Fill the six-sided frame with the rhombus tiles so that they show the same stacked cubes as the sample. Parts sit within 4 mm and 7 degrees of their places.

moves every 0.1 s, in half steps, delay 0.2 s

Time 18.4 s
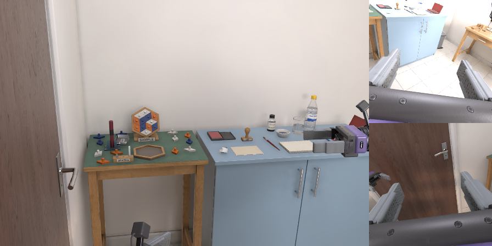C519 R586591473401510509510505599094e716619482 L506625407557517581582497443094e524642300

hold
R500496500 L500496500
R500484500e500486500 L500486500e500486500
R500468500e500470500 L500470500e500470500
R500452500e500454500 L500452500e500454500
R502438500e498444500 L502436500e498444502
R502436500e498442500 L502436500e498442502
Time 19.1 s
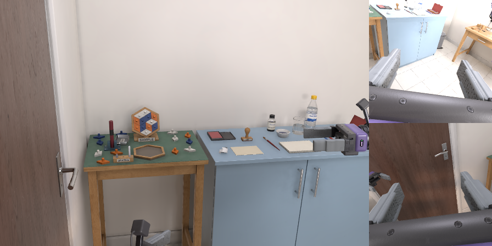C519 R586589473401510509510505599094e716617482 L505623407557516581582497443094e524640300

R500442500e500444500 L500442500e500446500
R500446500e500446500 L500446500e500446500
R500448500e500446500 L500446500e500446500
R500446500e500446500 L500446500e500446500
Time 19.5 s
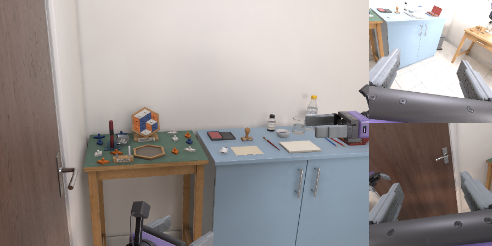C519 R586579473401510509510505599094e716609482 L506614407557517581582497443094e523631300

R500446500e500446500 L500446500e500446500
R500448500e500448500 L500448500e500448500
R500448500e500448500 L500448500e500448500
R500448500e500448500 L500448500e500448500
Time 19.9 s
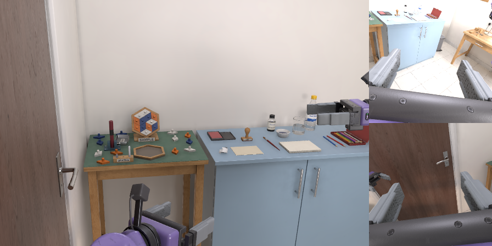C519 R586571473401510509510505599094e716600482 L506605407557517581582497443094e523623300

R500448500e500448500 L500448500e500448500
R500454500e502452500 L500454500e502450498
R500468500e504460500 L500468500e502460498
Le502476498
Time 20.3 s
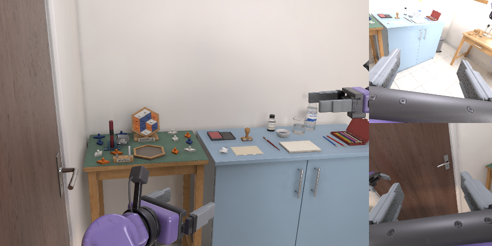C519 R586562473401510509510505599094e716592482 L505597407557517581582497443094e523615300

hold
hold
hold
hold
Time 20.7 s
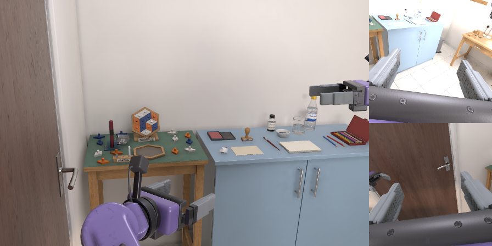C519 R586559473401510509510505599094e716587482 L505593407557517581582497443094e524610300

L502496500502500500500
L500490504506498498500
L499482508510496495500
L495472512516492493500
L491460515523486489500e506504492
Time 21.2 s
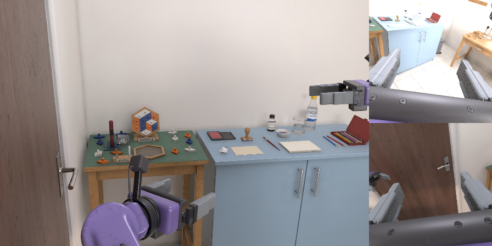C519 R586559473401510509510505599094e716587482 L506593408556515581582497443094e524610300

L485450517531482486500e509506491
L477442519535476484500e509506491
L467438518539470482500e511510489
L455436517539462480500e515514485
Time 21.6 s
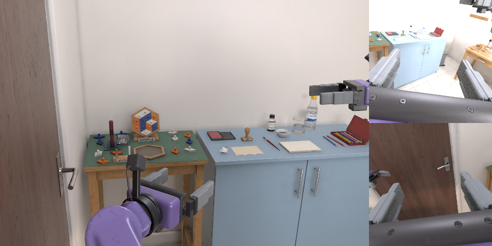C519 R586559473401510509510505599094e716587482 L504586410551501586586499449094e524610299

L439438512540454476500e517512483
L425444507536448476500e517510483
L410456500530440474500e519510481
L396474491522434471500e523512477
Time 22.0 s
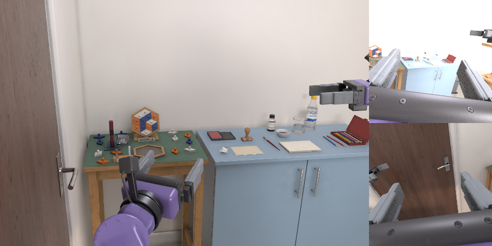C519 R586559473401510509510505599094e716587482 L497576413532477592594499467094e526612297

L389496485514428471500e526508476
L383520475502424468500e528504474
L384548467490422467500e530504472
L391576457476424464500
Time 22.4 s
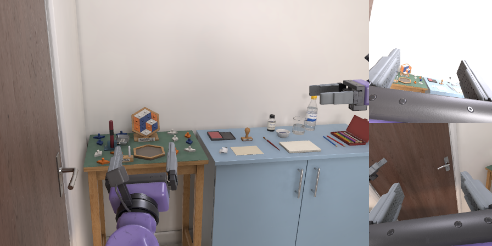C519 R586559473401510509510505599094e716587482 L481572412494464593599487501094e530613294

L405604450462428464500e532496472
L423628443452436461500e532492472
L448646437441444458500e532492474
L472660430433452456500
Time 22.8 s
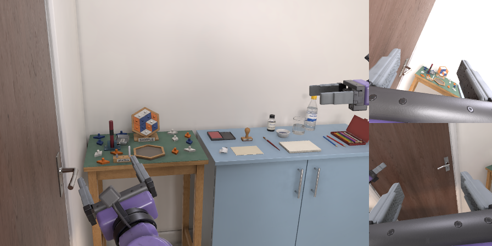C519 R586558473401510509510505599094e716587482 L464584405452480585586472542094e534613290

L501666426427462453500
L527666422425472453500
L549660419425482451500
L569650420425492451500e523480483
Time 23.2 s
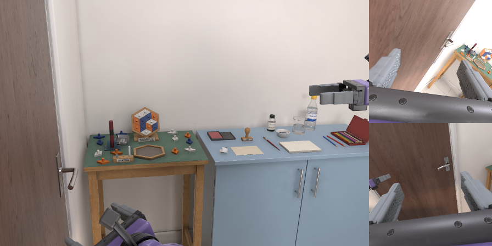C519 R586559473401510509510505599094e716587482 L460608394431521570565474572094e539612286

L585634421429500449500
L597618424433506450500
L601600426441508452500
L602582432447510455500
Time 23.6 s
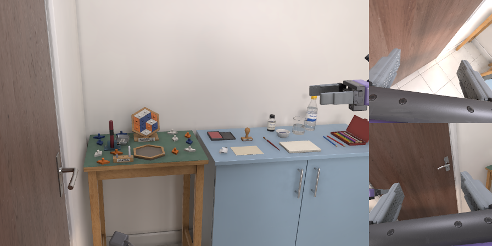C519 R586559473401510509510505599094e716587482 L470631382439562550556489582094e544609282

L596564440455512459500
L586550447462512464500
L573538457470510470500
L556526467477508477500
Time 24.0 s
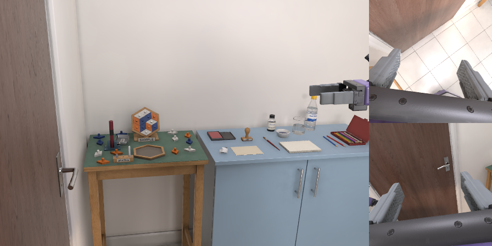C519 R586558473401510509510505599094e716587482 L486644372459586532559498581094e547605280

L540516476485506483500
L523508487
hold
L504502498
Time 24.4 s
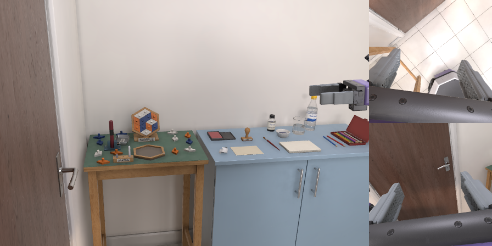C519 R586559473401510509510505599094e716587482 L495648366472593523563500578094e549603280

hold
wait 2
B503500499
B508500497
B514500494
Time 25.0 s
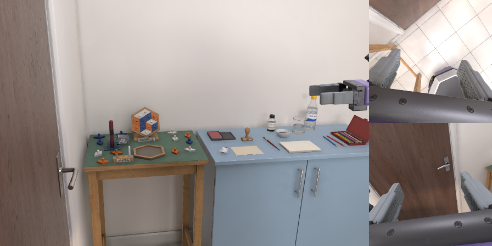C519 R586559473401510509510505599094e716587482 L496649366473594522563500578094e549603280

B520500491
B526500489
B531500487
B536499485
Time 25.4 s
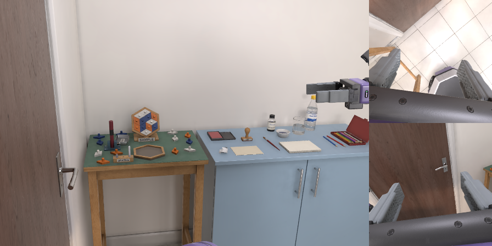C519 R584558477401510511511505599094e714587485 L492649372473594522564500577094e544603285

B540499482
B545499482
B550499481
R500502502 B554499479
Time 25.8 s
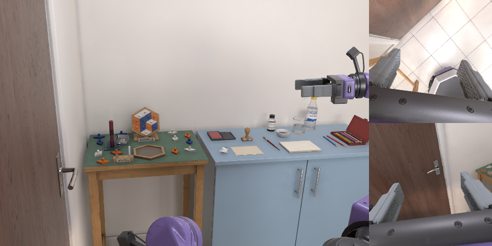C519 R580558492402510515516505599094e710587493 L483649391474594524568500574094e531603301

B558499477
B561499475
B564498473
B567498472
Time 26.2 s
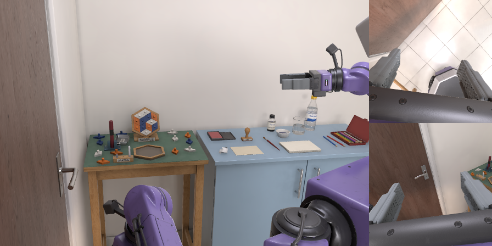C519 R573559513403510521522505597094e703587506 L470649418476594525572500570094e512603326

B570498472
B571498472
L500500502 B573498471
B574498471
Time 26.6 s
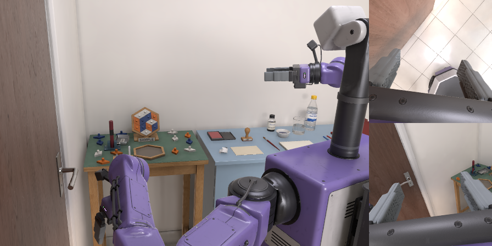C519 R568559541405510529530505595094e697587523 L457649455478594527577500563094e491603360

B575498470
R502500502 B575498469
B574497469
B574497470
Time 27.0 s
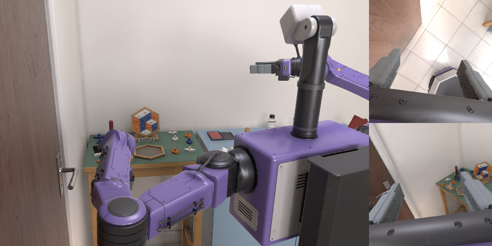C519 R564559572408510538538505592094e691587543 L446649496481594529583500556094e472603398

B573498472
B571498474
B569498472
B567498472
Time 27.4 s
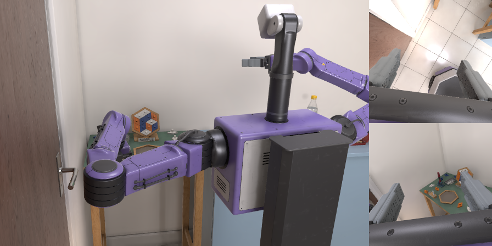C519 R563559604412510546547505588094e687587562 L439649539483594530588500548094e455603439

B565498474
B562498475
B558498478
B554499479
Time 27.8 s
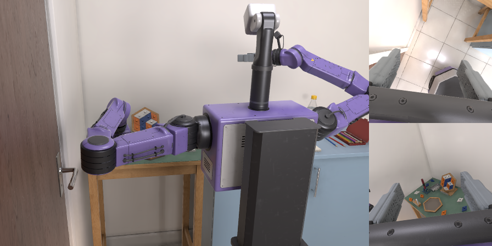C519 R565559632416510553554505584094e685587581 L436649579486594532591500540094e444603477

R500498496 B550499481
L500498498500500500500 B546499482
L500498498 B541499483
B536499486
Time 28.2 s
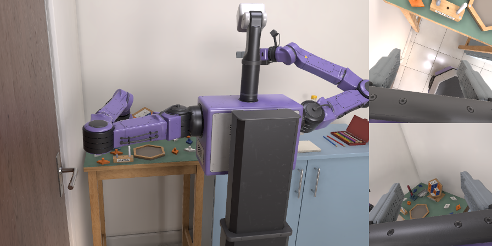C519 R568559656420510559559505580094e684587596 L435649611488594532594500534094e437603509

B531499488
B526499490
L500500496 B520499493
B515499495
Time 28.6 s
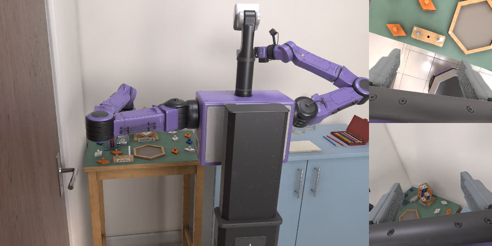C519 R572559671423510562563506577094e685587606 L437649633490594533595500530094e433603531

B509499497
B504499497
B500499489
B499499472
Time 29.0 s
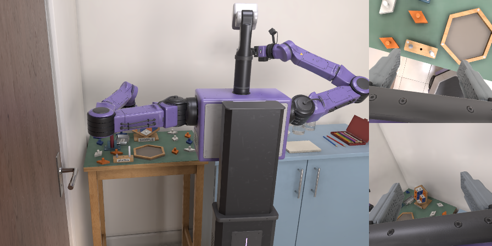C519 R573559678424510564564506576094e685587611 L437649641490594533596500528094e432603540

L502498500 B500499453
L504498504 B500499441
R506502502 B500499436
L502500502 B500499436
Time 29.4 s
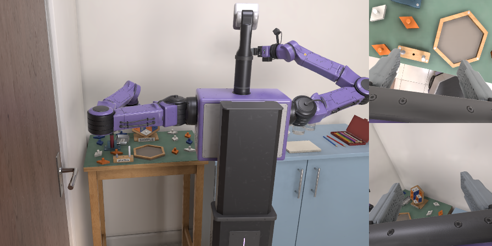C519 R580558676428510569570505572094e688587602 L443649649493594534598500522094e431603549

B500499442
B499499455
B499499471
R498500502 B500499488
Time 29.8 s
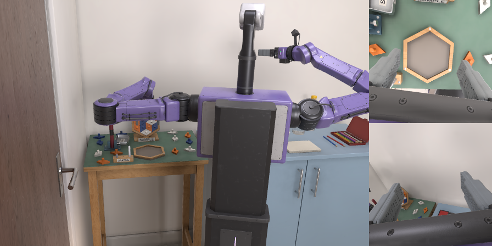C519 R601559670442510581582505558094e692588577 L461649670499594534600500503094e430603573

R496500504 L496500498
R496500504
hold
hold
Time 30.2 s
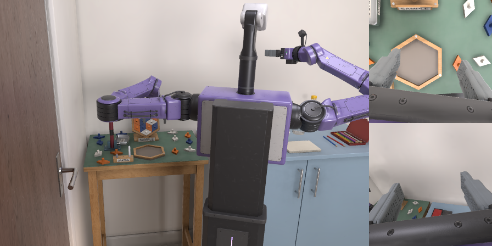C519 R607559668447510584585505553094e693587570 L467649675501594534600500498094e430603580

hold
hold
hold
L500500502500498500460 B500500500
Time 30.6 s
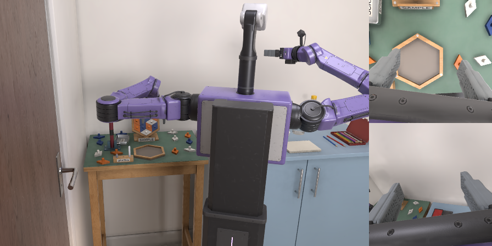C519 R606559668446510584584505553094e693587571 L466649674501594534600500498094e430603579

L505500516500494500460
L512500535500486500460
L522504564502474500464
L530510590502462500500
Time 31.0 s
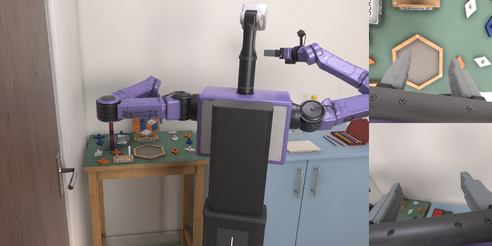C519 R606559668446510584584505553094e693587571 L466649675500594535600500500054e430603580

L537516607502454502500
L541520615502450502500
L543528617502450502500
L543534617504450502500
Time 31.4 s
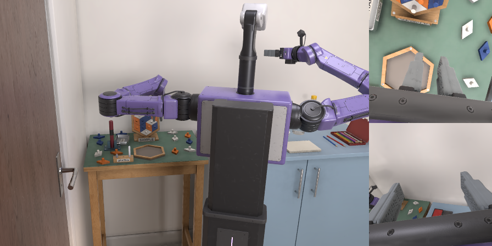C519 R606559668447510584585505553094e693587571 L471650689493594534598500519026e429603596

L541540617504450502500
L541546617504448502500
L541554617504448502500
L541560615504450502500e582526621
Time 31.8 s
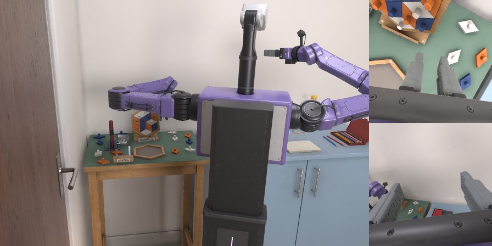C519 R606559668447510584585505553094e693587571 L477656707483593531589501545026e434604620

L541568615504450502500
L541572611504452500500
L536570596504456500500
L531560580504464500500
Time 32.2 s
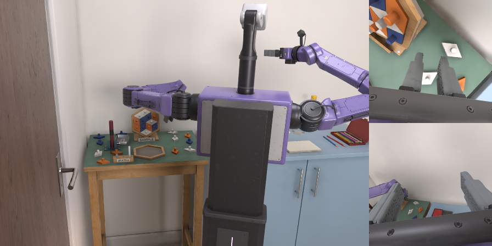C519 R606559668447510584585505553094e693587571 L483665725474593526574501568026e446606641

L519544551
L510530527502488500500
hold
hold
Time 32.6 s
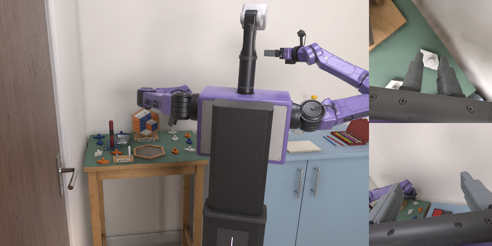C519 R606559668447510584585505553094e693587571 L487674737470593522560501580026e460611654

hold
hold
L500520498
L498538498
L498546498
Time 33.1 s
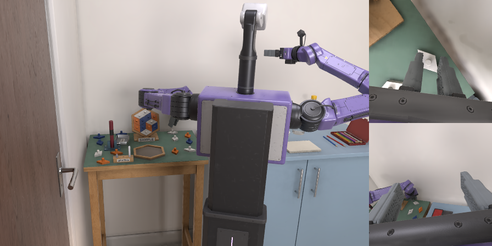C519 R606559668446510584584505553094e693587571 L488676738469593522559500581026e462612655

L500542498
L502528498
hold
L500504500
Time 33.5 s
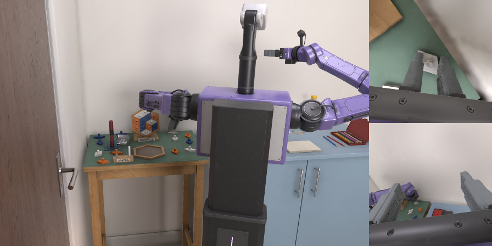C519 R606559668446510584584505553094e693587571 L487682738469593522559500581026e462615655

L500502500500500500480
hold
L500500500
hold
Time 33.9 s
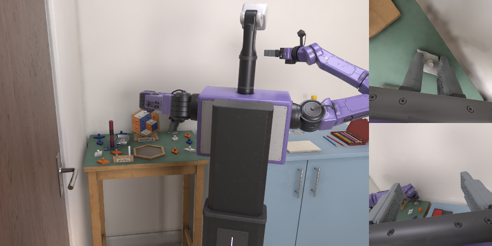C519 R606559668446510584584505553094e693587571 L488683738469593522559500581022e462615655

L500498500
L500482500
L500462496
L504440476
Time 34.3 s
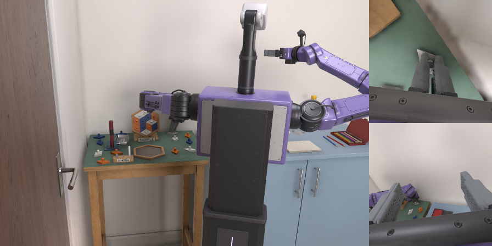C519 R606559668446510584584505553094e693587571 L488683738469593522559500581011e463615655

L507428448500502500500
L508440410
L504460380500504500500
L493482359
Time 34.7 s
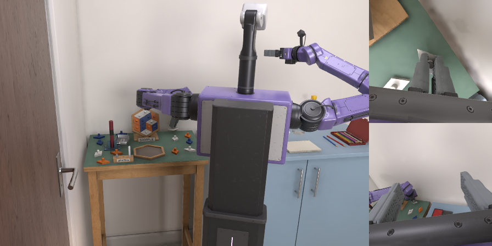C519 R606559668446510584584505553094e693587571 L488675734469592523559500580011e459612653

L479494352498504500500
L461498353498504500500
L443500358498506500500
L424500369498506500500
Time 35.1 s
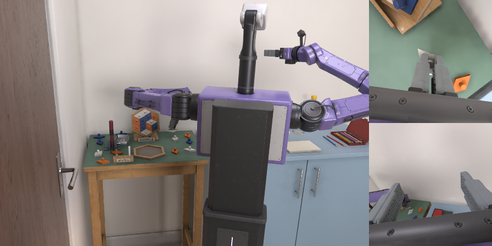C519 R606559668446510584584505553094e693587571 L487671713470592524561499579011e447608642

L407502380
L390504395498504500500
L384506408498504500500
L392514429498504500500
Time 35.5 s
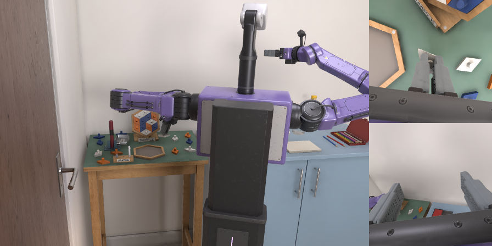C519 R606559668446510584584505553094e693587571 L476671693471592525564499577011e435606623

L413522448e486482405
L444532470
L471536486
L488532495
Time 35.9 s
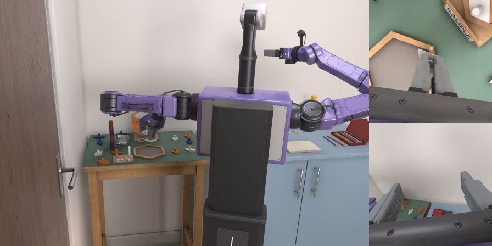C519 R606558668446510584584505553094e693587571 L460673682471593525565500576011e429603602

L496522500
hold
hold
hold
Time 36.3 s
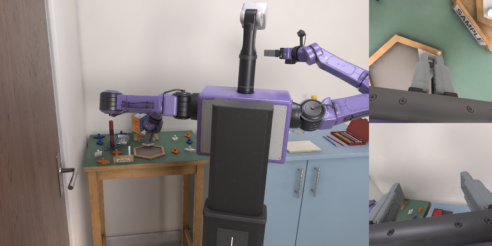C519 R606559668446510584584505553094e693587571 L457678681471593525565500576011e429602600

hold
L500502498500496502500
L500506498500492502500
L500512496500492502500
L500518498500494500500
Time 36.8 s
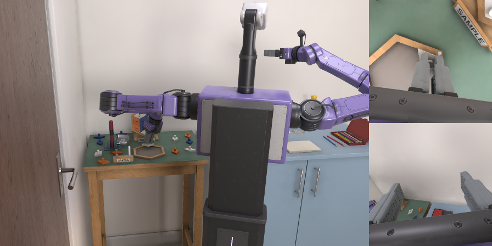C519 R606559668446510584584505553094e693587571 L457678681471592524564500576011e429602600

L500520500
L500516502
L500510502
L500504502500500500510
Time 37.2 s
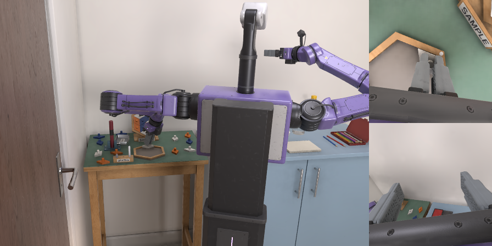C519 R606559668446510584584505553094e693587571 L457681680470592523562500578011e429603602

L500502500500500500506
hold
hold
L500498500
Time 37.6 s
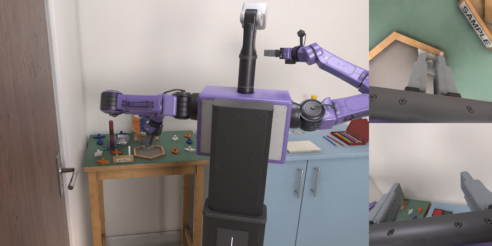C519 R606559668446510584584505553094e693587571 L457682681470592523562500579017e429603602

L500482500
L496462500500500500509
L471446490
L441440480500498500500
L404454466500498498500e502480408
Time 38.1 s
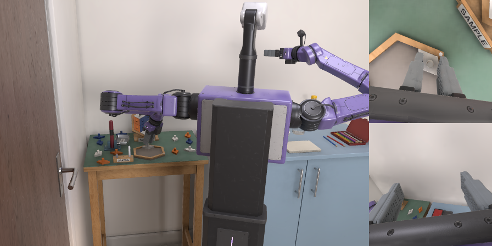C519 R606559668446510584584505553094e693587571 L457679681470592523562500579026e429603601

L376474458498498498500
L359488453498498498500
L353494451498498498500
L351498448
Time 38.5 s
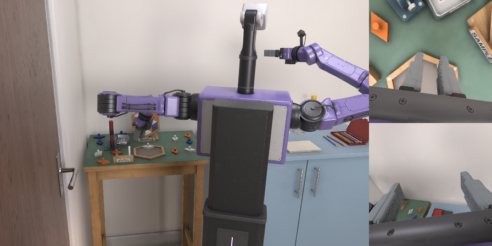C519 R606559668446510584584505553094e693587571 L442672675470593523561500579026e429600589

L351500448498496498500
L351500448e516492445
L353504449
L373512456
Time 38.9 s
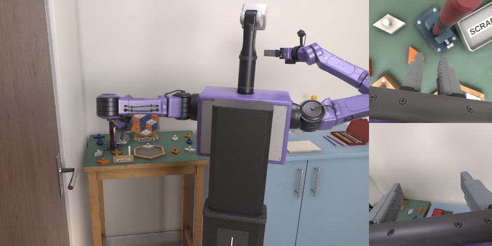C519 R606559668446510584584505553094e693587571 L419672668471593521560500580026e432599576

L398520465500498500500
L435522478
L465520488
L486512495
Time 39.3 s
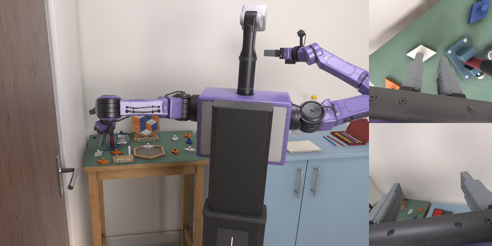C519 R606559668446510584584505553094e693588571 L400674661472594521559500580026e433599570

hold
hold
hold
L500520500
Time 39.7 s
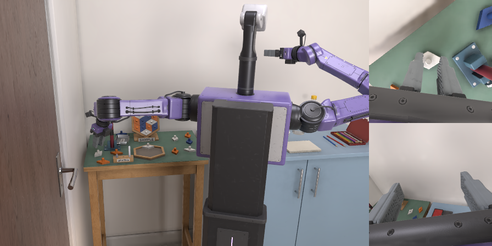C519 R606559668446510584584505553094e693588571 L397676660472594521559500581026e433600570

L498536498
L498544498
L498540498
L500528500
hold
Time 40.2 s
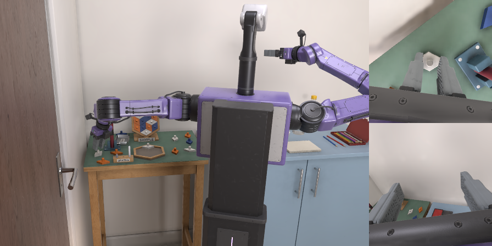C519 R606559668446510584584505553094e693588571 L397680659472594521559500581026e433601571

hold
L500500500500500500480
L500500500
hold
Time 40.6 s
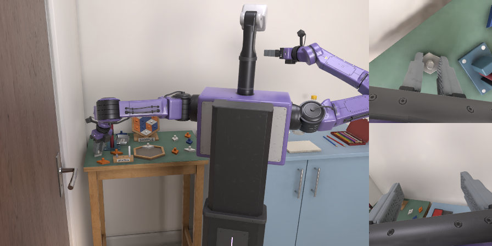C519 R606559668446510584584505553094e693588571 L397684659472594521559500581026e432602572

hold
L500496500
L500482500
L504462500500502500500
L518442505500510500500
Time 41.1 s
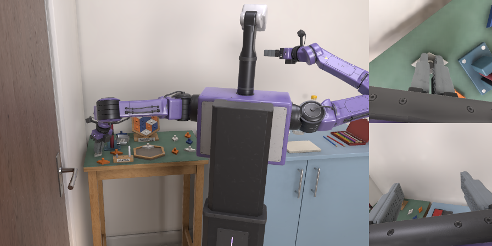C519 R606559668446510584584505553094e693588571 L397684659472594521559500581011e432602572

L539430511500520500500
L561440516498532500500e507476482
L579460523498542500500
L591480526498546500500
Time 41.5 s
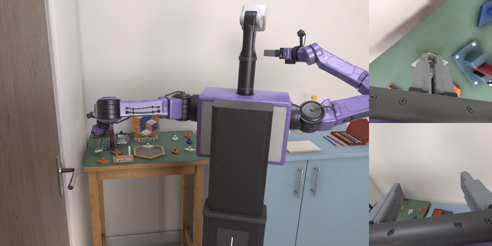C519 R606559668446510584584505553094e693588571 L399676660472594522562500578011e433601570

L595492526500550498500
L597498526500550498500
L597498526500552498500
L599500526500552500500
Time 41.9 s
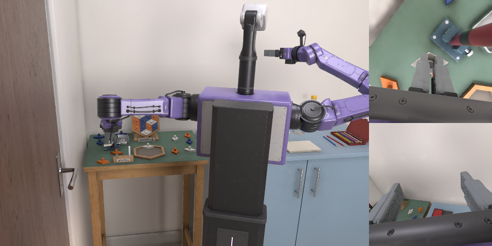C519 R606559668446510584584505553094e693587571 L412671664478594527579501561011e434598569

L596500528500552500500
L597500526500550500500e493496516
L597500526500550498500e493496522
L599502524500552498500e492496528
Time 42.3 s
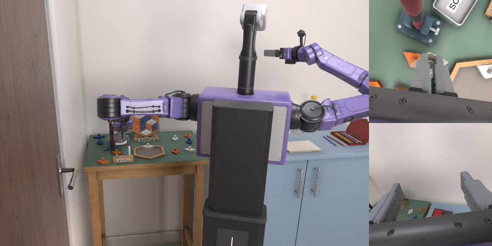C519 R606559668446510584584505553094e693587571 L427671668486594532593501537011e434598569

L597506524500550498500
L585512521500544500500
L567522516500534500500
L541532511500522500500
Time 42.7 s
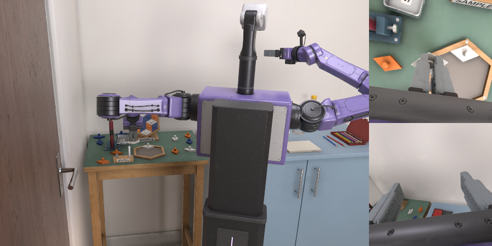C519 R606559668446510584584505553094e693587571 L442671672496594534599501510011e432598573

L522536505
L508530501
L502522500
hold
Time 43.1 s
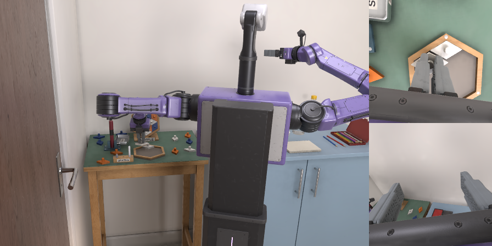C519 R606559668446510584584505553094e693587571 L450676675501594534600501495011e431599578

hold
hold
hold
L500502500
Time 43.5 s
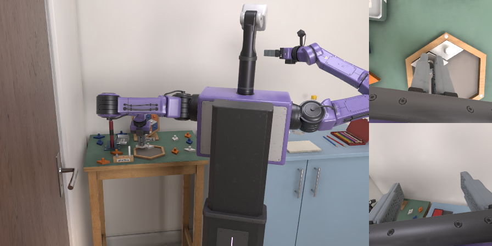C519 R606559668446510584584505553094e693587571 L451678675501594534600501495011e431599579

L502506498502500498500
L502512498
L502518500
L500518502
L498516504
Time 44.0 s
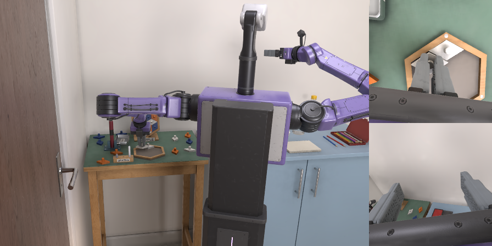C519 R606559668446510584584505553094e693587571 L451679675502594535600500495011e431600579

L498510504
L500506502500500500510
L500502500500500500506
hold
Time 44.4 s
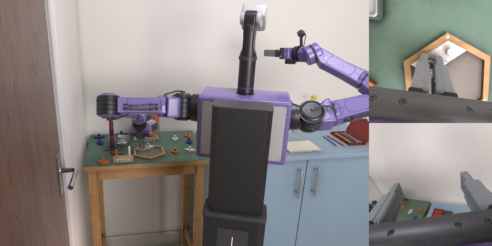C519 R606559668446510584584505553094e693587571 L451682675502594535600500495011e430600580

hold
L500498500
L500482500
L504464502500500500509
L521446517500494500500
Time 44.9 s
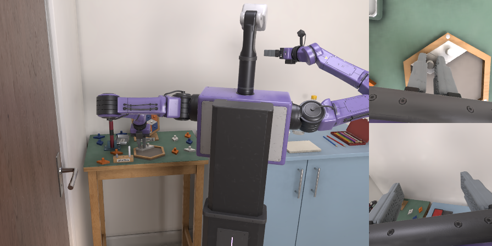C519 R606559668446510584584505553094e693587571 L451682675502594535600500495017e430600580

L542440535500486500500
L568454558500476500500
L587472576500470500500
L601488587500464500500
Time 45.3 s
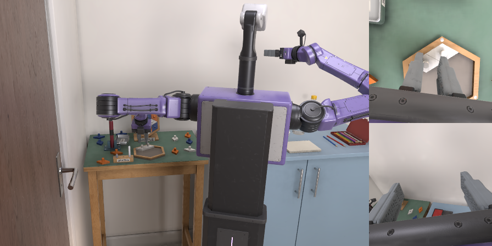C519 R606559668446510584584505553094e693587571 L453675677501594535600500497026e430600580

L604496591502462502500
L606498591502462502500
L608498591502462502500
L608498591502462500500
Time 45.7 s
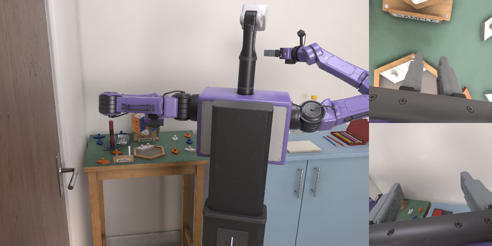C519 R606559668447510584585505553094e693587571 L467672690495594534599500515026e429603599

L609498589502462500500
L609498589502462500500
L611498589502464500500
L611500589502464500500e598518624
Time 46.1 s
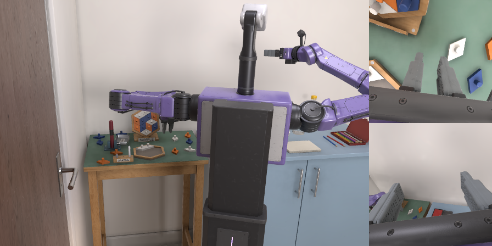C519 R606559668447510584585505553094e693587571 L484672704487594533594500535026e435606624

L607502587502464500500
L593512574502468500500
L574520559502474500500
L548524537
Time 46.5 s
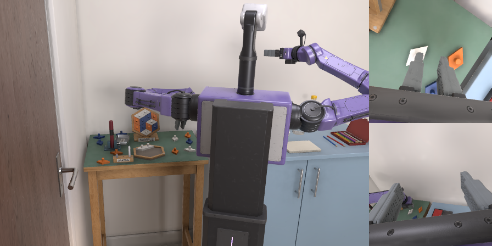C519 R606559668447510584585505553094e693587571 L500672719481593530585500553026e450608646

L525520520
L510514507
L502506502
hold
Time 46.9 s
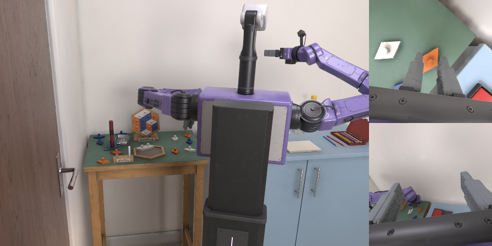C519 R606559668447510584584505553094e693587571 L510675726477593528578500562026e461611655

hold
L498518498
L498536498
L498544498
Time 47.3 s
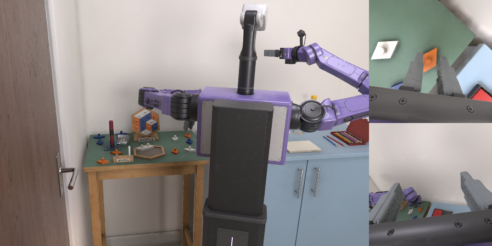C519 R606559668446510584584505553094e693587571 L510676727477593528578500562026e462611655

L500542498
L500528498
hold
hold
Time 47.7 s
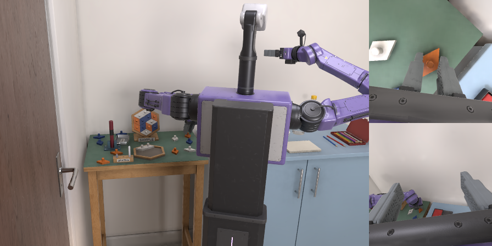C519 R606559668446510584584505553094e693587571 L510682726477593528578500562026e462613655

L500500500500498500480
L500500500
hold
hold
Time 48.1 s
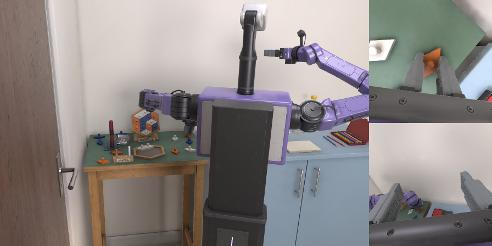C519 R606559668446510584584505553094e693587571 L510683726477593528578500563011e462614655

L500496500
L500482500
L498462498
L487440485500498500500
L474430466500494500500
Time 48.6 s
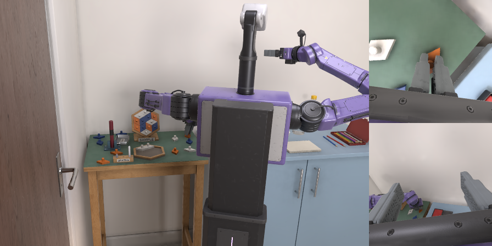C519 R606559668446510584584505553094e693587571 L510683726477593528578500563011e462614655

L452440441500486500500
L433460416498480500500
L420482401498476500500
L415492392498474500500
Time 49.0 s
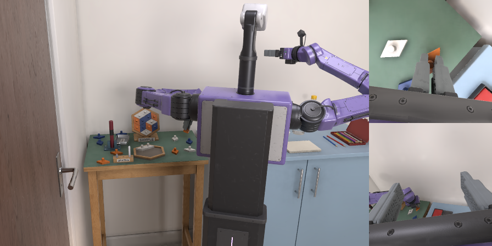C519 R606559668446510584584505553094e693587571 L507673722477593528576499565011e457609652

L413498390498474500500
L413500388498474502500
L413500388498474502500
L413500388498474500500
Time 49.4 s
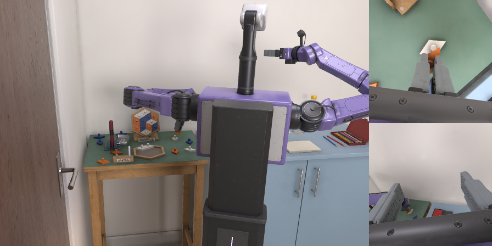C519 R606559668446510584584505553094e693587571 L494671706473593525567499574011e445607640

L413502388500474500500
L415506390500474500500
L428514405500478500500
L445524426498482502500
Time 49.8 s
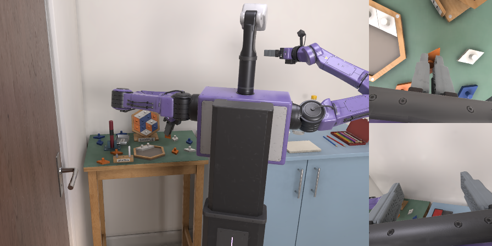C519 R606559668446510584584505553094e693587571 L481671689470593521556500583011e435606623

L465534456
L481538477
L493532492500498500500
L498522498
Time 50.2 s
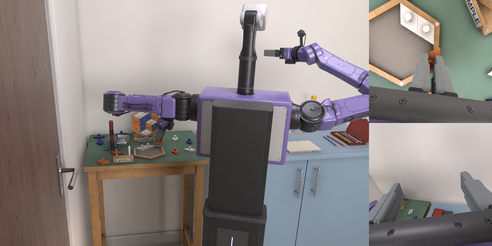C519 R606559668446510584584505553094e693587571 L471674676468593517547500588011e430605609

hold
hold
L500502500
hold
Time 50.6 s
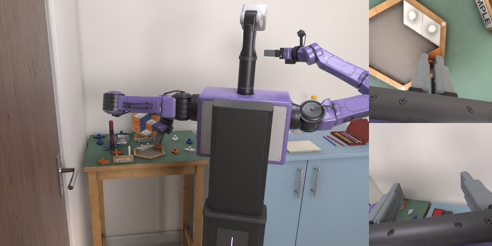C519 R606559668446510584584505553094e693587571 L470678675468593517547500588011e430605609

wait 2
L500502498
L500504498
L500512498
L500518500
L500520502
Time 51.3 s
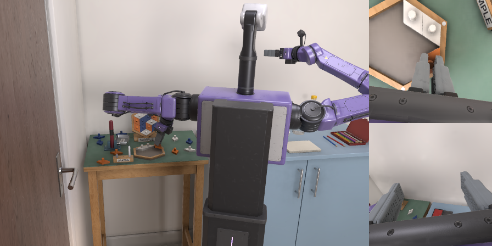C519 R606559668446510584584505553094e693587571 L470679675468593517547500588011e430605609

L502516504
L502510502
L502504500500500500510
L500502500500500500506
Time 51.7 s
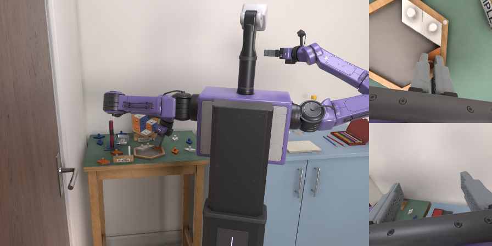C519 R606559668446510584584505553094e693587571 L470681675468593517547500589011e431606610

hold
L500500500
L500496500
L500482500
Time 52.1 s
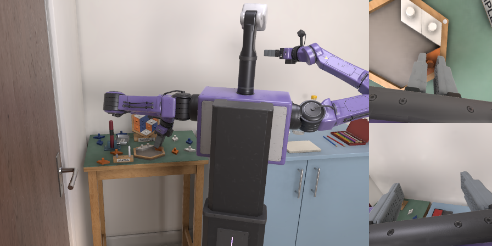C519 R606559668446510584584505553094e693587571 L470682676468593517546500589017e431606610

L498462500500498500509e495492490
L484438495500494498500e492486471
L463422490500486498500e489484451
L427432477498474496500e489484425
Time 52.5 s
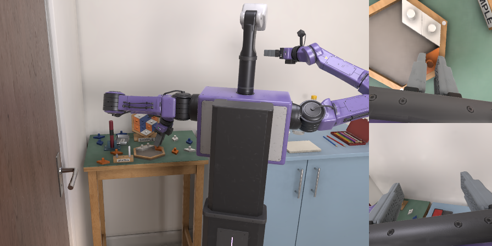C519 R606559668446510584584505553094e693587571 L470679675468593517546500589026e430605609

L398452465498464494500e494486405
L379476456499456492500e495490395
L371490448499452492500e501492396
L371498442501450492500e506494398
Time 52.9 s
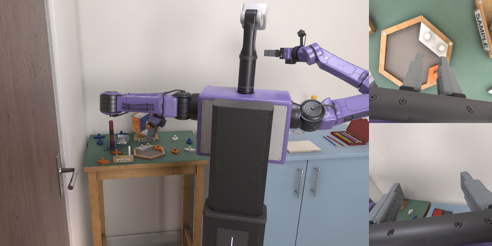C519 R606559668446510584584505553094e693587571 L459669672468594512534499594026e429603600

L374500434501450492500e512494403
L378500426499450492500
L381500420499450492500
L385500417499452492500
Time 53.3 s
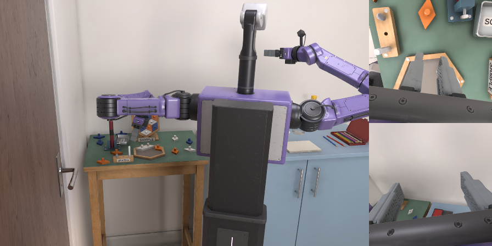C519 R606559668446510584584505553094e693587571 L439668663471596504507498600026e430602583

L389502411501452492500
L394506405501452492500
L402514404501452492500
L423532417499462492500
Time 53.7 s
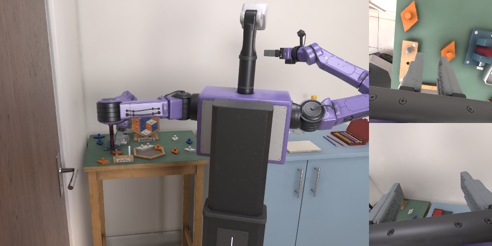C519 R606559668446510584584505553094e693587571 L421668649476597497481499598026e433602570

L446546438498472494500e514510471
L468544464498484498500
L485534483
hold
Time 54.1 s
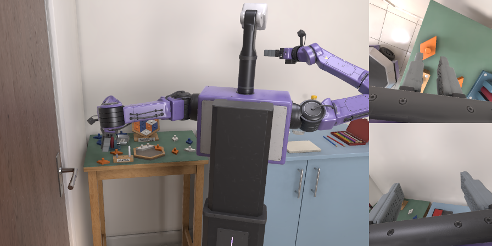C519 R606559668446510584584505553094e693587571 L409673637481598492461500592026e437604561

hold
hold
hold
hold
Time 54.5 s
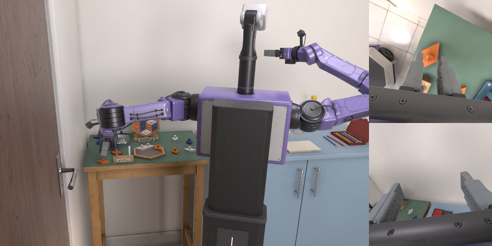C519 R606559668446510584584505553094e693587571 L408676635481598491459500591026e437605560

L498520500
L498536498
L496544498
L498540498
L498528500
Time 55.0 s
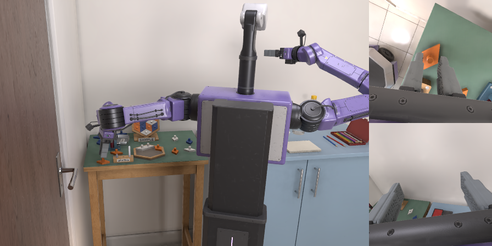C519 R606559668446510584584505553094e693587571 L408680635481598491459500591026e437605561

hold
hold
L502502500502500500480
hold
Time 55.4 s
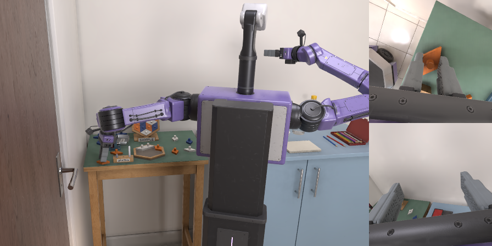C519 R606559668446510584584505553094e693587571 L408684635481598491459500591026e437607561

hold
L500500500
L500496500
L500482500
L500460500
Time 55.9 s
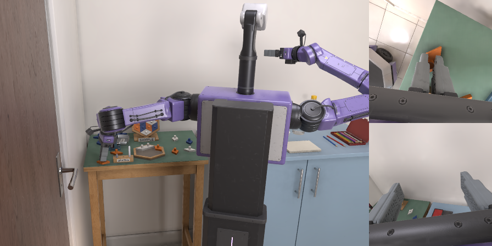C519 R606559668446510584584505553094e693587571 L408684635481598492459500591011e437608561

L504428502500504500500
L514402507500508500500
L531388516498518500500
L552388527498530500500
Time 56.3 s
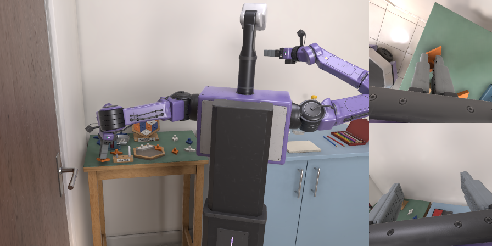C519 R606559668446510584584505553094e693587571 L408679635481598492460500592011e438606560

L570406537498542500500
L580430541500548500500e497468508
L585456544500552500500e495476516
L589476546500552500500e491486521
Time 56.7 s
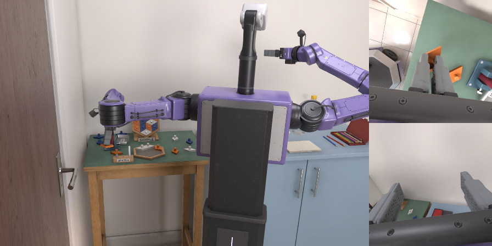C519 R606559668447510584584505553094e693587571 L414662639480598494472500596011e438600559

L589490546500554498500
L589500546500554498500
L589512546500552498500
L589524546500552500500
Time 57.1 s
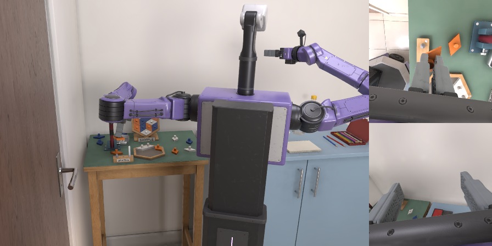C519 R606559668446510584584505553094e693588571 L428656646479598500500500600011e437598562

L585552544500550500500
L578576541500546500500
L558590530500534498500
L537588518502522498500e489508539
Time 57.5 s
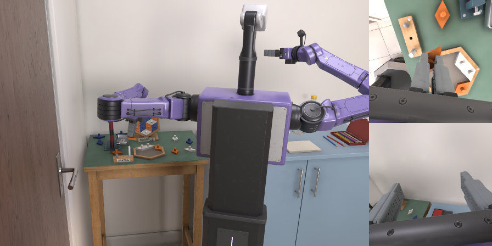C519 R606559668446510584584505553094e693588571 L441660653480598506528500596011e434599569

L518574507
L508558503
L504540498
L502524500
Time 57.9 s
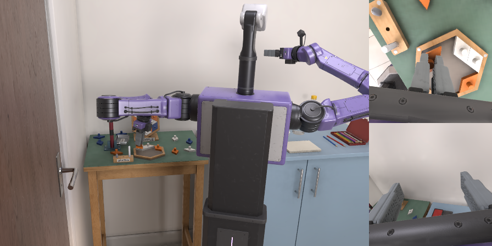C519 R606559668446510584584505553094e693587571 L449673657481598509543500590011e431600576

L500512500
hold
hold
hold
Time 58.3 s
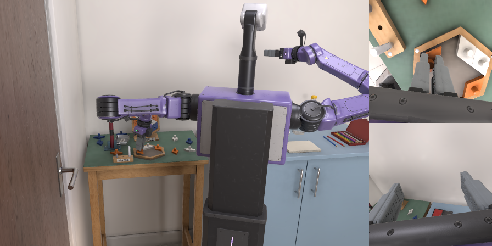C519 R606559668446510584584505553094e693587571 L449679657482598509543500590011e431601577

L500502500
L498506500498500502500
L498512500
L498518498
L498518498
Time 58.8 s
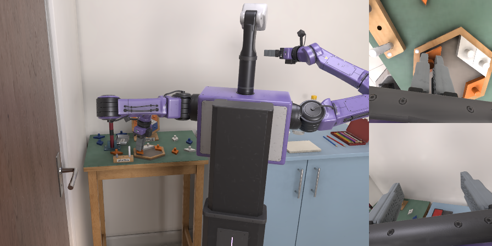C519 R606559668446510584584505553094e693587571 L449679657481598509543500590011e431601577

L498516498
L498510498
L500506498500500500510
L500502500500500500506
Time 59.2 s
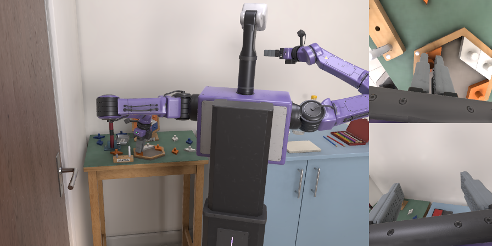C519 R606559668446510584584505553094e693587571 L449682657481598508543501590011e431601578

hold
L500500500
L500496500
L500482500
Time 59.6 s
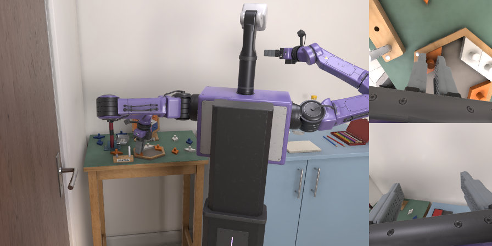C519 R606559668446510584584505553094e693587571 L449683657481598508543501590017e431601578

L498462500500500500509
L484436503
L464422506502500502500
L431430514504500506500
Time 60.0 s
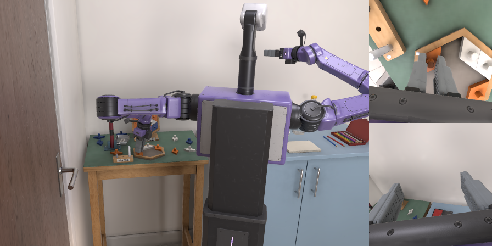C519 R606559668446510584584505553094e693587571 L449680657481598508543501590021e431601577

L399452520503500508500
L376480524505502510500e504492492
L368502526505502510500
L390526521
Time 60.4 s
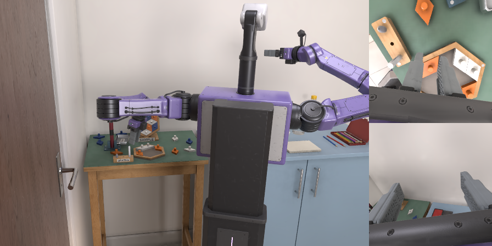C519 R606559668446510584584505553094e693587571 L440670659479597510543500590026e432600573

L421542515504500506500
L453542507
L478532505
L492518501
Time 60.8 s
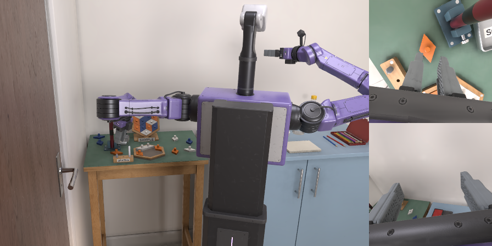C519 R606559668446510584584505553094e693588571 L422672662475596512544500590026e432600574

hold
hold
hold
hold
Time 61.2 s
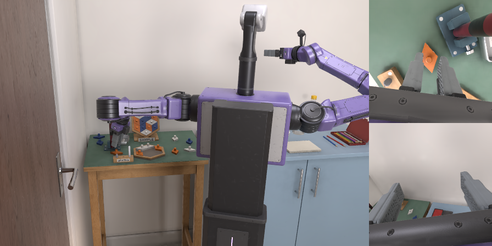C519 R606559668446510584584505553094e693588571 L419676663474596512544500590026e432601575

L500518500
L498536498
L498546498
L498542500
L500528500
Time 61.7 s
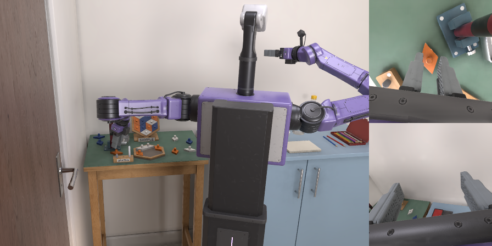C519 R606559668446510584584505553094e693588571 L419678662474596512544500590026e432602575

hold
hold
L500502498500502500480
hold
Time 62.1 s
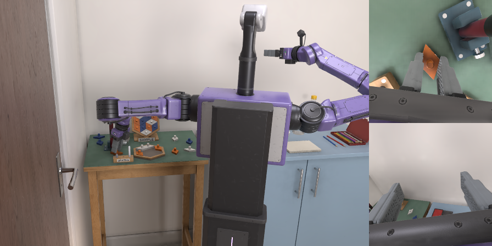C519 R606559668446510584584505553094e693588571 L419684662474596512544500590026e431603576

hold
L500500500
L500496500
L500482500
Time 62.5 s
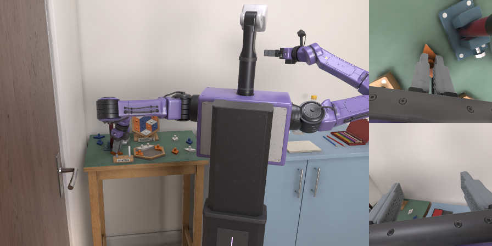C519 R606559668446510584584505553094e693588571 L419684662474596513544500590011e431603576

L502462500
L512444503500510500500
L526434504500520500500
L540444507500532500500
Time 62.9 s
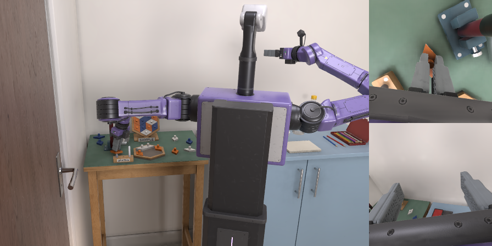C519 R606559668446510584584505553094e693588571 L419681662474596513545500589011e431603575

L550460507500540500500
L554476509500544500500
L558488510500548500500
L559494510500548500500e502490498
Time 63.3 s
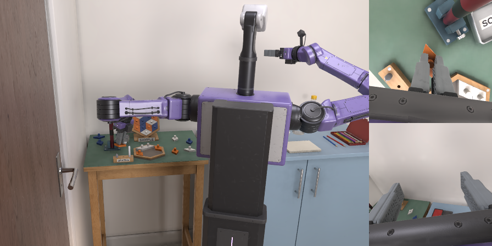C519 R606559668446510584584505553094e693588571 L425672663476596517559500581011e432601573

L560498508500548500500
L560500508500548500500
L560502508500548500500
L559504510500548500500
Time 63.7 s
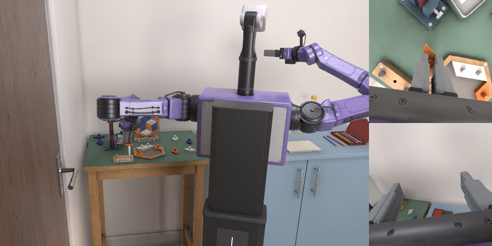C519 R606559668446510584584505553094e693588571 L434671665481596522578501563011e433600572

L558508508500548500500
L552514507500542498500
L542520505500534498500
L528528504
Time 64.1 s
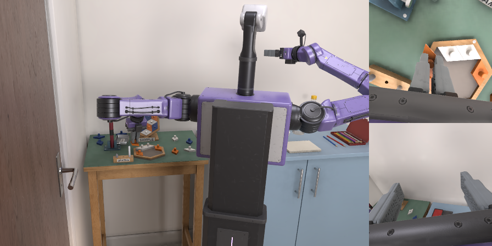C519 R606559668446510584584505553094e693588571 L443672666487596526591501541011e433599572

L514534503
L506532500500504500500
L500522500
hold
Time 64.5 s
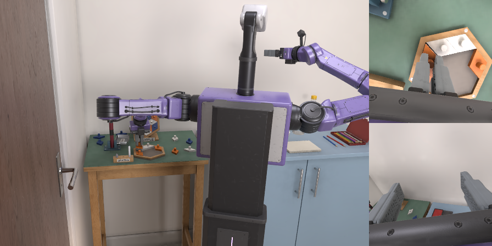C519 R606559668446510584584505553094e693588571 L448676667491596528596500530011e432600573

L500504500
hold
hold
L500502500
L502506500
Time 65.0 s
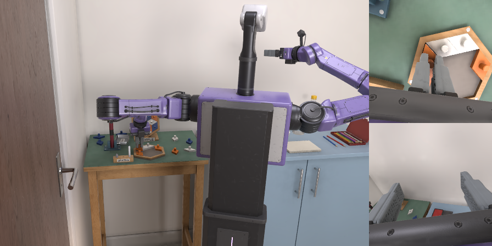C519 R606559668446510584584505553094e693588571 L448679667491596528596500529011e432601574

L502512500
L500518500
L498520500
L496516500
hold
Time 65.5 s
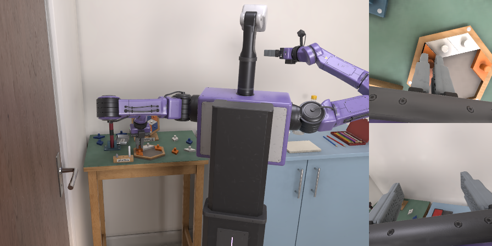C519 R606559668446510584584505553094e693588571 L448680667491596528596500529011e432601575

L498506500500500500510
L500502500500500500506
hold
hold
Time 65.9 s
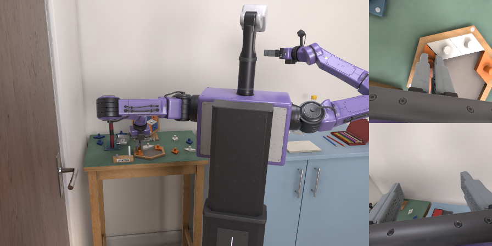C519 R606559668446510584584505553094e693588571 L447682667491596528596500529020e432601575

L500496500
L500482500
L500460502502500500509
L497434510502498500500e505490490
L492414524e500488496
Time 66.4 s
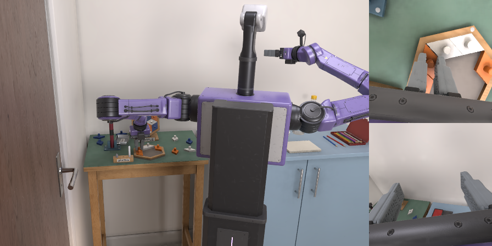C519 R606559668446510584584505553094e693588571 L447682667491596528596500529017e432601575

L483412551502494500500e494492530
L469422580504490502500
L455448605506486502500
L444468617508484504500
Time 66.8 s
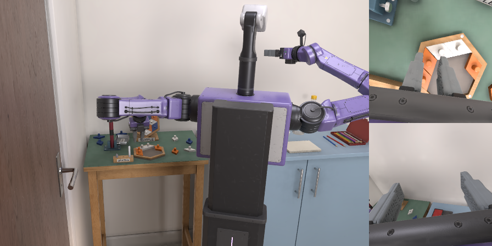C519 R606558668446510584584505553094e693588571 L446670670491595529595500530026e432600575

L432484620508482504500
L422492617510482505500
L411496609510480505500
L401498602510480507500
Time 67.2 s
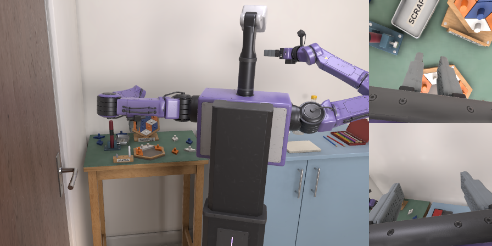C519 R606559668447510584584505553094e693588571 L438663687487594531593501538026e429601588

L392500591510480507500
L383500583510480507500
L375500570510482507500
L370498558510482507500
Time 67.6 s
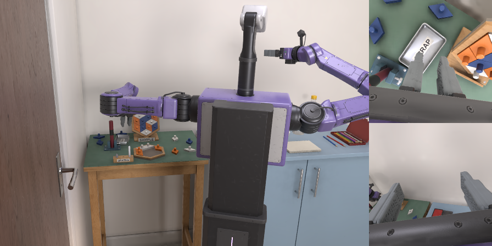C519 R606559668447510584584505553094e693588571 L424663703481593533588501547026e429604602

L365498546510482507500
L363500535510482507500
L374502526510484507500
L395504517508488504500
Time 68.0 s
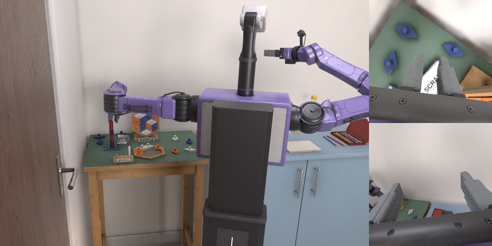C519 R606559668446510584584505553094e693588571 L404663713476591535583500556026e431605612

L429506508506492504500
L460510501
hold
hold
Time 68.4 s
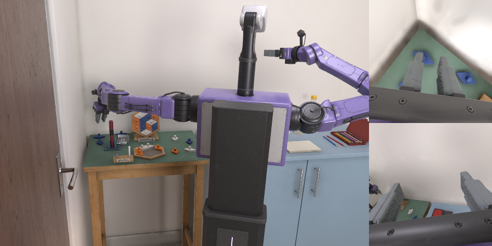C519 R606559668446510584584505553094e693588571 L387663717472589537579500562026e433606619

hold
hold
L500502500
R500494500e500492498 L500502500e502494504
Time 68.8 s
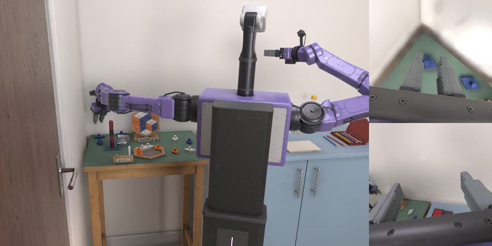C519 R606559668446510584584505553094e693588571 L385664717470588537578500562026e433606619

R500486500e500484498 Le502486506
R500476500e500474500 Le504478506
R500466500e500466500 Le504470506
R500458500e500458500 Le503464508
R500454498e500454500 Le505460510
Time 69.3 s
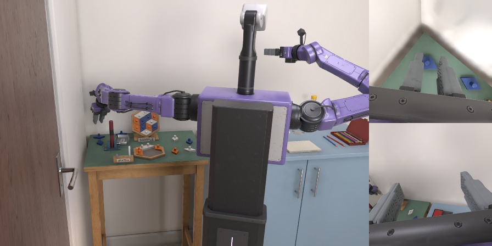C519 R606557668446510584584505553094e693586571 L385665717470588537578500563026e433605620

R500452498e500450500 Le505460512
R500454500e500452498 Le505462512
R502458500e500458500 L500500500500500500500e505466512
R502466500e500466500 L500498500e505474510
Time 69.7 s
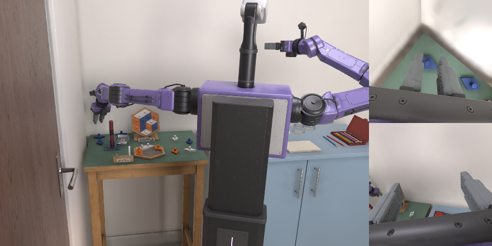C519 R606550668446510584584505553094e693579571 L385665717470588537578500563026e434599621

R500476500 Le502482506
R500488500
hold
hold
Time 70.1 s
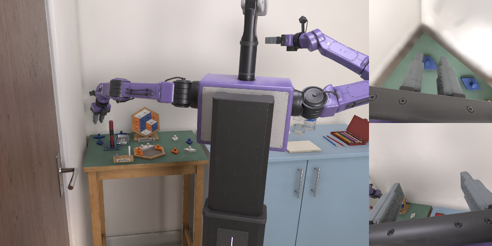C519 R606544668446510584584505553094e693573571 L385665717470588537578500563026e435594623

hold
L502520498
L502544498
L502568498
L500580498
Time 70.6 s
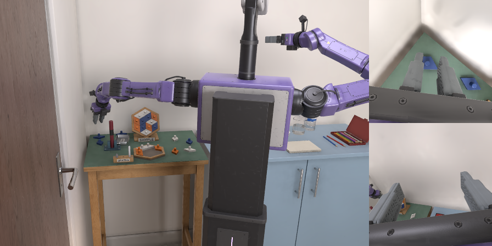C519 R606544668446510584584505553094e693573571 L385665717470588537578500563026e435594623

L500574498
L500560498
L500544498
L500532498
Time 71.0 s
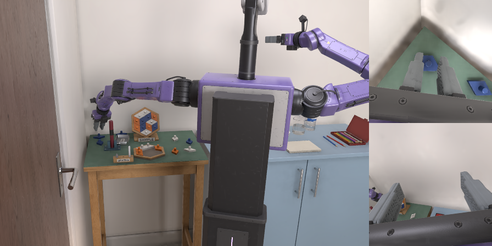C519 R606544668446510584584505553094e693573571 L385676717470588537578500563026e437597627

L500520500
hold
L500504500
L500502500498500500480
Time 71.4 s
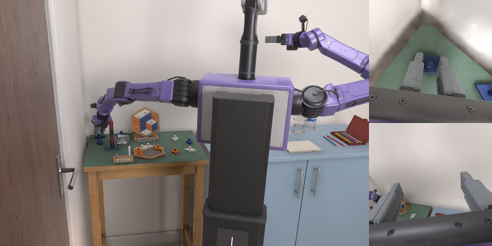C519 R606544668446510584584505553094e693573571 L385682716470588537578500563026e438600629

hold
hold
hold
L500496500
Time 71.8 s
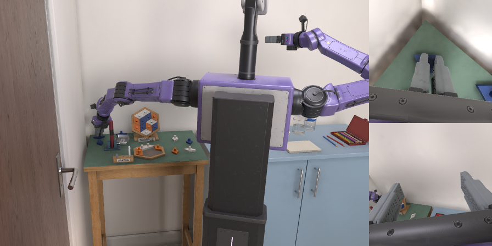C519 R606544668446510584584505553094e693573571 L385683716470588536578500563011e439600630

L500482500
L502460498
L510430497500496500500
L523406491500492498500
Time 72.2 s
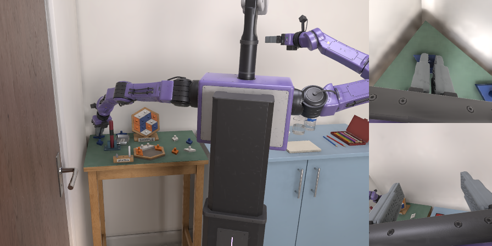C519 R606544668446510584584505553094e693573571 L385682717470588536578501563010e439600629

L551400479500480498500
L578410467500468500500
L603434454500458500500
L618460447500452502500
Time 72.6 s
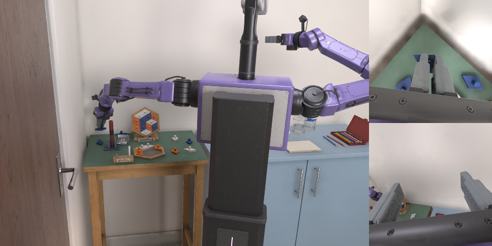C519 R606544668446510584584505553094e693573571 L390668715469589534574500567011e435594623

L626480442500448502500
L628492438500446500500
L629498432500446500500
L627500428500446500500
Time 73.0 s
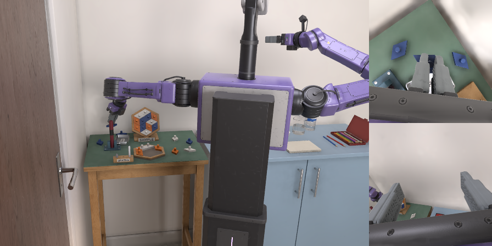C519 R606544668446510584584505553094e693573571 L408662707461588526555500583011e431591613

L625500422500446500500
L625500420500446500500
L624502416498446500500
L622502414498448500500
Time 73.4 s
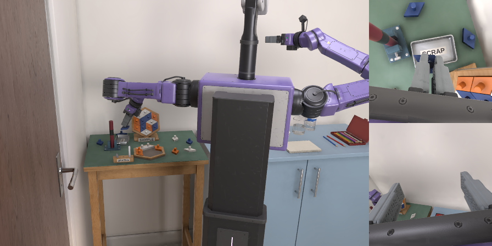C519 R606544668446510584584505553094e693573571 L427661696455588514529500596011e431591610

L622502410498456500500
L620502405498468500500
L620502403
L618506401
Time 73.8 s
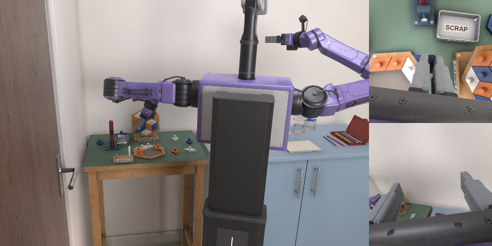C519 R606544668446510584584505553094e693573571 L446661683453588502503499600011e431591612

L612524403498496498500
L600544408
L573562428
L547572453
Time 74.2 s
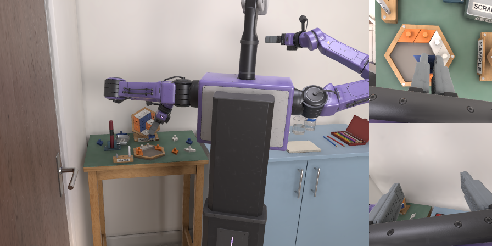C519 R606544668446510584584505553094e693573571 L465663669453588500498499600011e431592613

L524568475
L511558489
L504540496
L500526498
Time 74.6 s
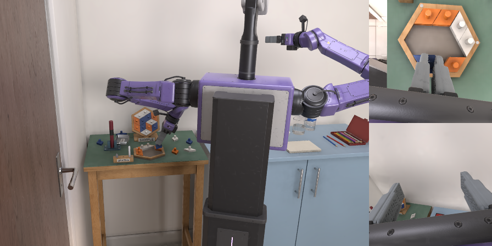C519 R606544668446510584584505553094e693573571 L472673661453588499497500600011e433593618

hold
hold
hold
hold
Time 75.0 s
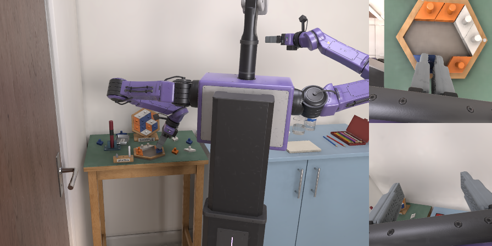C519 R606544668446510584584505553094e693573571 L472678661453588499497500600011e434594620

L500502500500502502500
L500506498498506502500
L500512498
L500518500
L502520500
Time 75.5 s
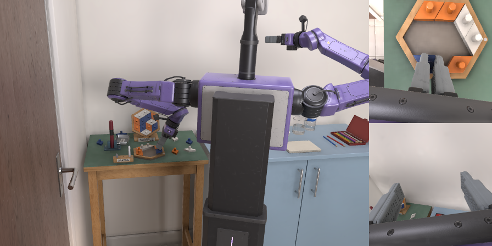C519 R606544668446510584584505553094e693573571 L472678661453588499499500600011e434595620

L504516500
L504510500
L502504500502500500510
L502502500502500500506
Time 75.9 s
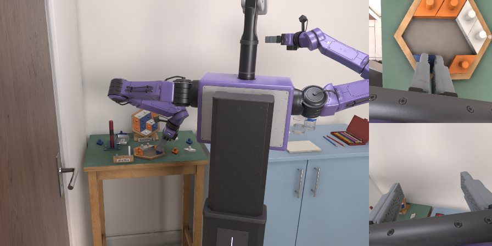C519 R606544668446510584584505553094e693573571 L473681661453588499500501600011e434595622

hold
hold
L500498500
L500482500
L502464500498502498509
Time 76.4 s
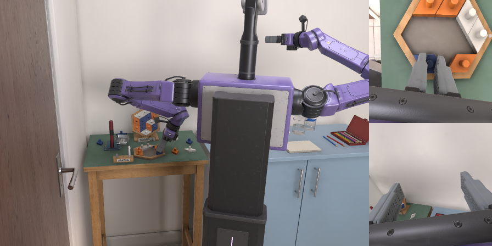C519 R606544668446510584584505553094e693573571 L473682661453588500500500600017e435595622

L518448507498510498500
L535444514498520496500
L555456522496532494500
L567472524497540492500
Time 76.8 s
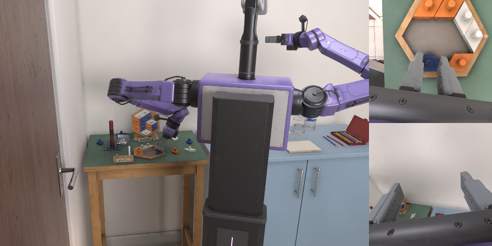C519 R606544668446510584584505553094e693573571 L474677661453588500501501600026e434595621

L574486529495544490500
L576496529495546490500
L578500529495546488500
L578500529495546488500
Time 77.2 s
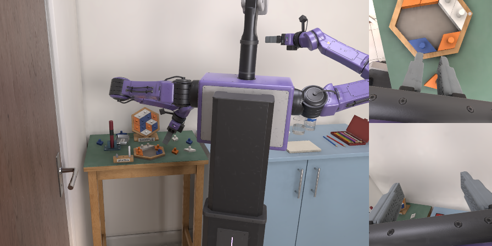C519 R606544668446510584584505553094e693573571 L483672665457590507520502598026e436594625

L580500529497546488500
L580502529497546490500
L580504527497548490500
L578506527495546490500
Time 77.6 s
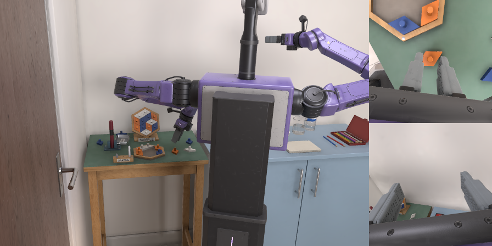C519 R606544668447510584584505553094e693573571 L495672670466593514544503590026e440595632

L571514523497540490500
L557520520497532492500
L537522512498522494500
L520520505e508516506
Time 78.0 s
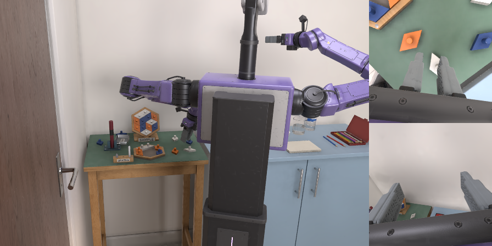C519 R606544668447510584584505553094e693573571 L507673674475595519565502576026e445596639

hold
hold
L500502500
hold
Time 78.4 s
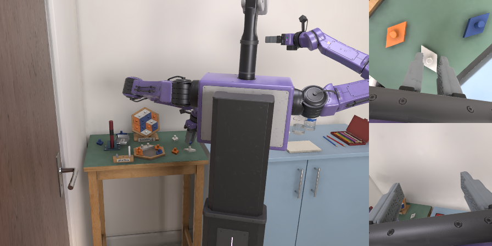C519 R606544668446510584584505553094e693573571 L512676676479596521572501570026e447598642

hold
L500520500
L500536500
L498546500
L498540500
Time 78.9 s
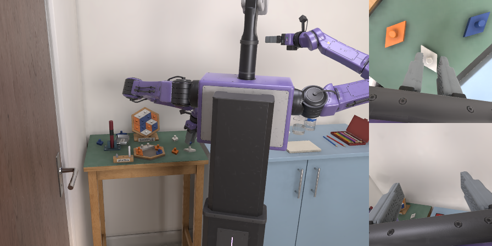C519 R606544668446510584584505553094e693573571 L512677676479596521572500569026e447598642

L498528498
hold
L500506500
L500502500500500500480
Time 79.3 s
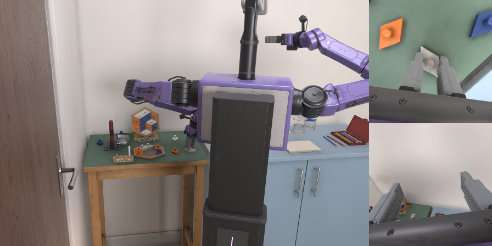C519 R606544668446510584584505553094e693573571 L512683676479596521572501569026e448600642

hold
hold
hold
L502496500
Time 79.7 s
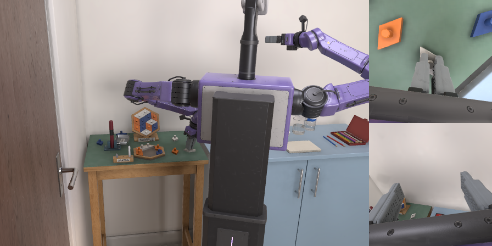C519 R606544668446510584584505553094e693573571 L512684676479596521572501569011e448601643

L502482500
L498462500
L478440497500496500500
L454428493500492500500
L419440485500484500500
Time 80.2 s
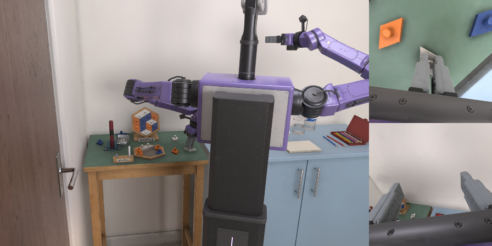C519 R606544668446510584584505553094e693573571 L512682676479596521572500569011e448600642

L389462479500480500500
L367482476500474500500
L359492475500474500500
L357498475500472500500
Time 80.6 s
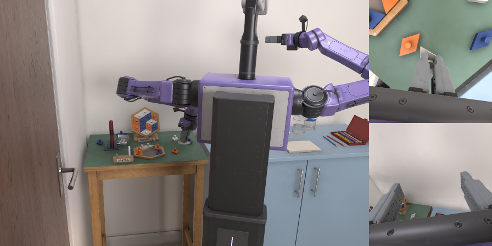C519 R606544668446510584584505553094e693573571 L502672674478596520567500574011e440595632

L361502475500472500500
L381512478500476502500
L407524482500482502500
L441534488
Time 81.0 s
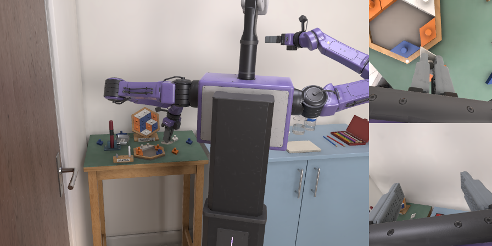C519 R606544668446510584584505553094e693573571 L480671670476596516556500583011e431592611

L468538494
L488532497
L498522500
hold
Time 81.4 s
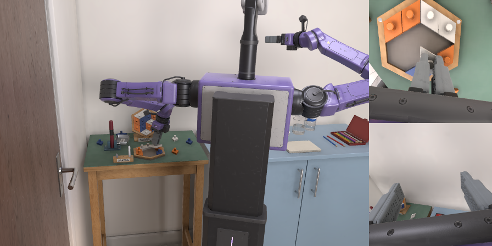C519 R606544668446510584584505553094e693573571 L468676668474596514549500587011e429591603

hold
hold
hold
L498502500
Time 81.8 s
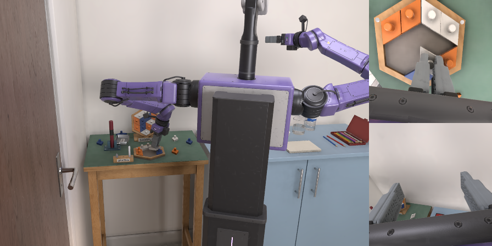C519 R606544668446510584584505553094e693573571 L467679668474596514549500587011e429592604

L498506500
L498512500
L500518500
L502518500
L504516502500500498500
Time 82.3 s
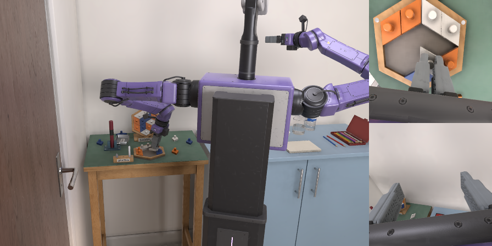C519 R606544668446510584584505553094e693573571 L467680668474596514549500587011e429592604

hold
L502506500500500500510
L502502500500500500506
hold
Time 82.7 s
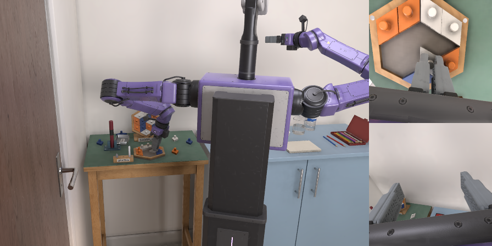C519 R606544668446510584584505553094e693573571 L468682668475596514549500587011e430592605

hold
L500496500
L500482500
L504464502500502500509
L521448517500508500500
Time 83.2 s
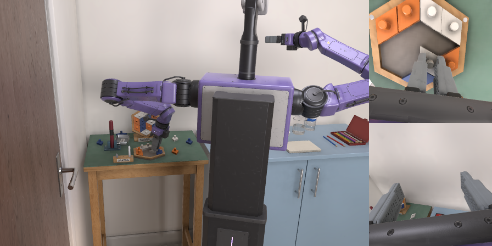C519 R606544668446510584584505553094e693573571 L468682668475596514549500587017e430592606

L542442533500514500500
L569454556500524502500
L589472574502532502500
L603486585502536502500
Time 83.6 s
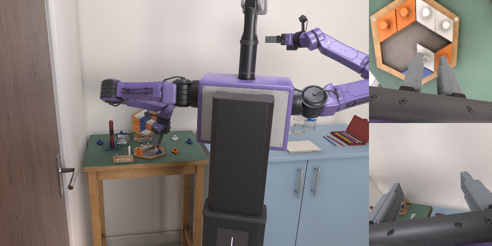C519 R606544668446510584584505553094e693573571 L470676670475596515552500585026e430592605

L609494587502538502500
L611498589502540502500e555512616
L611498587502540500500
L613500587502540500500
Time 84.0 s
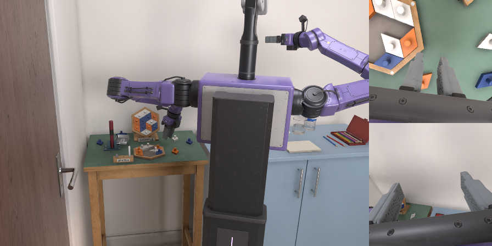C519 R606544668447510584585505553094e693573571 L485672682477595520566500575026e434593622

L611502585502538500500
L595512576502534500500
L576520561502528500500
L548524537
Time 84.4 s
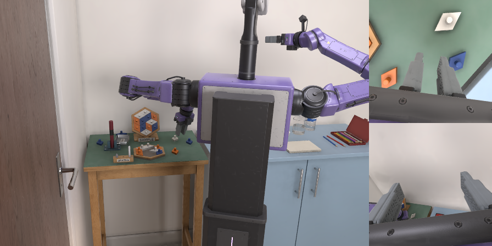C519 R606544668447510584585505553094e693573571 L502672696481595525581501559026e445595639

L525520520
L508514506
hold
hold
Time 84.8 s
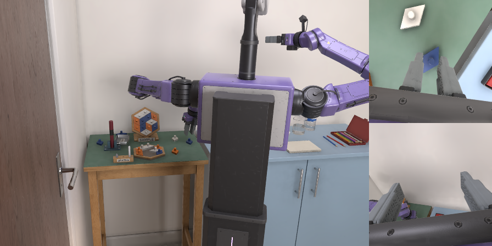C519 R606544668447510584584505553094e693573571 L511675704484595527587501549026e452596647

hold
hold
L500518498
L502536498502502500500
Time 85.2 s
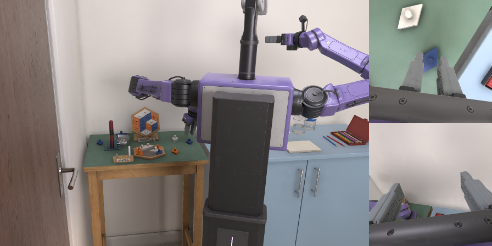C519 R606544668446510584584505553094e693573571 L512676704484595528587500549026e452597648

L502546498
L502540500
L500528498
hold
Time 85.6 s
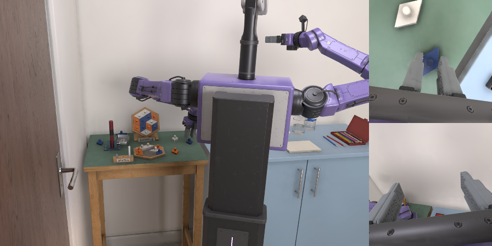C519 R606544668446510584584505553094e693573571 L512681704484595529588500548026e453598648

hold
L500502500500500500480
hold
hold
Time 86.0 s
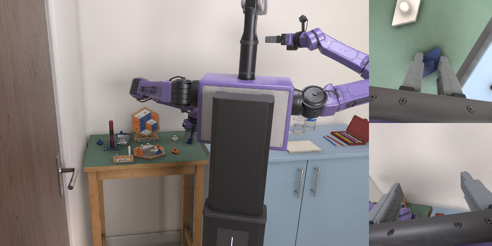C519 R606544668446510584584505553094e693573571 L512684704484594529588500548026e454599648

hold
L500496500
L500482500
L498462498
L483440489500504500500
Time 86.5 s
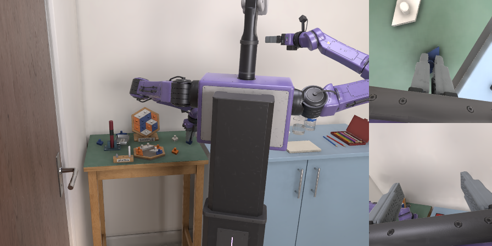C519 R606544668446510584584505553094e693573571 L512684704484594529588500548011e454599649

L463428478500510500500
L433440458498518500500
L405460442498524500500
L388482431500528500500
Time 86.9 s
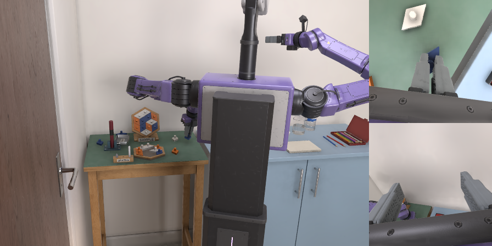C519 R606544668446510584584505553094e693573571 L509675702485594529589500545011e450596646

L382492426500530500500
L381498424500532500500
L381500424500532500500
L381500424500532500500e458482335
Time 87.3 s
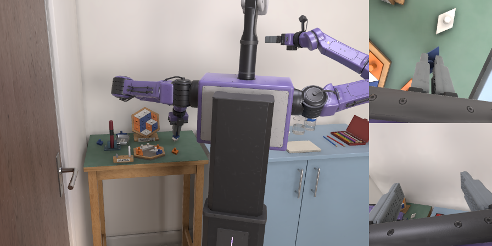C519 R606544668446510584584505553094e693573571 L492671692490594531595500531011e437593627

L381500422500532500500
L379500422500532502500
L380502426500530502500
L400512438500526500500
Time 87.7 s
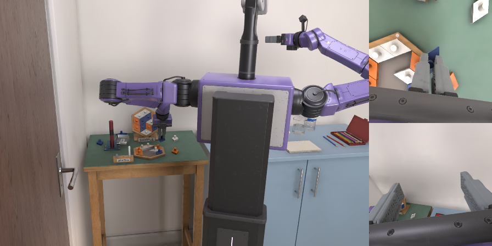C519 R606544668446510584584505553094e693573571 L473671679496595532599500514011e429591601

L421522451500520500500
L452532469
L475538484
L490532493
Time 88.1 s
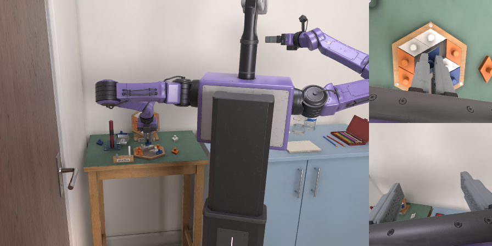C519 R606544668446510584584505553094e693573571 L458673670500594533600500500011e430588581

L496522498
L498512500
hold
L500502500500502500500
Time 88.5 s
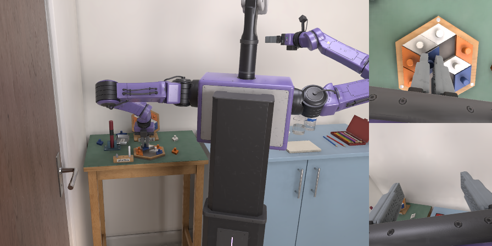C519 R606544668446510584584505553094e693573571 L456678668501595533600500499011e430588580

hold
hold
hold
L502502500
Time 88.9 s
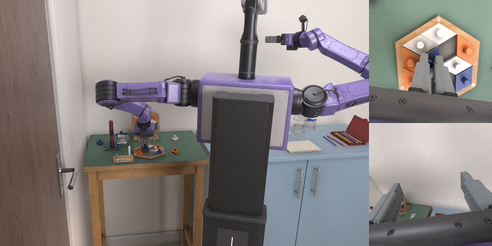C519 R606544668446510584584505553094e693573571 L456679668501595533600500498011e430588580

L502504502
L502512502
L500518500
L500520500
L498516500
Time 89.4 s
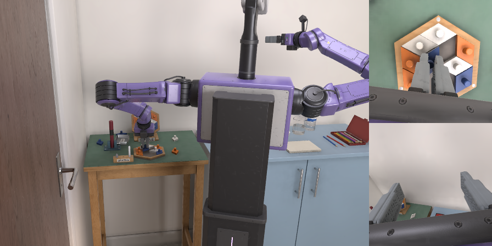C519 R606544668446510584584505553094e693573571 L456680669501595533600500498011e430588581

L498510502
L498504500500500500510
L500502500500500500506
hold
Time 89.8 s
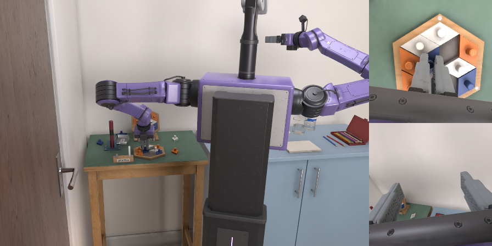C519 R606544668446510584584505553094e693573571 L456682669501595533600500498011e430589582

hold
L500496500
L500482500
Re500502500 L500460502500502500509e503486486
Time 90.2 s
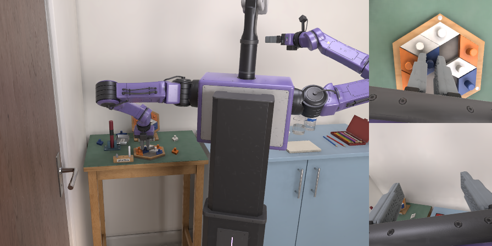C519 R606544668446510584584505553094e693573571 L456682669501595533600500498017e430589582

L496430504
L487406511
L468394526502504500500
L449396543504508500500
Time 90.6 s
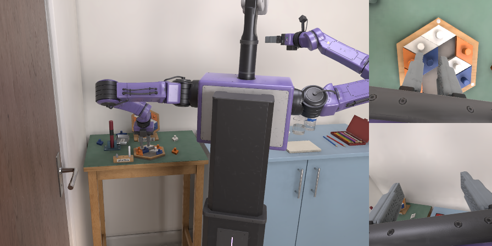C519 R606544668446510584584505553094e693573571 L455675669501594533600500497026e430587580

L428416566508512499500
L415438583510514499500
L408464598510516497500
L405480606510516499500
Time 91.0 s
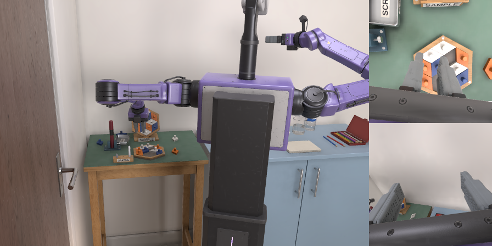C519 R606544668446510584584505553094e693573571 L447660676502594535600500493026e431586577

L411490615512516499500
L414496619512516499500
L422498623512516499500
L428500628512516499500
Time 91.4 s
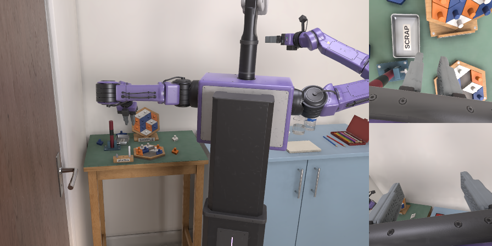C519 R606544668446510584584505553094e693573571 L433657692507592539599499484026e429589587

L436508630512516499500
L444522631512516501500
L454550619512514501500
L463574602510512501500
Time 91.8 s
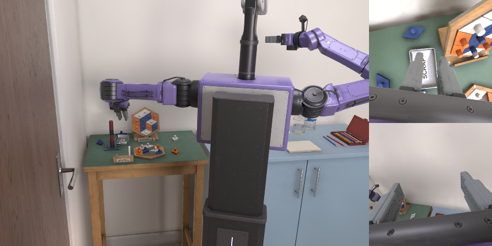C519 R606544668447510584584505553094e693573571 L421657712513589544597498475026e430591604

L475588573
L483588543506504502500
L491568521
L496546506
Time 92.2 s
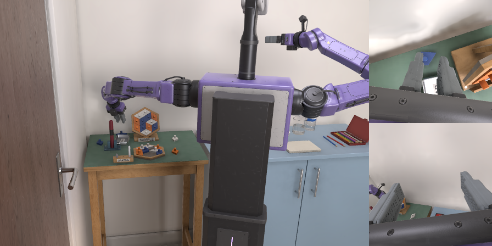C519 R606544668447510584585505553094e693573571 L416668727517587546595499469026e436593626

L498524500
L498512498
hold
hold
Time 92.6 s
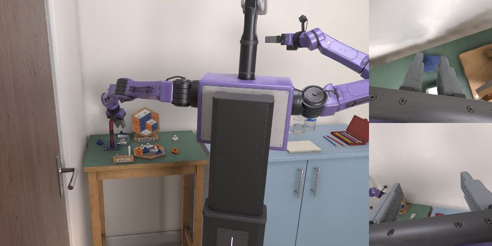C519 R606544668446510584584505553094e693573571 L415675729516586548595500468026e439597632

hold
hold
L500518500
L500536500
L500544502
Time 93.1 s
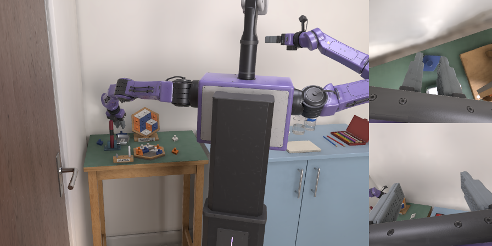C519 R606544668446510584584505553094e693573571 L415676729516586548595500469026e440597632

L500542502
L500528500
hold
hold
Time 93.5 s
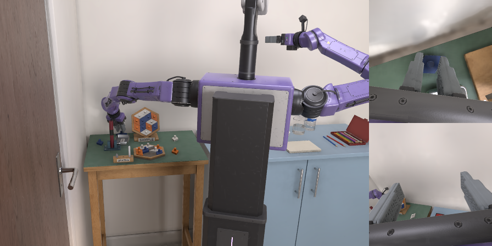C519 R606544668446510584584505553094e693573571 L415682729516587548595500468026e442600634

L500502500498500500480
hold
hold
hold
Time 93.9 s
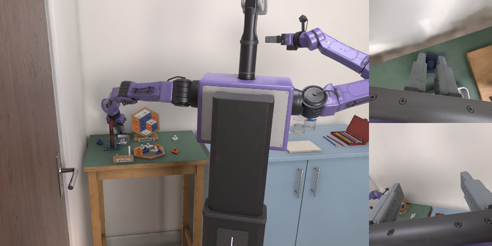C519 R606544668446510584584505553094e693573571 L415683729516587547595500469011e442601635

L500498500
L500482498
L500460498
L501426492500498500500
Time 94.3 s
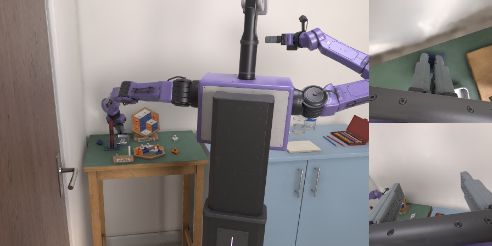C519 R606544668446510584584505553094e693573571 L415683729516587547595500468010e443601636

L503400480500494500500
L507386454500486500500
L513388425500478500500
L521408395500468500500e444480338
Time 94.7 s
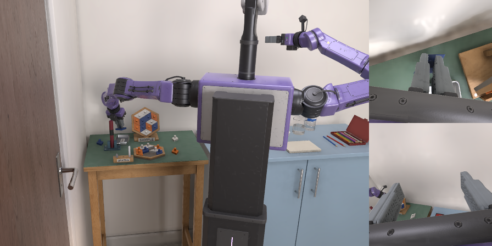C519 R606544668446510584584505553094e693573571 L415672728515587547595500470011e439596631

Re498496498 L532430376502460500500e461484331
L545454367500454500500
L559472365500450500500
L576484371500448500500
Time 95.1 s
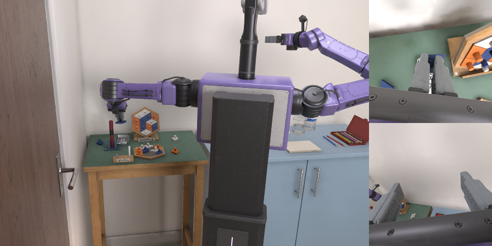C519 R606544668446510584584505553094e693572571 L419658712506587549599500487011e430591607

L592494378500448500500
L605498388500448500500
L617500401500448500500
L626510416500448500500
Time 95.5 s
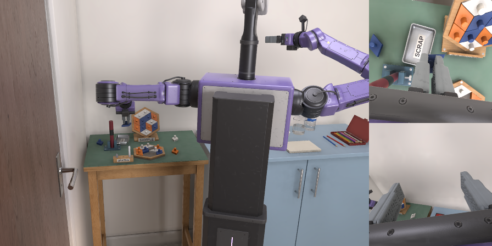C519 R606544668446510584584505553094e693572571 L430656692492587549599501515011e429588585

L629524428500450498500
L624552444500456498500
L609578459500462498500e489508583
L578590475500474500500e490506594
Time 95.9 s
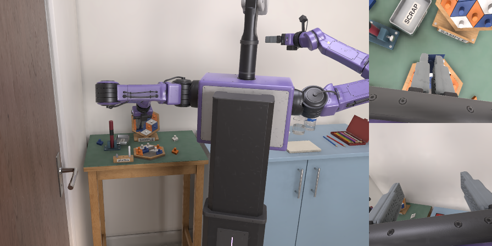C519 R606544668446510584584505553094e693572571 L450658679479587545591500541011e431587578

L549590485500484500500e491510580
L525576492e498510558
L510560495
L504540496
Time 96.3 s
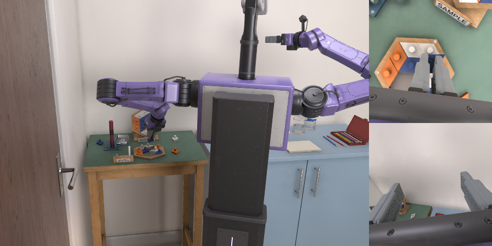C519 R606544668447510584584505553094e693572571 L462671675473587542584500554011e429588591

L500524498
L500512500
hold
hold
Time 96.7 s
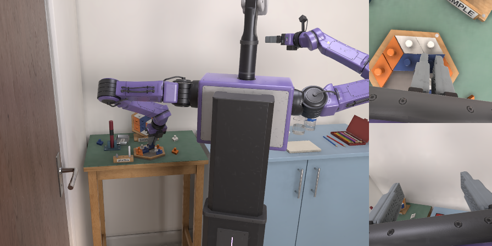C519 R606544668446510584584505553094e693572571 L463677674473587542584500554011e429590596

hold
L500500500500506500500
L500500500500512500500
L500502498500512500500
L500506498
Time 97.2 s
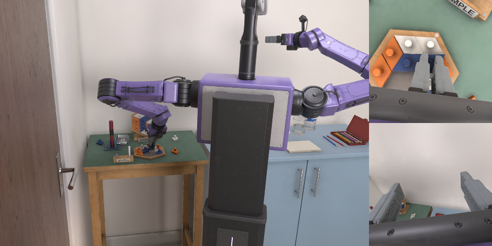C519 R606544668446510584584505553094e693572571 L463678675473587542584500554011e429590596

L500512500
L500518500500502500500
L500518502
L500516502
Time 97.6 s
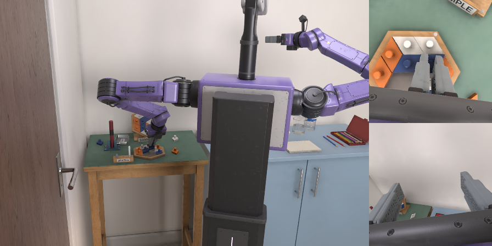C519 R606544668446510584584505553094e693572571 L463679674475587543587500549011e429590595

hold
L500506500500500500510
L500502500500500500506
hold
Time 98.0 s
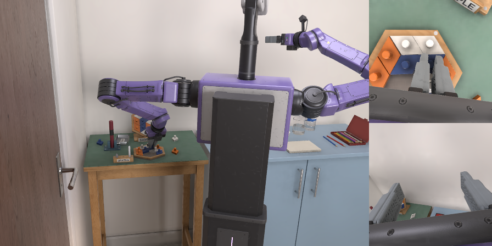C519 R606544668446510584584505553094e693572571 L463681675476587543587500549011e429590597

hold
L500496500
L500482498
L504464502500500500509
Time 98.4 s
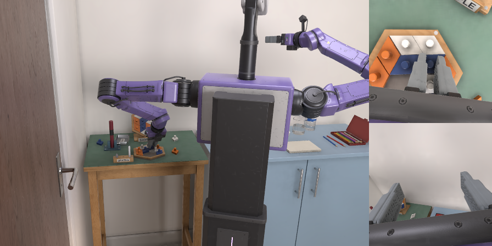C519 R606544668446510584584505553094e693572571 L463682675476587543587500549017e429590597

L517448523496496498500
L535442548494494496500
L559456578488490493500
L576474601487488491500
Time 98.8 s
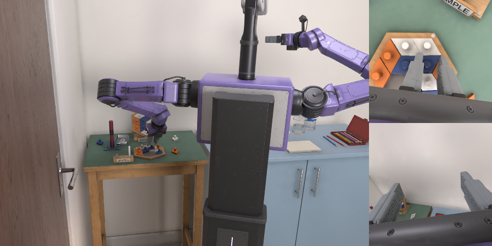C519 R606544668446510584584505553094e693572571 L464676676476587543587500550026e429590595

L587490614485486489500
L593496620483486489500
L595500620483486489500
L593500616485486489500
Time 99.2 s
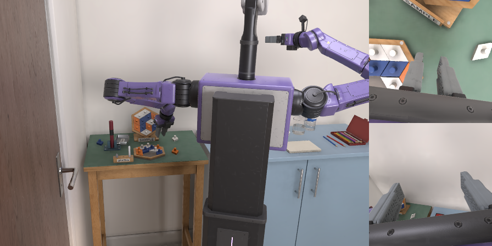C519 R606544668447510584585505553094e693572571 L475672692477591535583500555026e431593613

L582510601487488491500
L565520580491490491500
L541524553
L520522527
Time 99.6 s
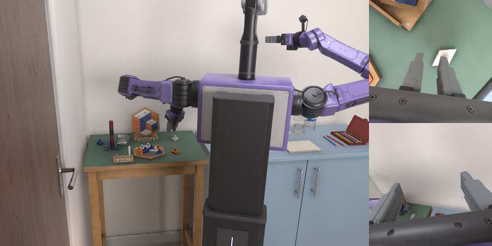C519 R606544668447510584585505553094e693572571 L488673709480595525579501561026e442594636

hold
hold
L500502500500500500500
hold
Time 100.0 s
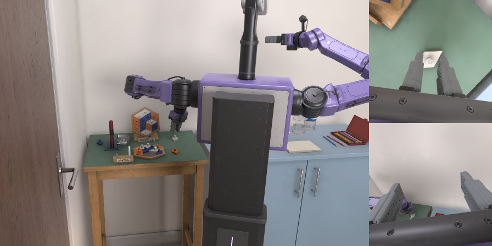C519 R606544668446510584584505553094e693572571 L492676714482596523578500563026e448595644

hold
hold
L500518498
L500536496
L500546496e508524504
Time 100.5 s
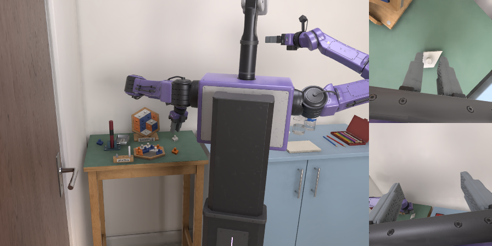C519 R606544668446510584584505553094e693572571 L492676714482596523578500563026e448595644

L500542498
L500528500
hold
hold
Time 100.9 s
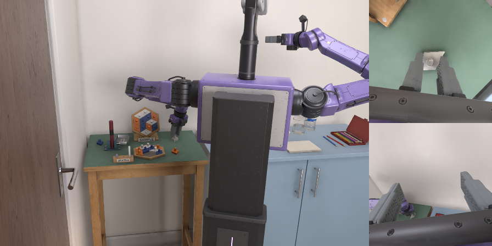C519 R606544668446510584584505553094e693572571 L492682714481596522578500563026e449598644

L500502500500500500480
hold
hold
hold
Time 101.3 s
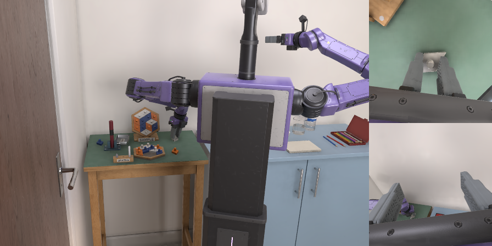C519 R606544668446510584584505553094e693572571 L492684714482596523578500563022e450599645

L500498500
L500482500
L498462498500502500500
L491440483500510500500
L484430467500520500500
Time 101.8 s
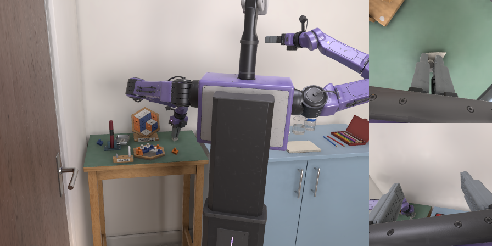C519 R606544668446510584584505553094e693572571 L492683714482596523578500563011e450599645

L473440446500532500500
L466460432500540500500
L461480421500546500500
L459492417498550500500
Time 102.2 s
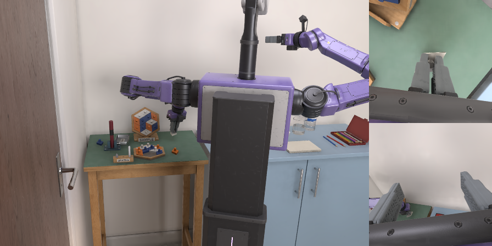C519 R606544668446510584584505553094e693572571 L490673709484596525584500554011e444595639

L459498415498550500500
L459498415498550500500
L461498415500550500500
L459500415500550500500
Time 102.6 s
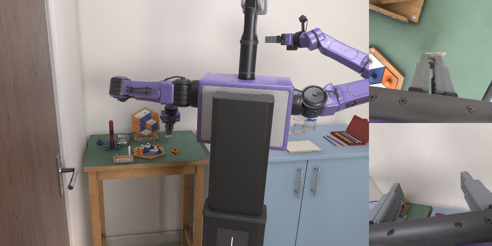C519 R606544668446510584584505553094e693572571 L483671696491596528596500529011e435593624

L459500415500550500500
L459500415500550500500
Re500500500 L459500413500552500500e494478381
L459500413500552500500
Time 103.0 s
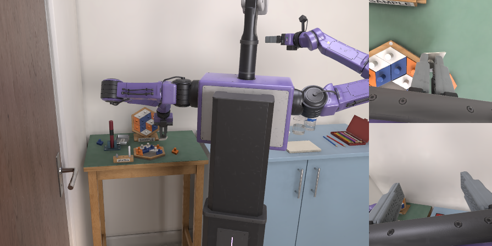C519 R606544668446510584584505553094e693572571 L477671683499596529600500503011e430592606

L459500413500550500500
L459500415500550500500
L459502413498550500500
L459506415498550500500
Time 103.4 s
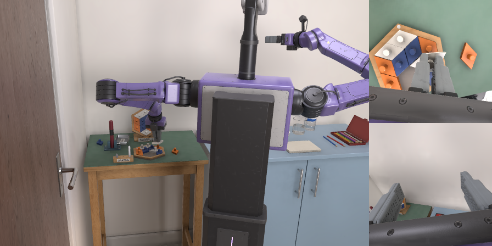C519 R606544668446510584584505553094e693572571 L471671669507596529597500475011e429588587

L465512426498544500500
L472522442500534500500
L482532463500522500500
L489536481500512500500
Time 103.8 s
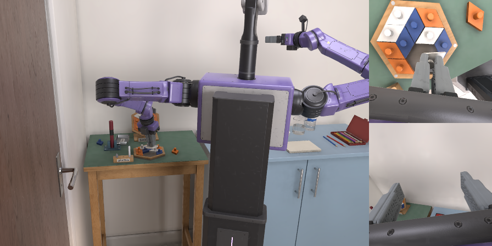C519 R606544668446510584584505553094e693572571 L465672656514596525587500451011e433583572

L497532492
L498522498
hold
hold
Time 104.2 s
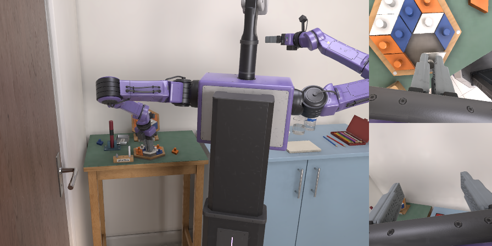C519 R606544668446510584584505553094e693572571 L463678653516596524584500445011e434582569

hold
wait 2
L502504500
L502506500
L502512500
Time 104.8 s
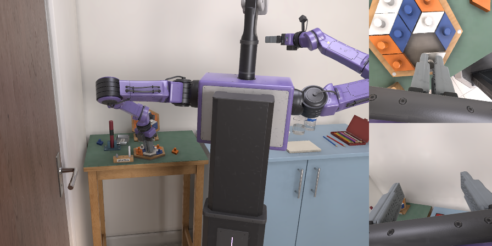C519 R606544668446510584584505553094e693572571 L463678653516596524583500445011e433583570

L500518500
L500520500
L500516498
L500510498
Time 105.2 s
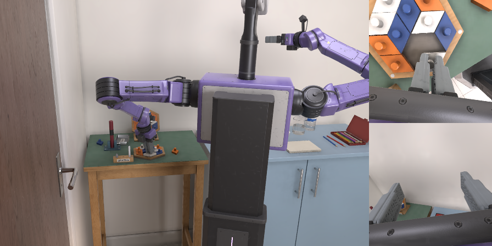C519 R606544668446510584584505553094e693572571 L463681653516596524583500445011e433583571

L500504498500500500510
L500502500500500500506
hold
hold
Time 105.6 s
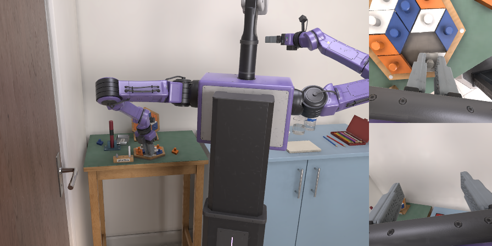C519 R606544668446510584584505553094e693572571 L463682652516596524583500445021e433584572

L500496500
L500482500
L500460500500500500509
L499432508500498500500e510478473
L497410518500496500500e512478477
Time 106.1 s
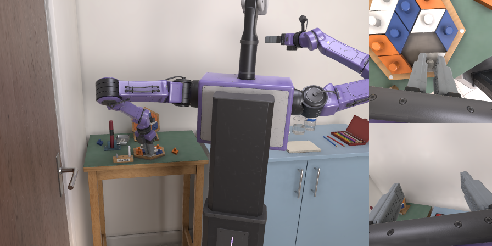C519 R606544668446510584584505553094e693572571 L463682653516596524583500445017e433584572

L489400545500490500500
L481402571500484500500
L472418598500476500500
L461438616500470498500
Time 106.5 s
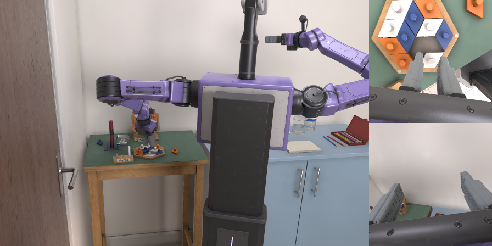C519 R606544668446510584584505553094e693572571 L462670655515596525585500447026e434581568

L448460625500466498500
L438476626500462500500
L424488621502460500500
L413494613502458502500
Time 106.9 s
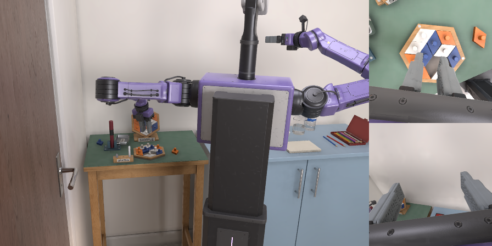C519 R606544668446510584584505553094e693572571 L457659671512596526591500459026e431584578

L397496600502456502500
L384498587502456502500
L371500568502456500500e502506556
L362502551502456500500e503502546
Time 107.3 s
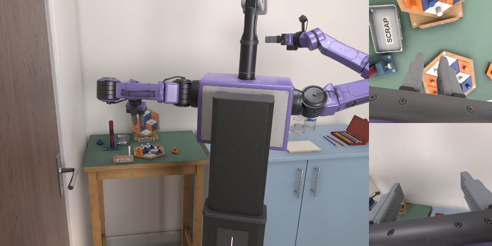C519 R606544668446510584584505553094e693572571 L444657689506596528598500480026e429587592

L358502533500456502500
L355506517500458502500
L354514501500460502500
L356530491502464502500
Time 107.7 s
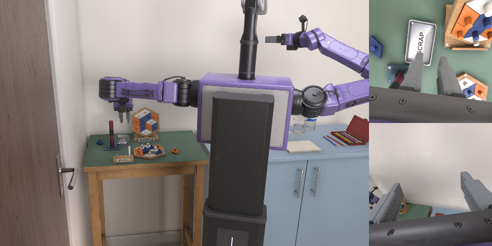C519 R606544668446510584584505553094e693572571 L424657699500596529600499504026e429588600

L369554482502468502500
L387574479500474502500
L417586481500482502500
L447584487500488504500
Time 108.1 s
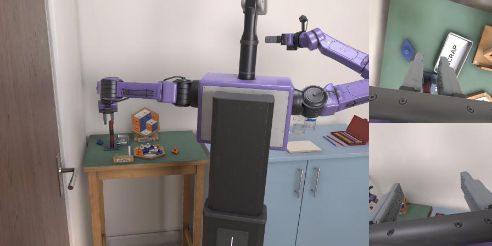C519 R606544668446510584584505553094e693572571 L402661699494596528597499524026e430589605

L471566490
L486544493
L494522496
hold
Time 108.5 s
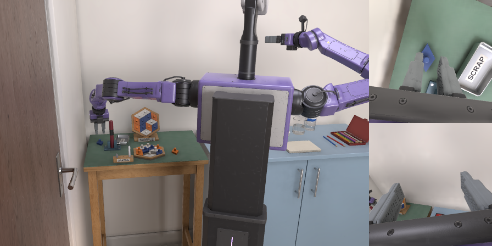C519 R606544668446510584584505553094e693572571 L391673696491596528595500532026e431592610

hold
hold
hold
L502518500
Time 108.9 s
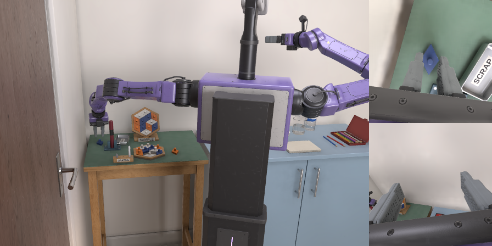C519 R606544668446510584584505553094e693572571 L391676696490596528595500532026e431592611

L502536498
L502546498500500498500
L500542500
L500528500
hold
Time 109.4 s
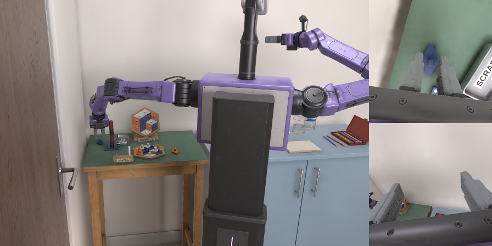C519 R606544668446510584584505553094e693572571 L391680696490596528595500532026e431593613

L500504498
L500500498500500502480
hold
hold
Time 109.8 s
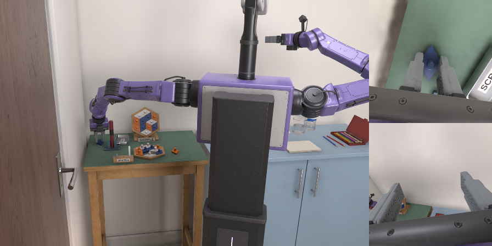C519 R606544668446510584584505553094e693572571 L391684696491596528595499532026e432593615

hold
L500496500
L500482500
L502460500
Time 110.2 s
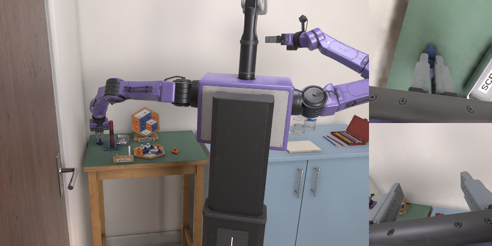C519 R606544668446510584584505553094e693572571 L391684696490596528595500532011e432593614

L508428501500502498500
L522400501500506498500
L548386503500512500500
Re500500500 L578386503500520500500e490476443
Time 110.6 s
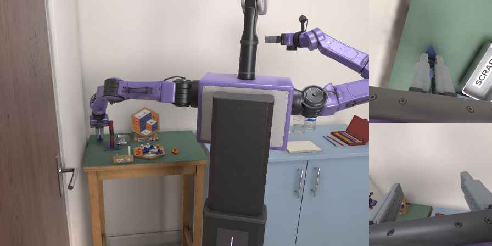C519 R606544668446510584584505553094e693572571 L392677696491596528595500532011e431592612

L608406499500528500500
L631428492500536500500
L646456479500542500500
L652476466498546500500
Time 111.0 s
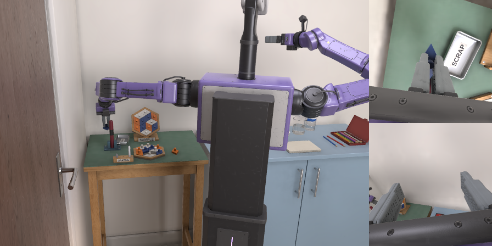C519 R606544668446510584584505553094e693572571 L404661696494596529598500522011e429589603

L652490448498548498500
L649498431498548498500e502486434
L640500415500548498500e507482428
L631504400500548498500e509478416
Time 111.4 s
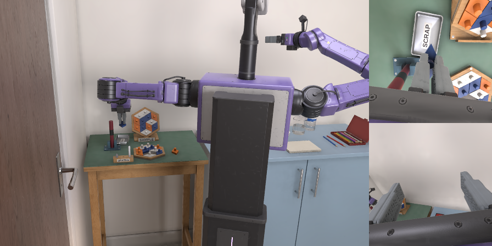C519 R606544668446510584584505553094e693572571 L427656691500596529600501498011e429587594

Re502504502 L617512387498546498500
L606524380498544498500e520480413
L588554383498540498500e521482425
L571580394498534498500
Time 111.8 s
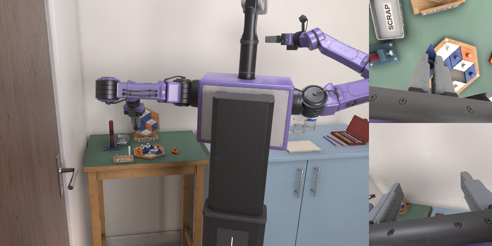C519 R606543668446510584584505553094e693572571 L446657676507595529596501473011e430584581

L547592423498524498500
L529590452
L514576475
L507560488500504498500
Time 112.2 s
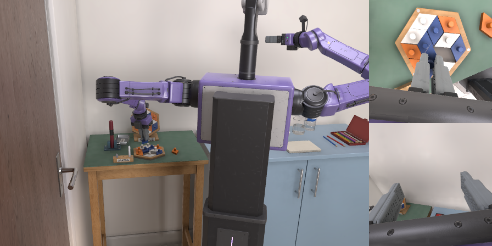C519 R606544668446510584584505553094e693573571 L457668661512596526590500457011e433582571

L502540496
L500524498
hold
L500506500
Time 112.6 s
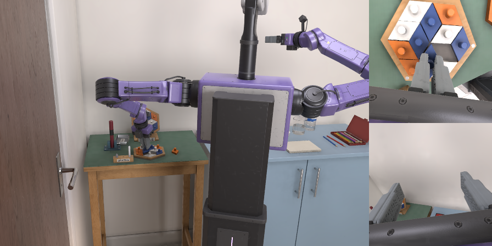C519 R606544668446510584584505553094e693573571 L458678659514596526589499455011e432584573

L500502500
hold
hold
L500502500500498502500
L500506500
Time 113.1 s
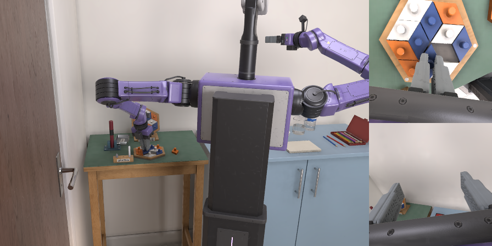C519 R606544668446510584584505553094e693573571 L458679659514596526589499455011e432584574

L500512500
L500518500
L500518500
L498516500
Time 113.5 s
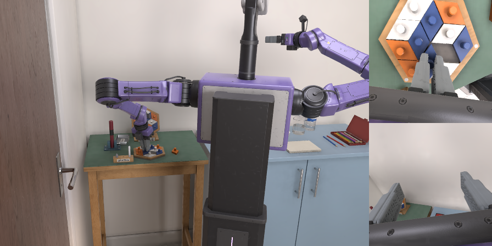C519 R606544668446510584584505553094e693573571 L458680659513596526590500456011e432584574

L498510500
L498506500500500500510
L500502500500500500506
hold
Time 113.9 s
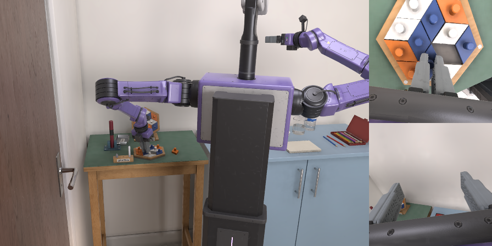C519 R606544668446510584584505553094e693573571 L458682659513596526590500456011e431585576

hold
L500496500
L500482500
L504464500500502500509
L528448508500510500500
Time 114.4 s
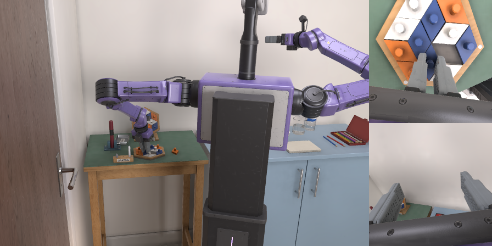C519 R606544668446510584584505553094e693573571 L458682659513596526590500456017e431585576

L559440516500520500500
L596454528500532500500
L622472536500540500500
L638488541500546500500
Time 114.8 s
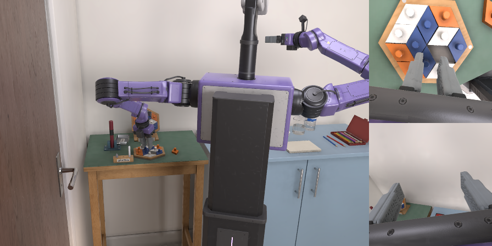C519 R606544668446510584584505553094e693573571 L461676660514596526588500452026e432584574

L642498541500548500500
L626510534500544500500
L601520526500534500500
L565524516500522500500
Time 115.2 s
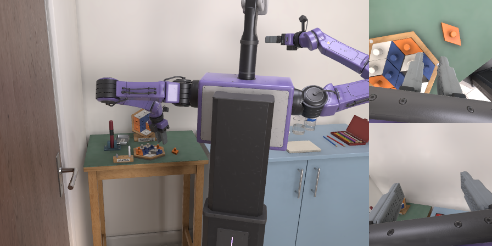C519 R606544668447510584584505553094e693573571 L481672666519596522574500433026e429587588

L534520508
L512514503
hold
hold
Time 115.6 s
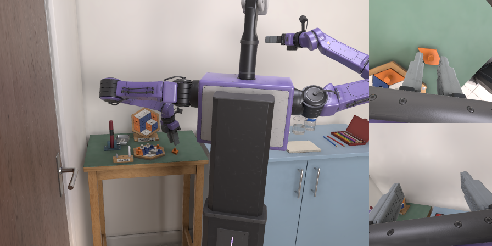C519 R606544668447510584584505553094e693573571 L494675670522596518563500423026e429590602

hold
hold
L502518500500500498500
L502536500
L502544500
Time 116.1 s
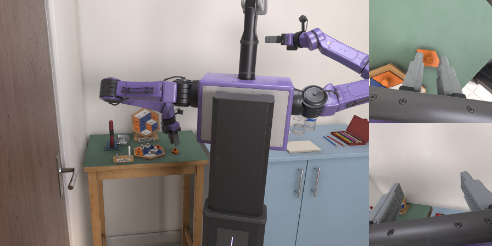C519 R606544668446510584584505553094e693573571 L494676670522596518563500422026e429590603

L500540500
L500526500
L500514500
hold
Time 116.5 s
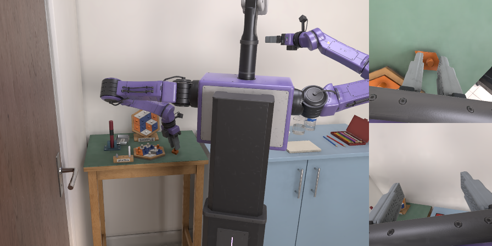C519 R606544668446510584584505553094e693573571 L494682670523596518563500422026e430591606

L500502500502500500480
hold
hold
hold
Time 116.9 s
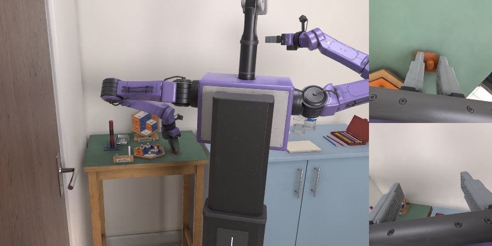C519 R606544668446510584584505553094e693573571 L494684670523596518563500422011e430592607

L500498500
L500482500
L498462500
Re500500500 L480438495500492500500e493480453
L457428485498480500500
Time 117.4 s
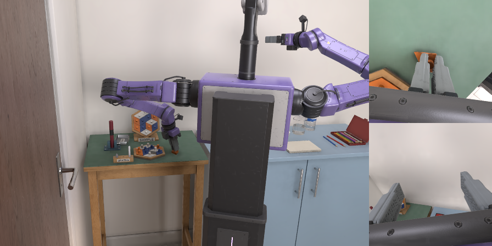C519 R606544668446510584584505553094e693573571 L494683670523596519563500422011e430592606

L427440475498466500500
L406462468500456500500
L392482463500450500500
L388496463500448500500
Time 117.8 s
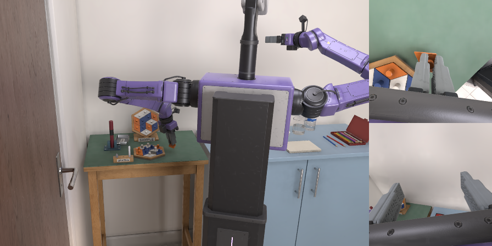C519 R606544668446510584584505553094e693573571 L489674668521596521569500428011e429588596

L402510468500454500500
L422524473500464500500
L449534483500476500500
L473538490
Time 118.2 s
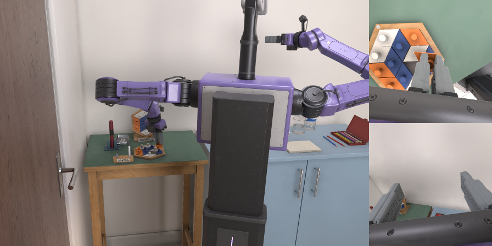C519 R606544668446510584584505553094e693573571 L472672662515595525586500449011e431585579

L488532497
L496522500
hold
hold
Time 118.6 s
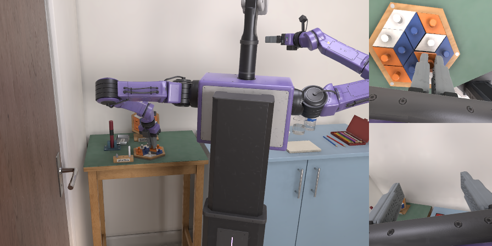C519 R606544668446510584584505553094e693573571 L466677660513595527591500458011e431585577

hold
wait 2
L502502500
L502506500500500502500
L502512500
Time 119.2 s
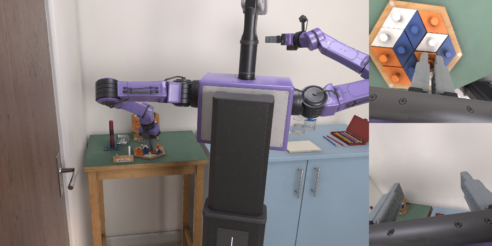C519 R606544668446510584584505553094e693573571 L466679660513595527591500458011e431585577

L500518500
L500520500
L500516500
L500510500
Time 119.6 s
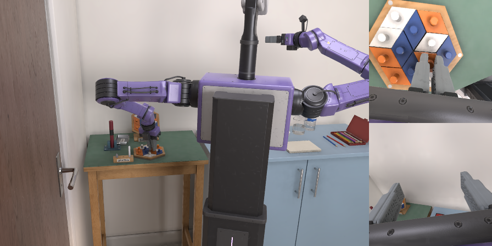C519 R606544668446510584584505553094e693573571 L466680660512596527591500458011e431586578

L500506500500500500510
L500502500500500500506
hold
hold
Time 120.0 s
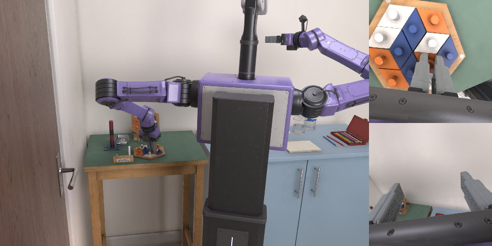C519 R606544668446510584584505553094e693573571 L466682660512596527591500458021e430586580

L500496500
L500482500
L500460500500500500540
L496430504500500500540e508480468
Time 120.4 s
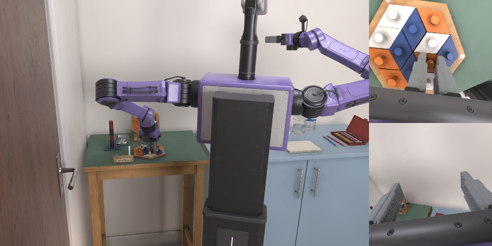C519 R606544668446510584584505553094e693573571 L466682660512596527591500458017e430586580

L493404510502500498540e513480461
L489382513502500498537e515478457
L487372519
L485372523504500498500
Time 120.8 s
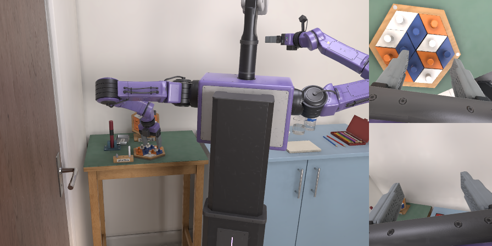C519 R606544668446510584584505553094e693573571 L465673661512595527591501458071e432584575

L484382525506502496500
L482410525
L485440523504500496500
L489468517
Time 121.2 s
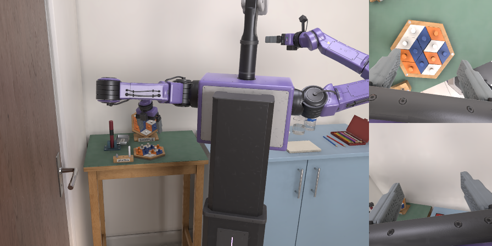C519 R606544668446510584584505553094e693573571 L463654664513595529591501458094e434582570

hold
hold
hold
L500498500
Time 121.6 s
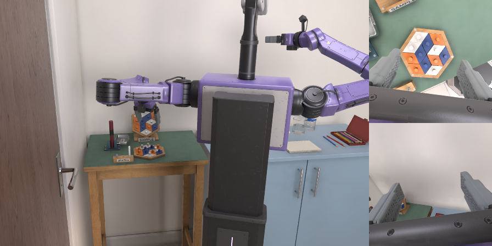C519 R606544668446510584584505553094e693573571 L461646667514594531591500458094e434583569

hold
hold
hold
hold
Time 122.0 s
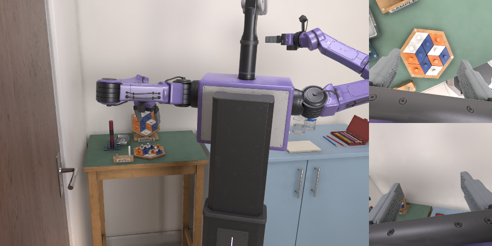C519 R606544668446510584584505553094e693573571 L461646667514594531591500458094e434583569

hold
hold
hold
hold
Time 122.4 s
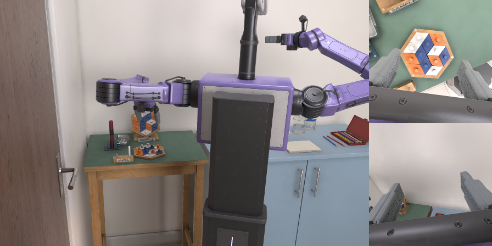C519 R606544668446510584584505553094e693573571 L461646667514594531591500458094e434583569

done
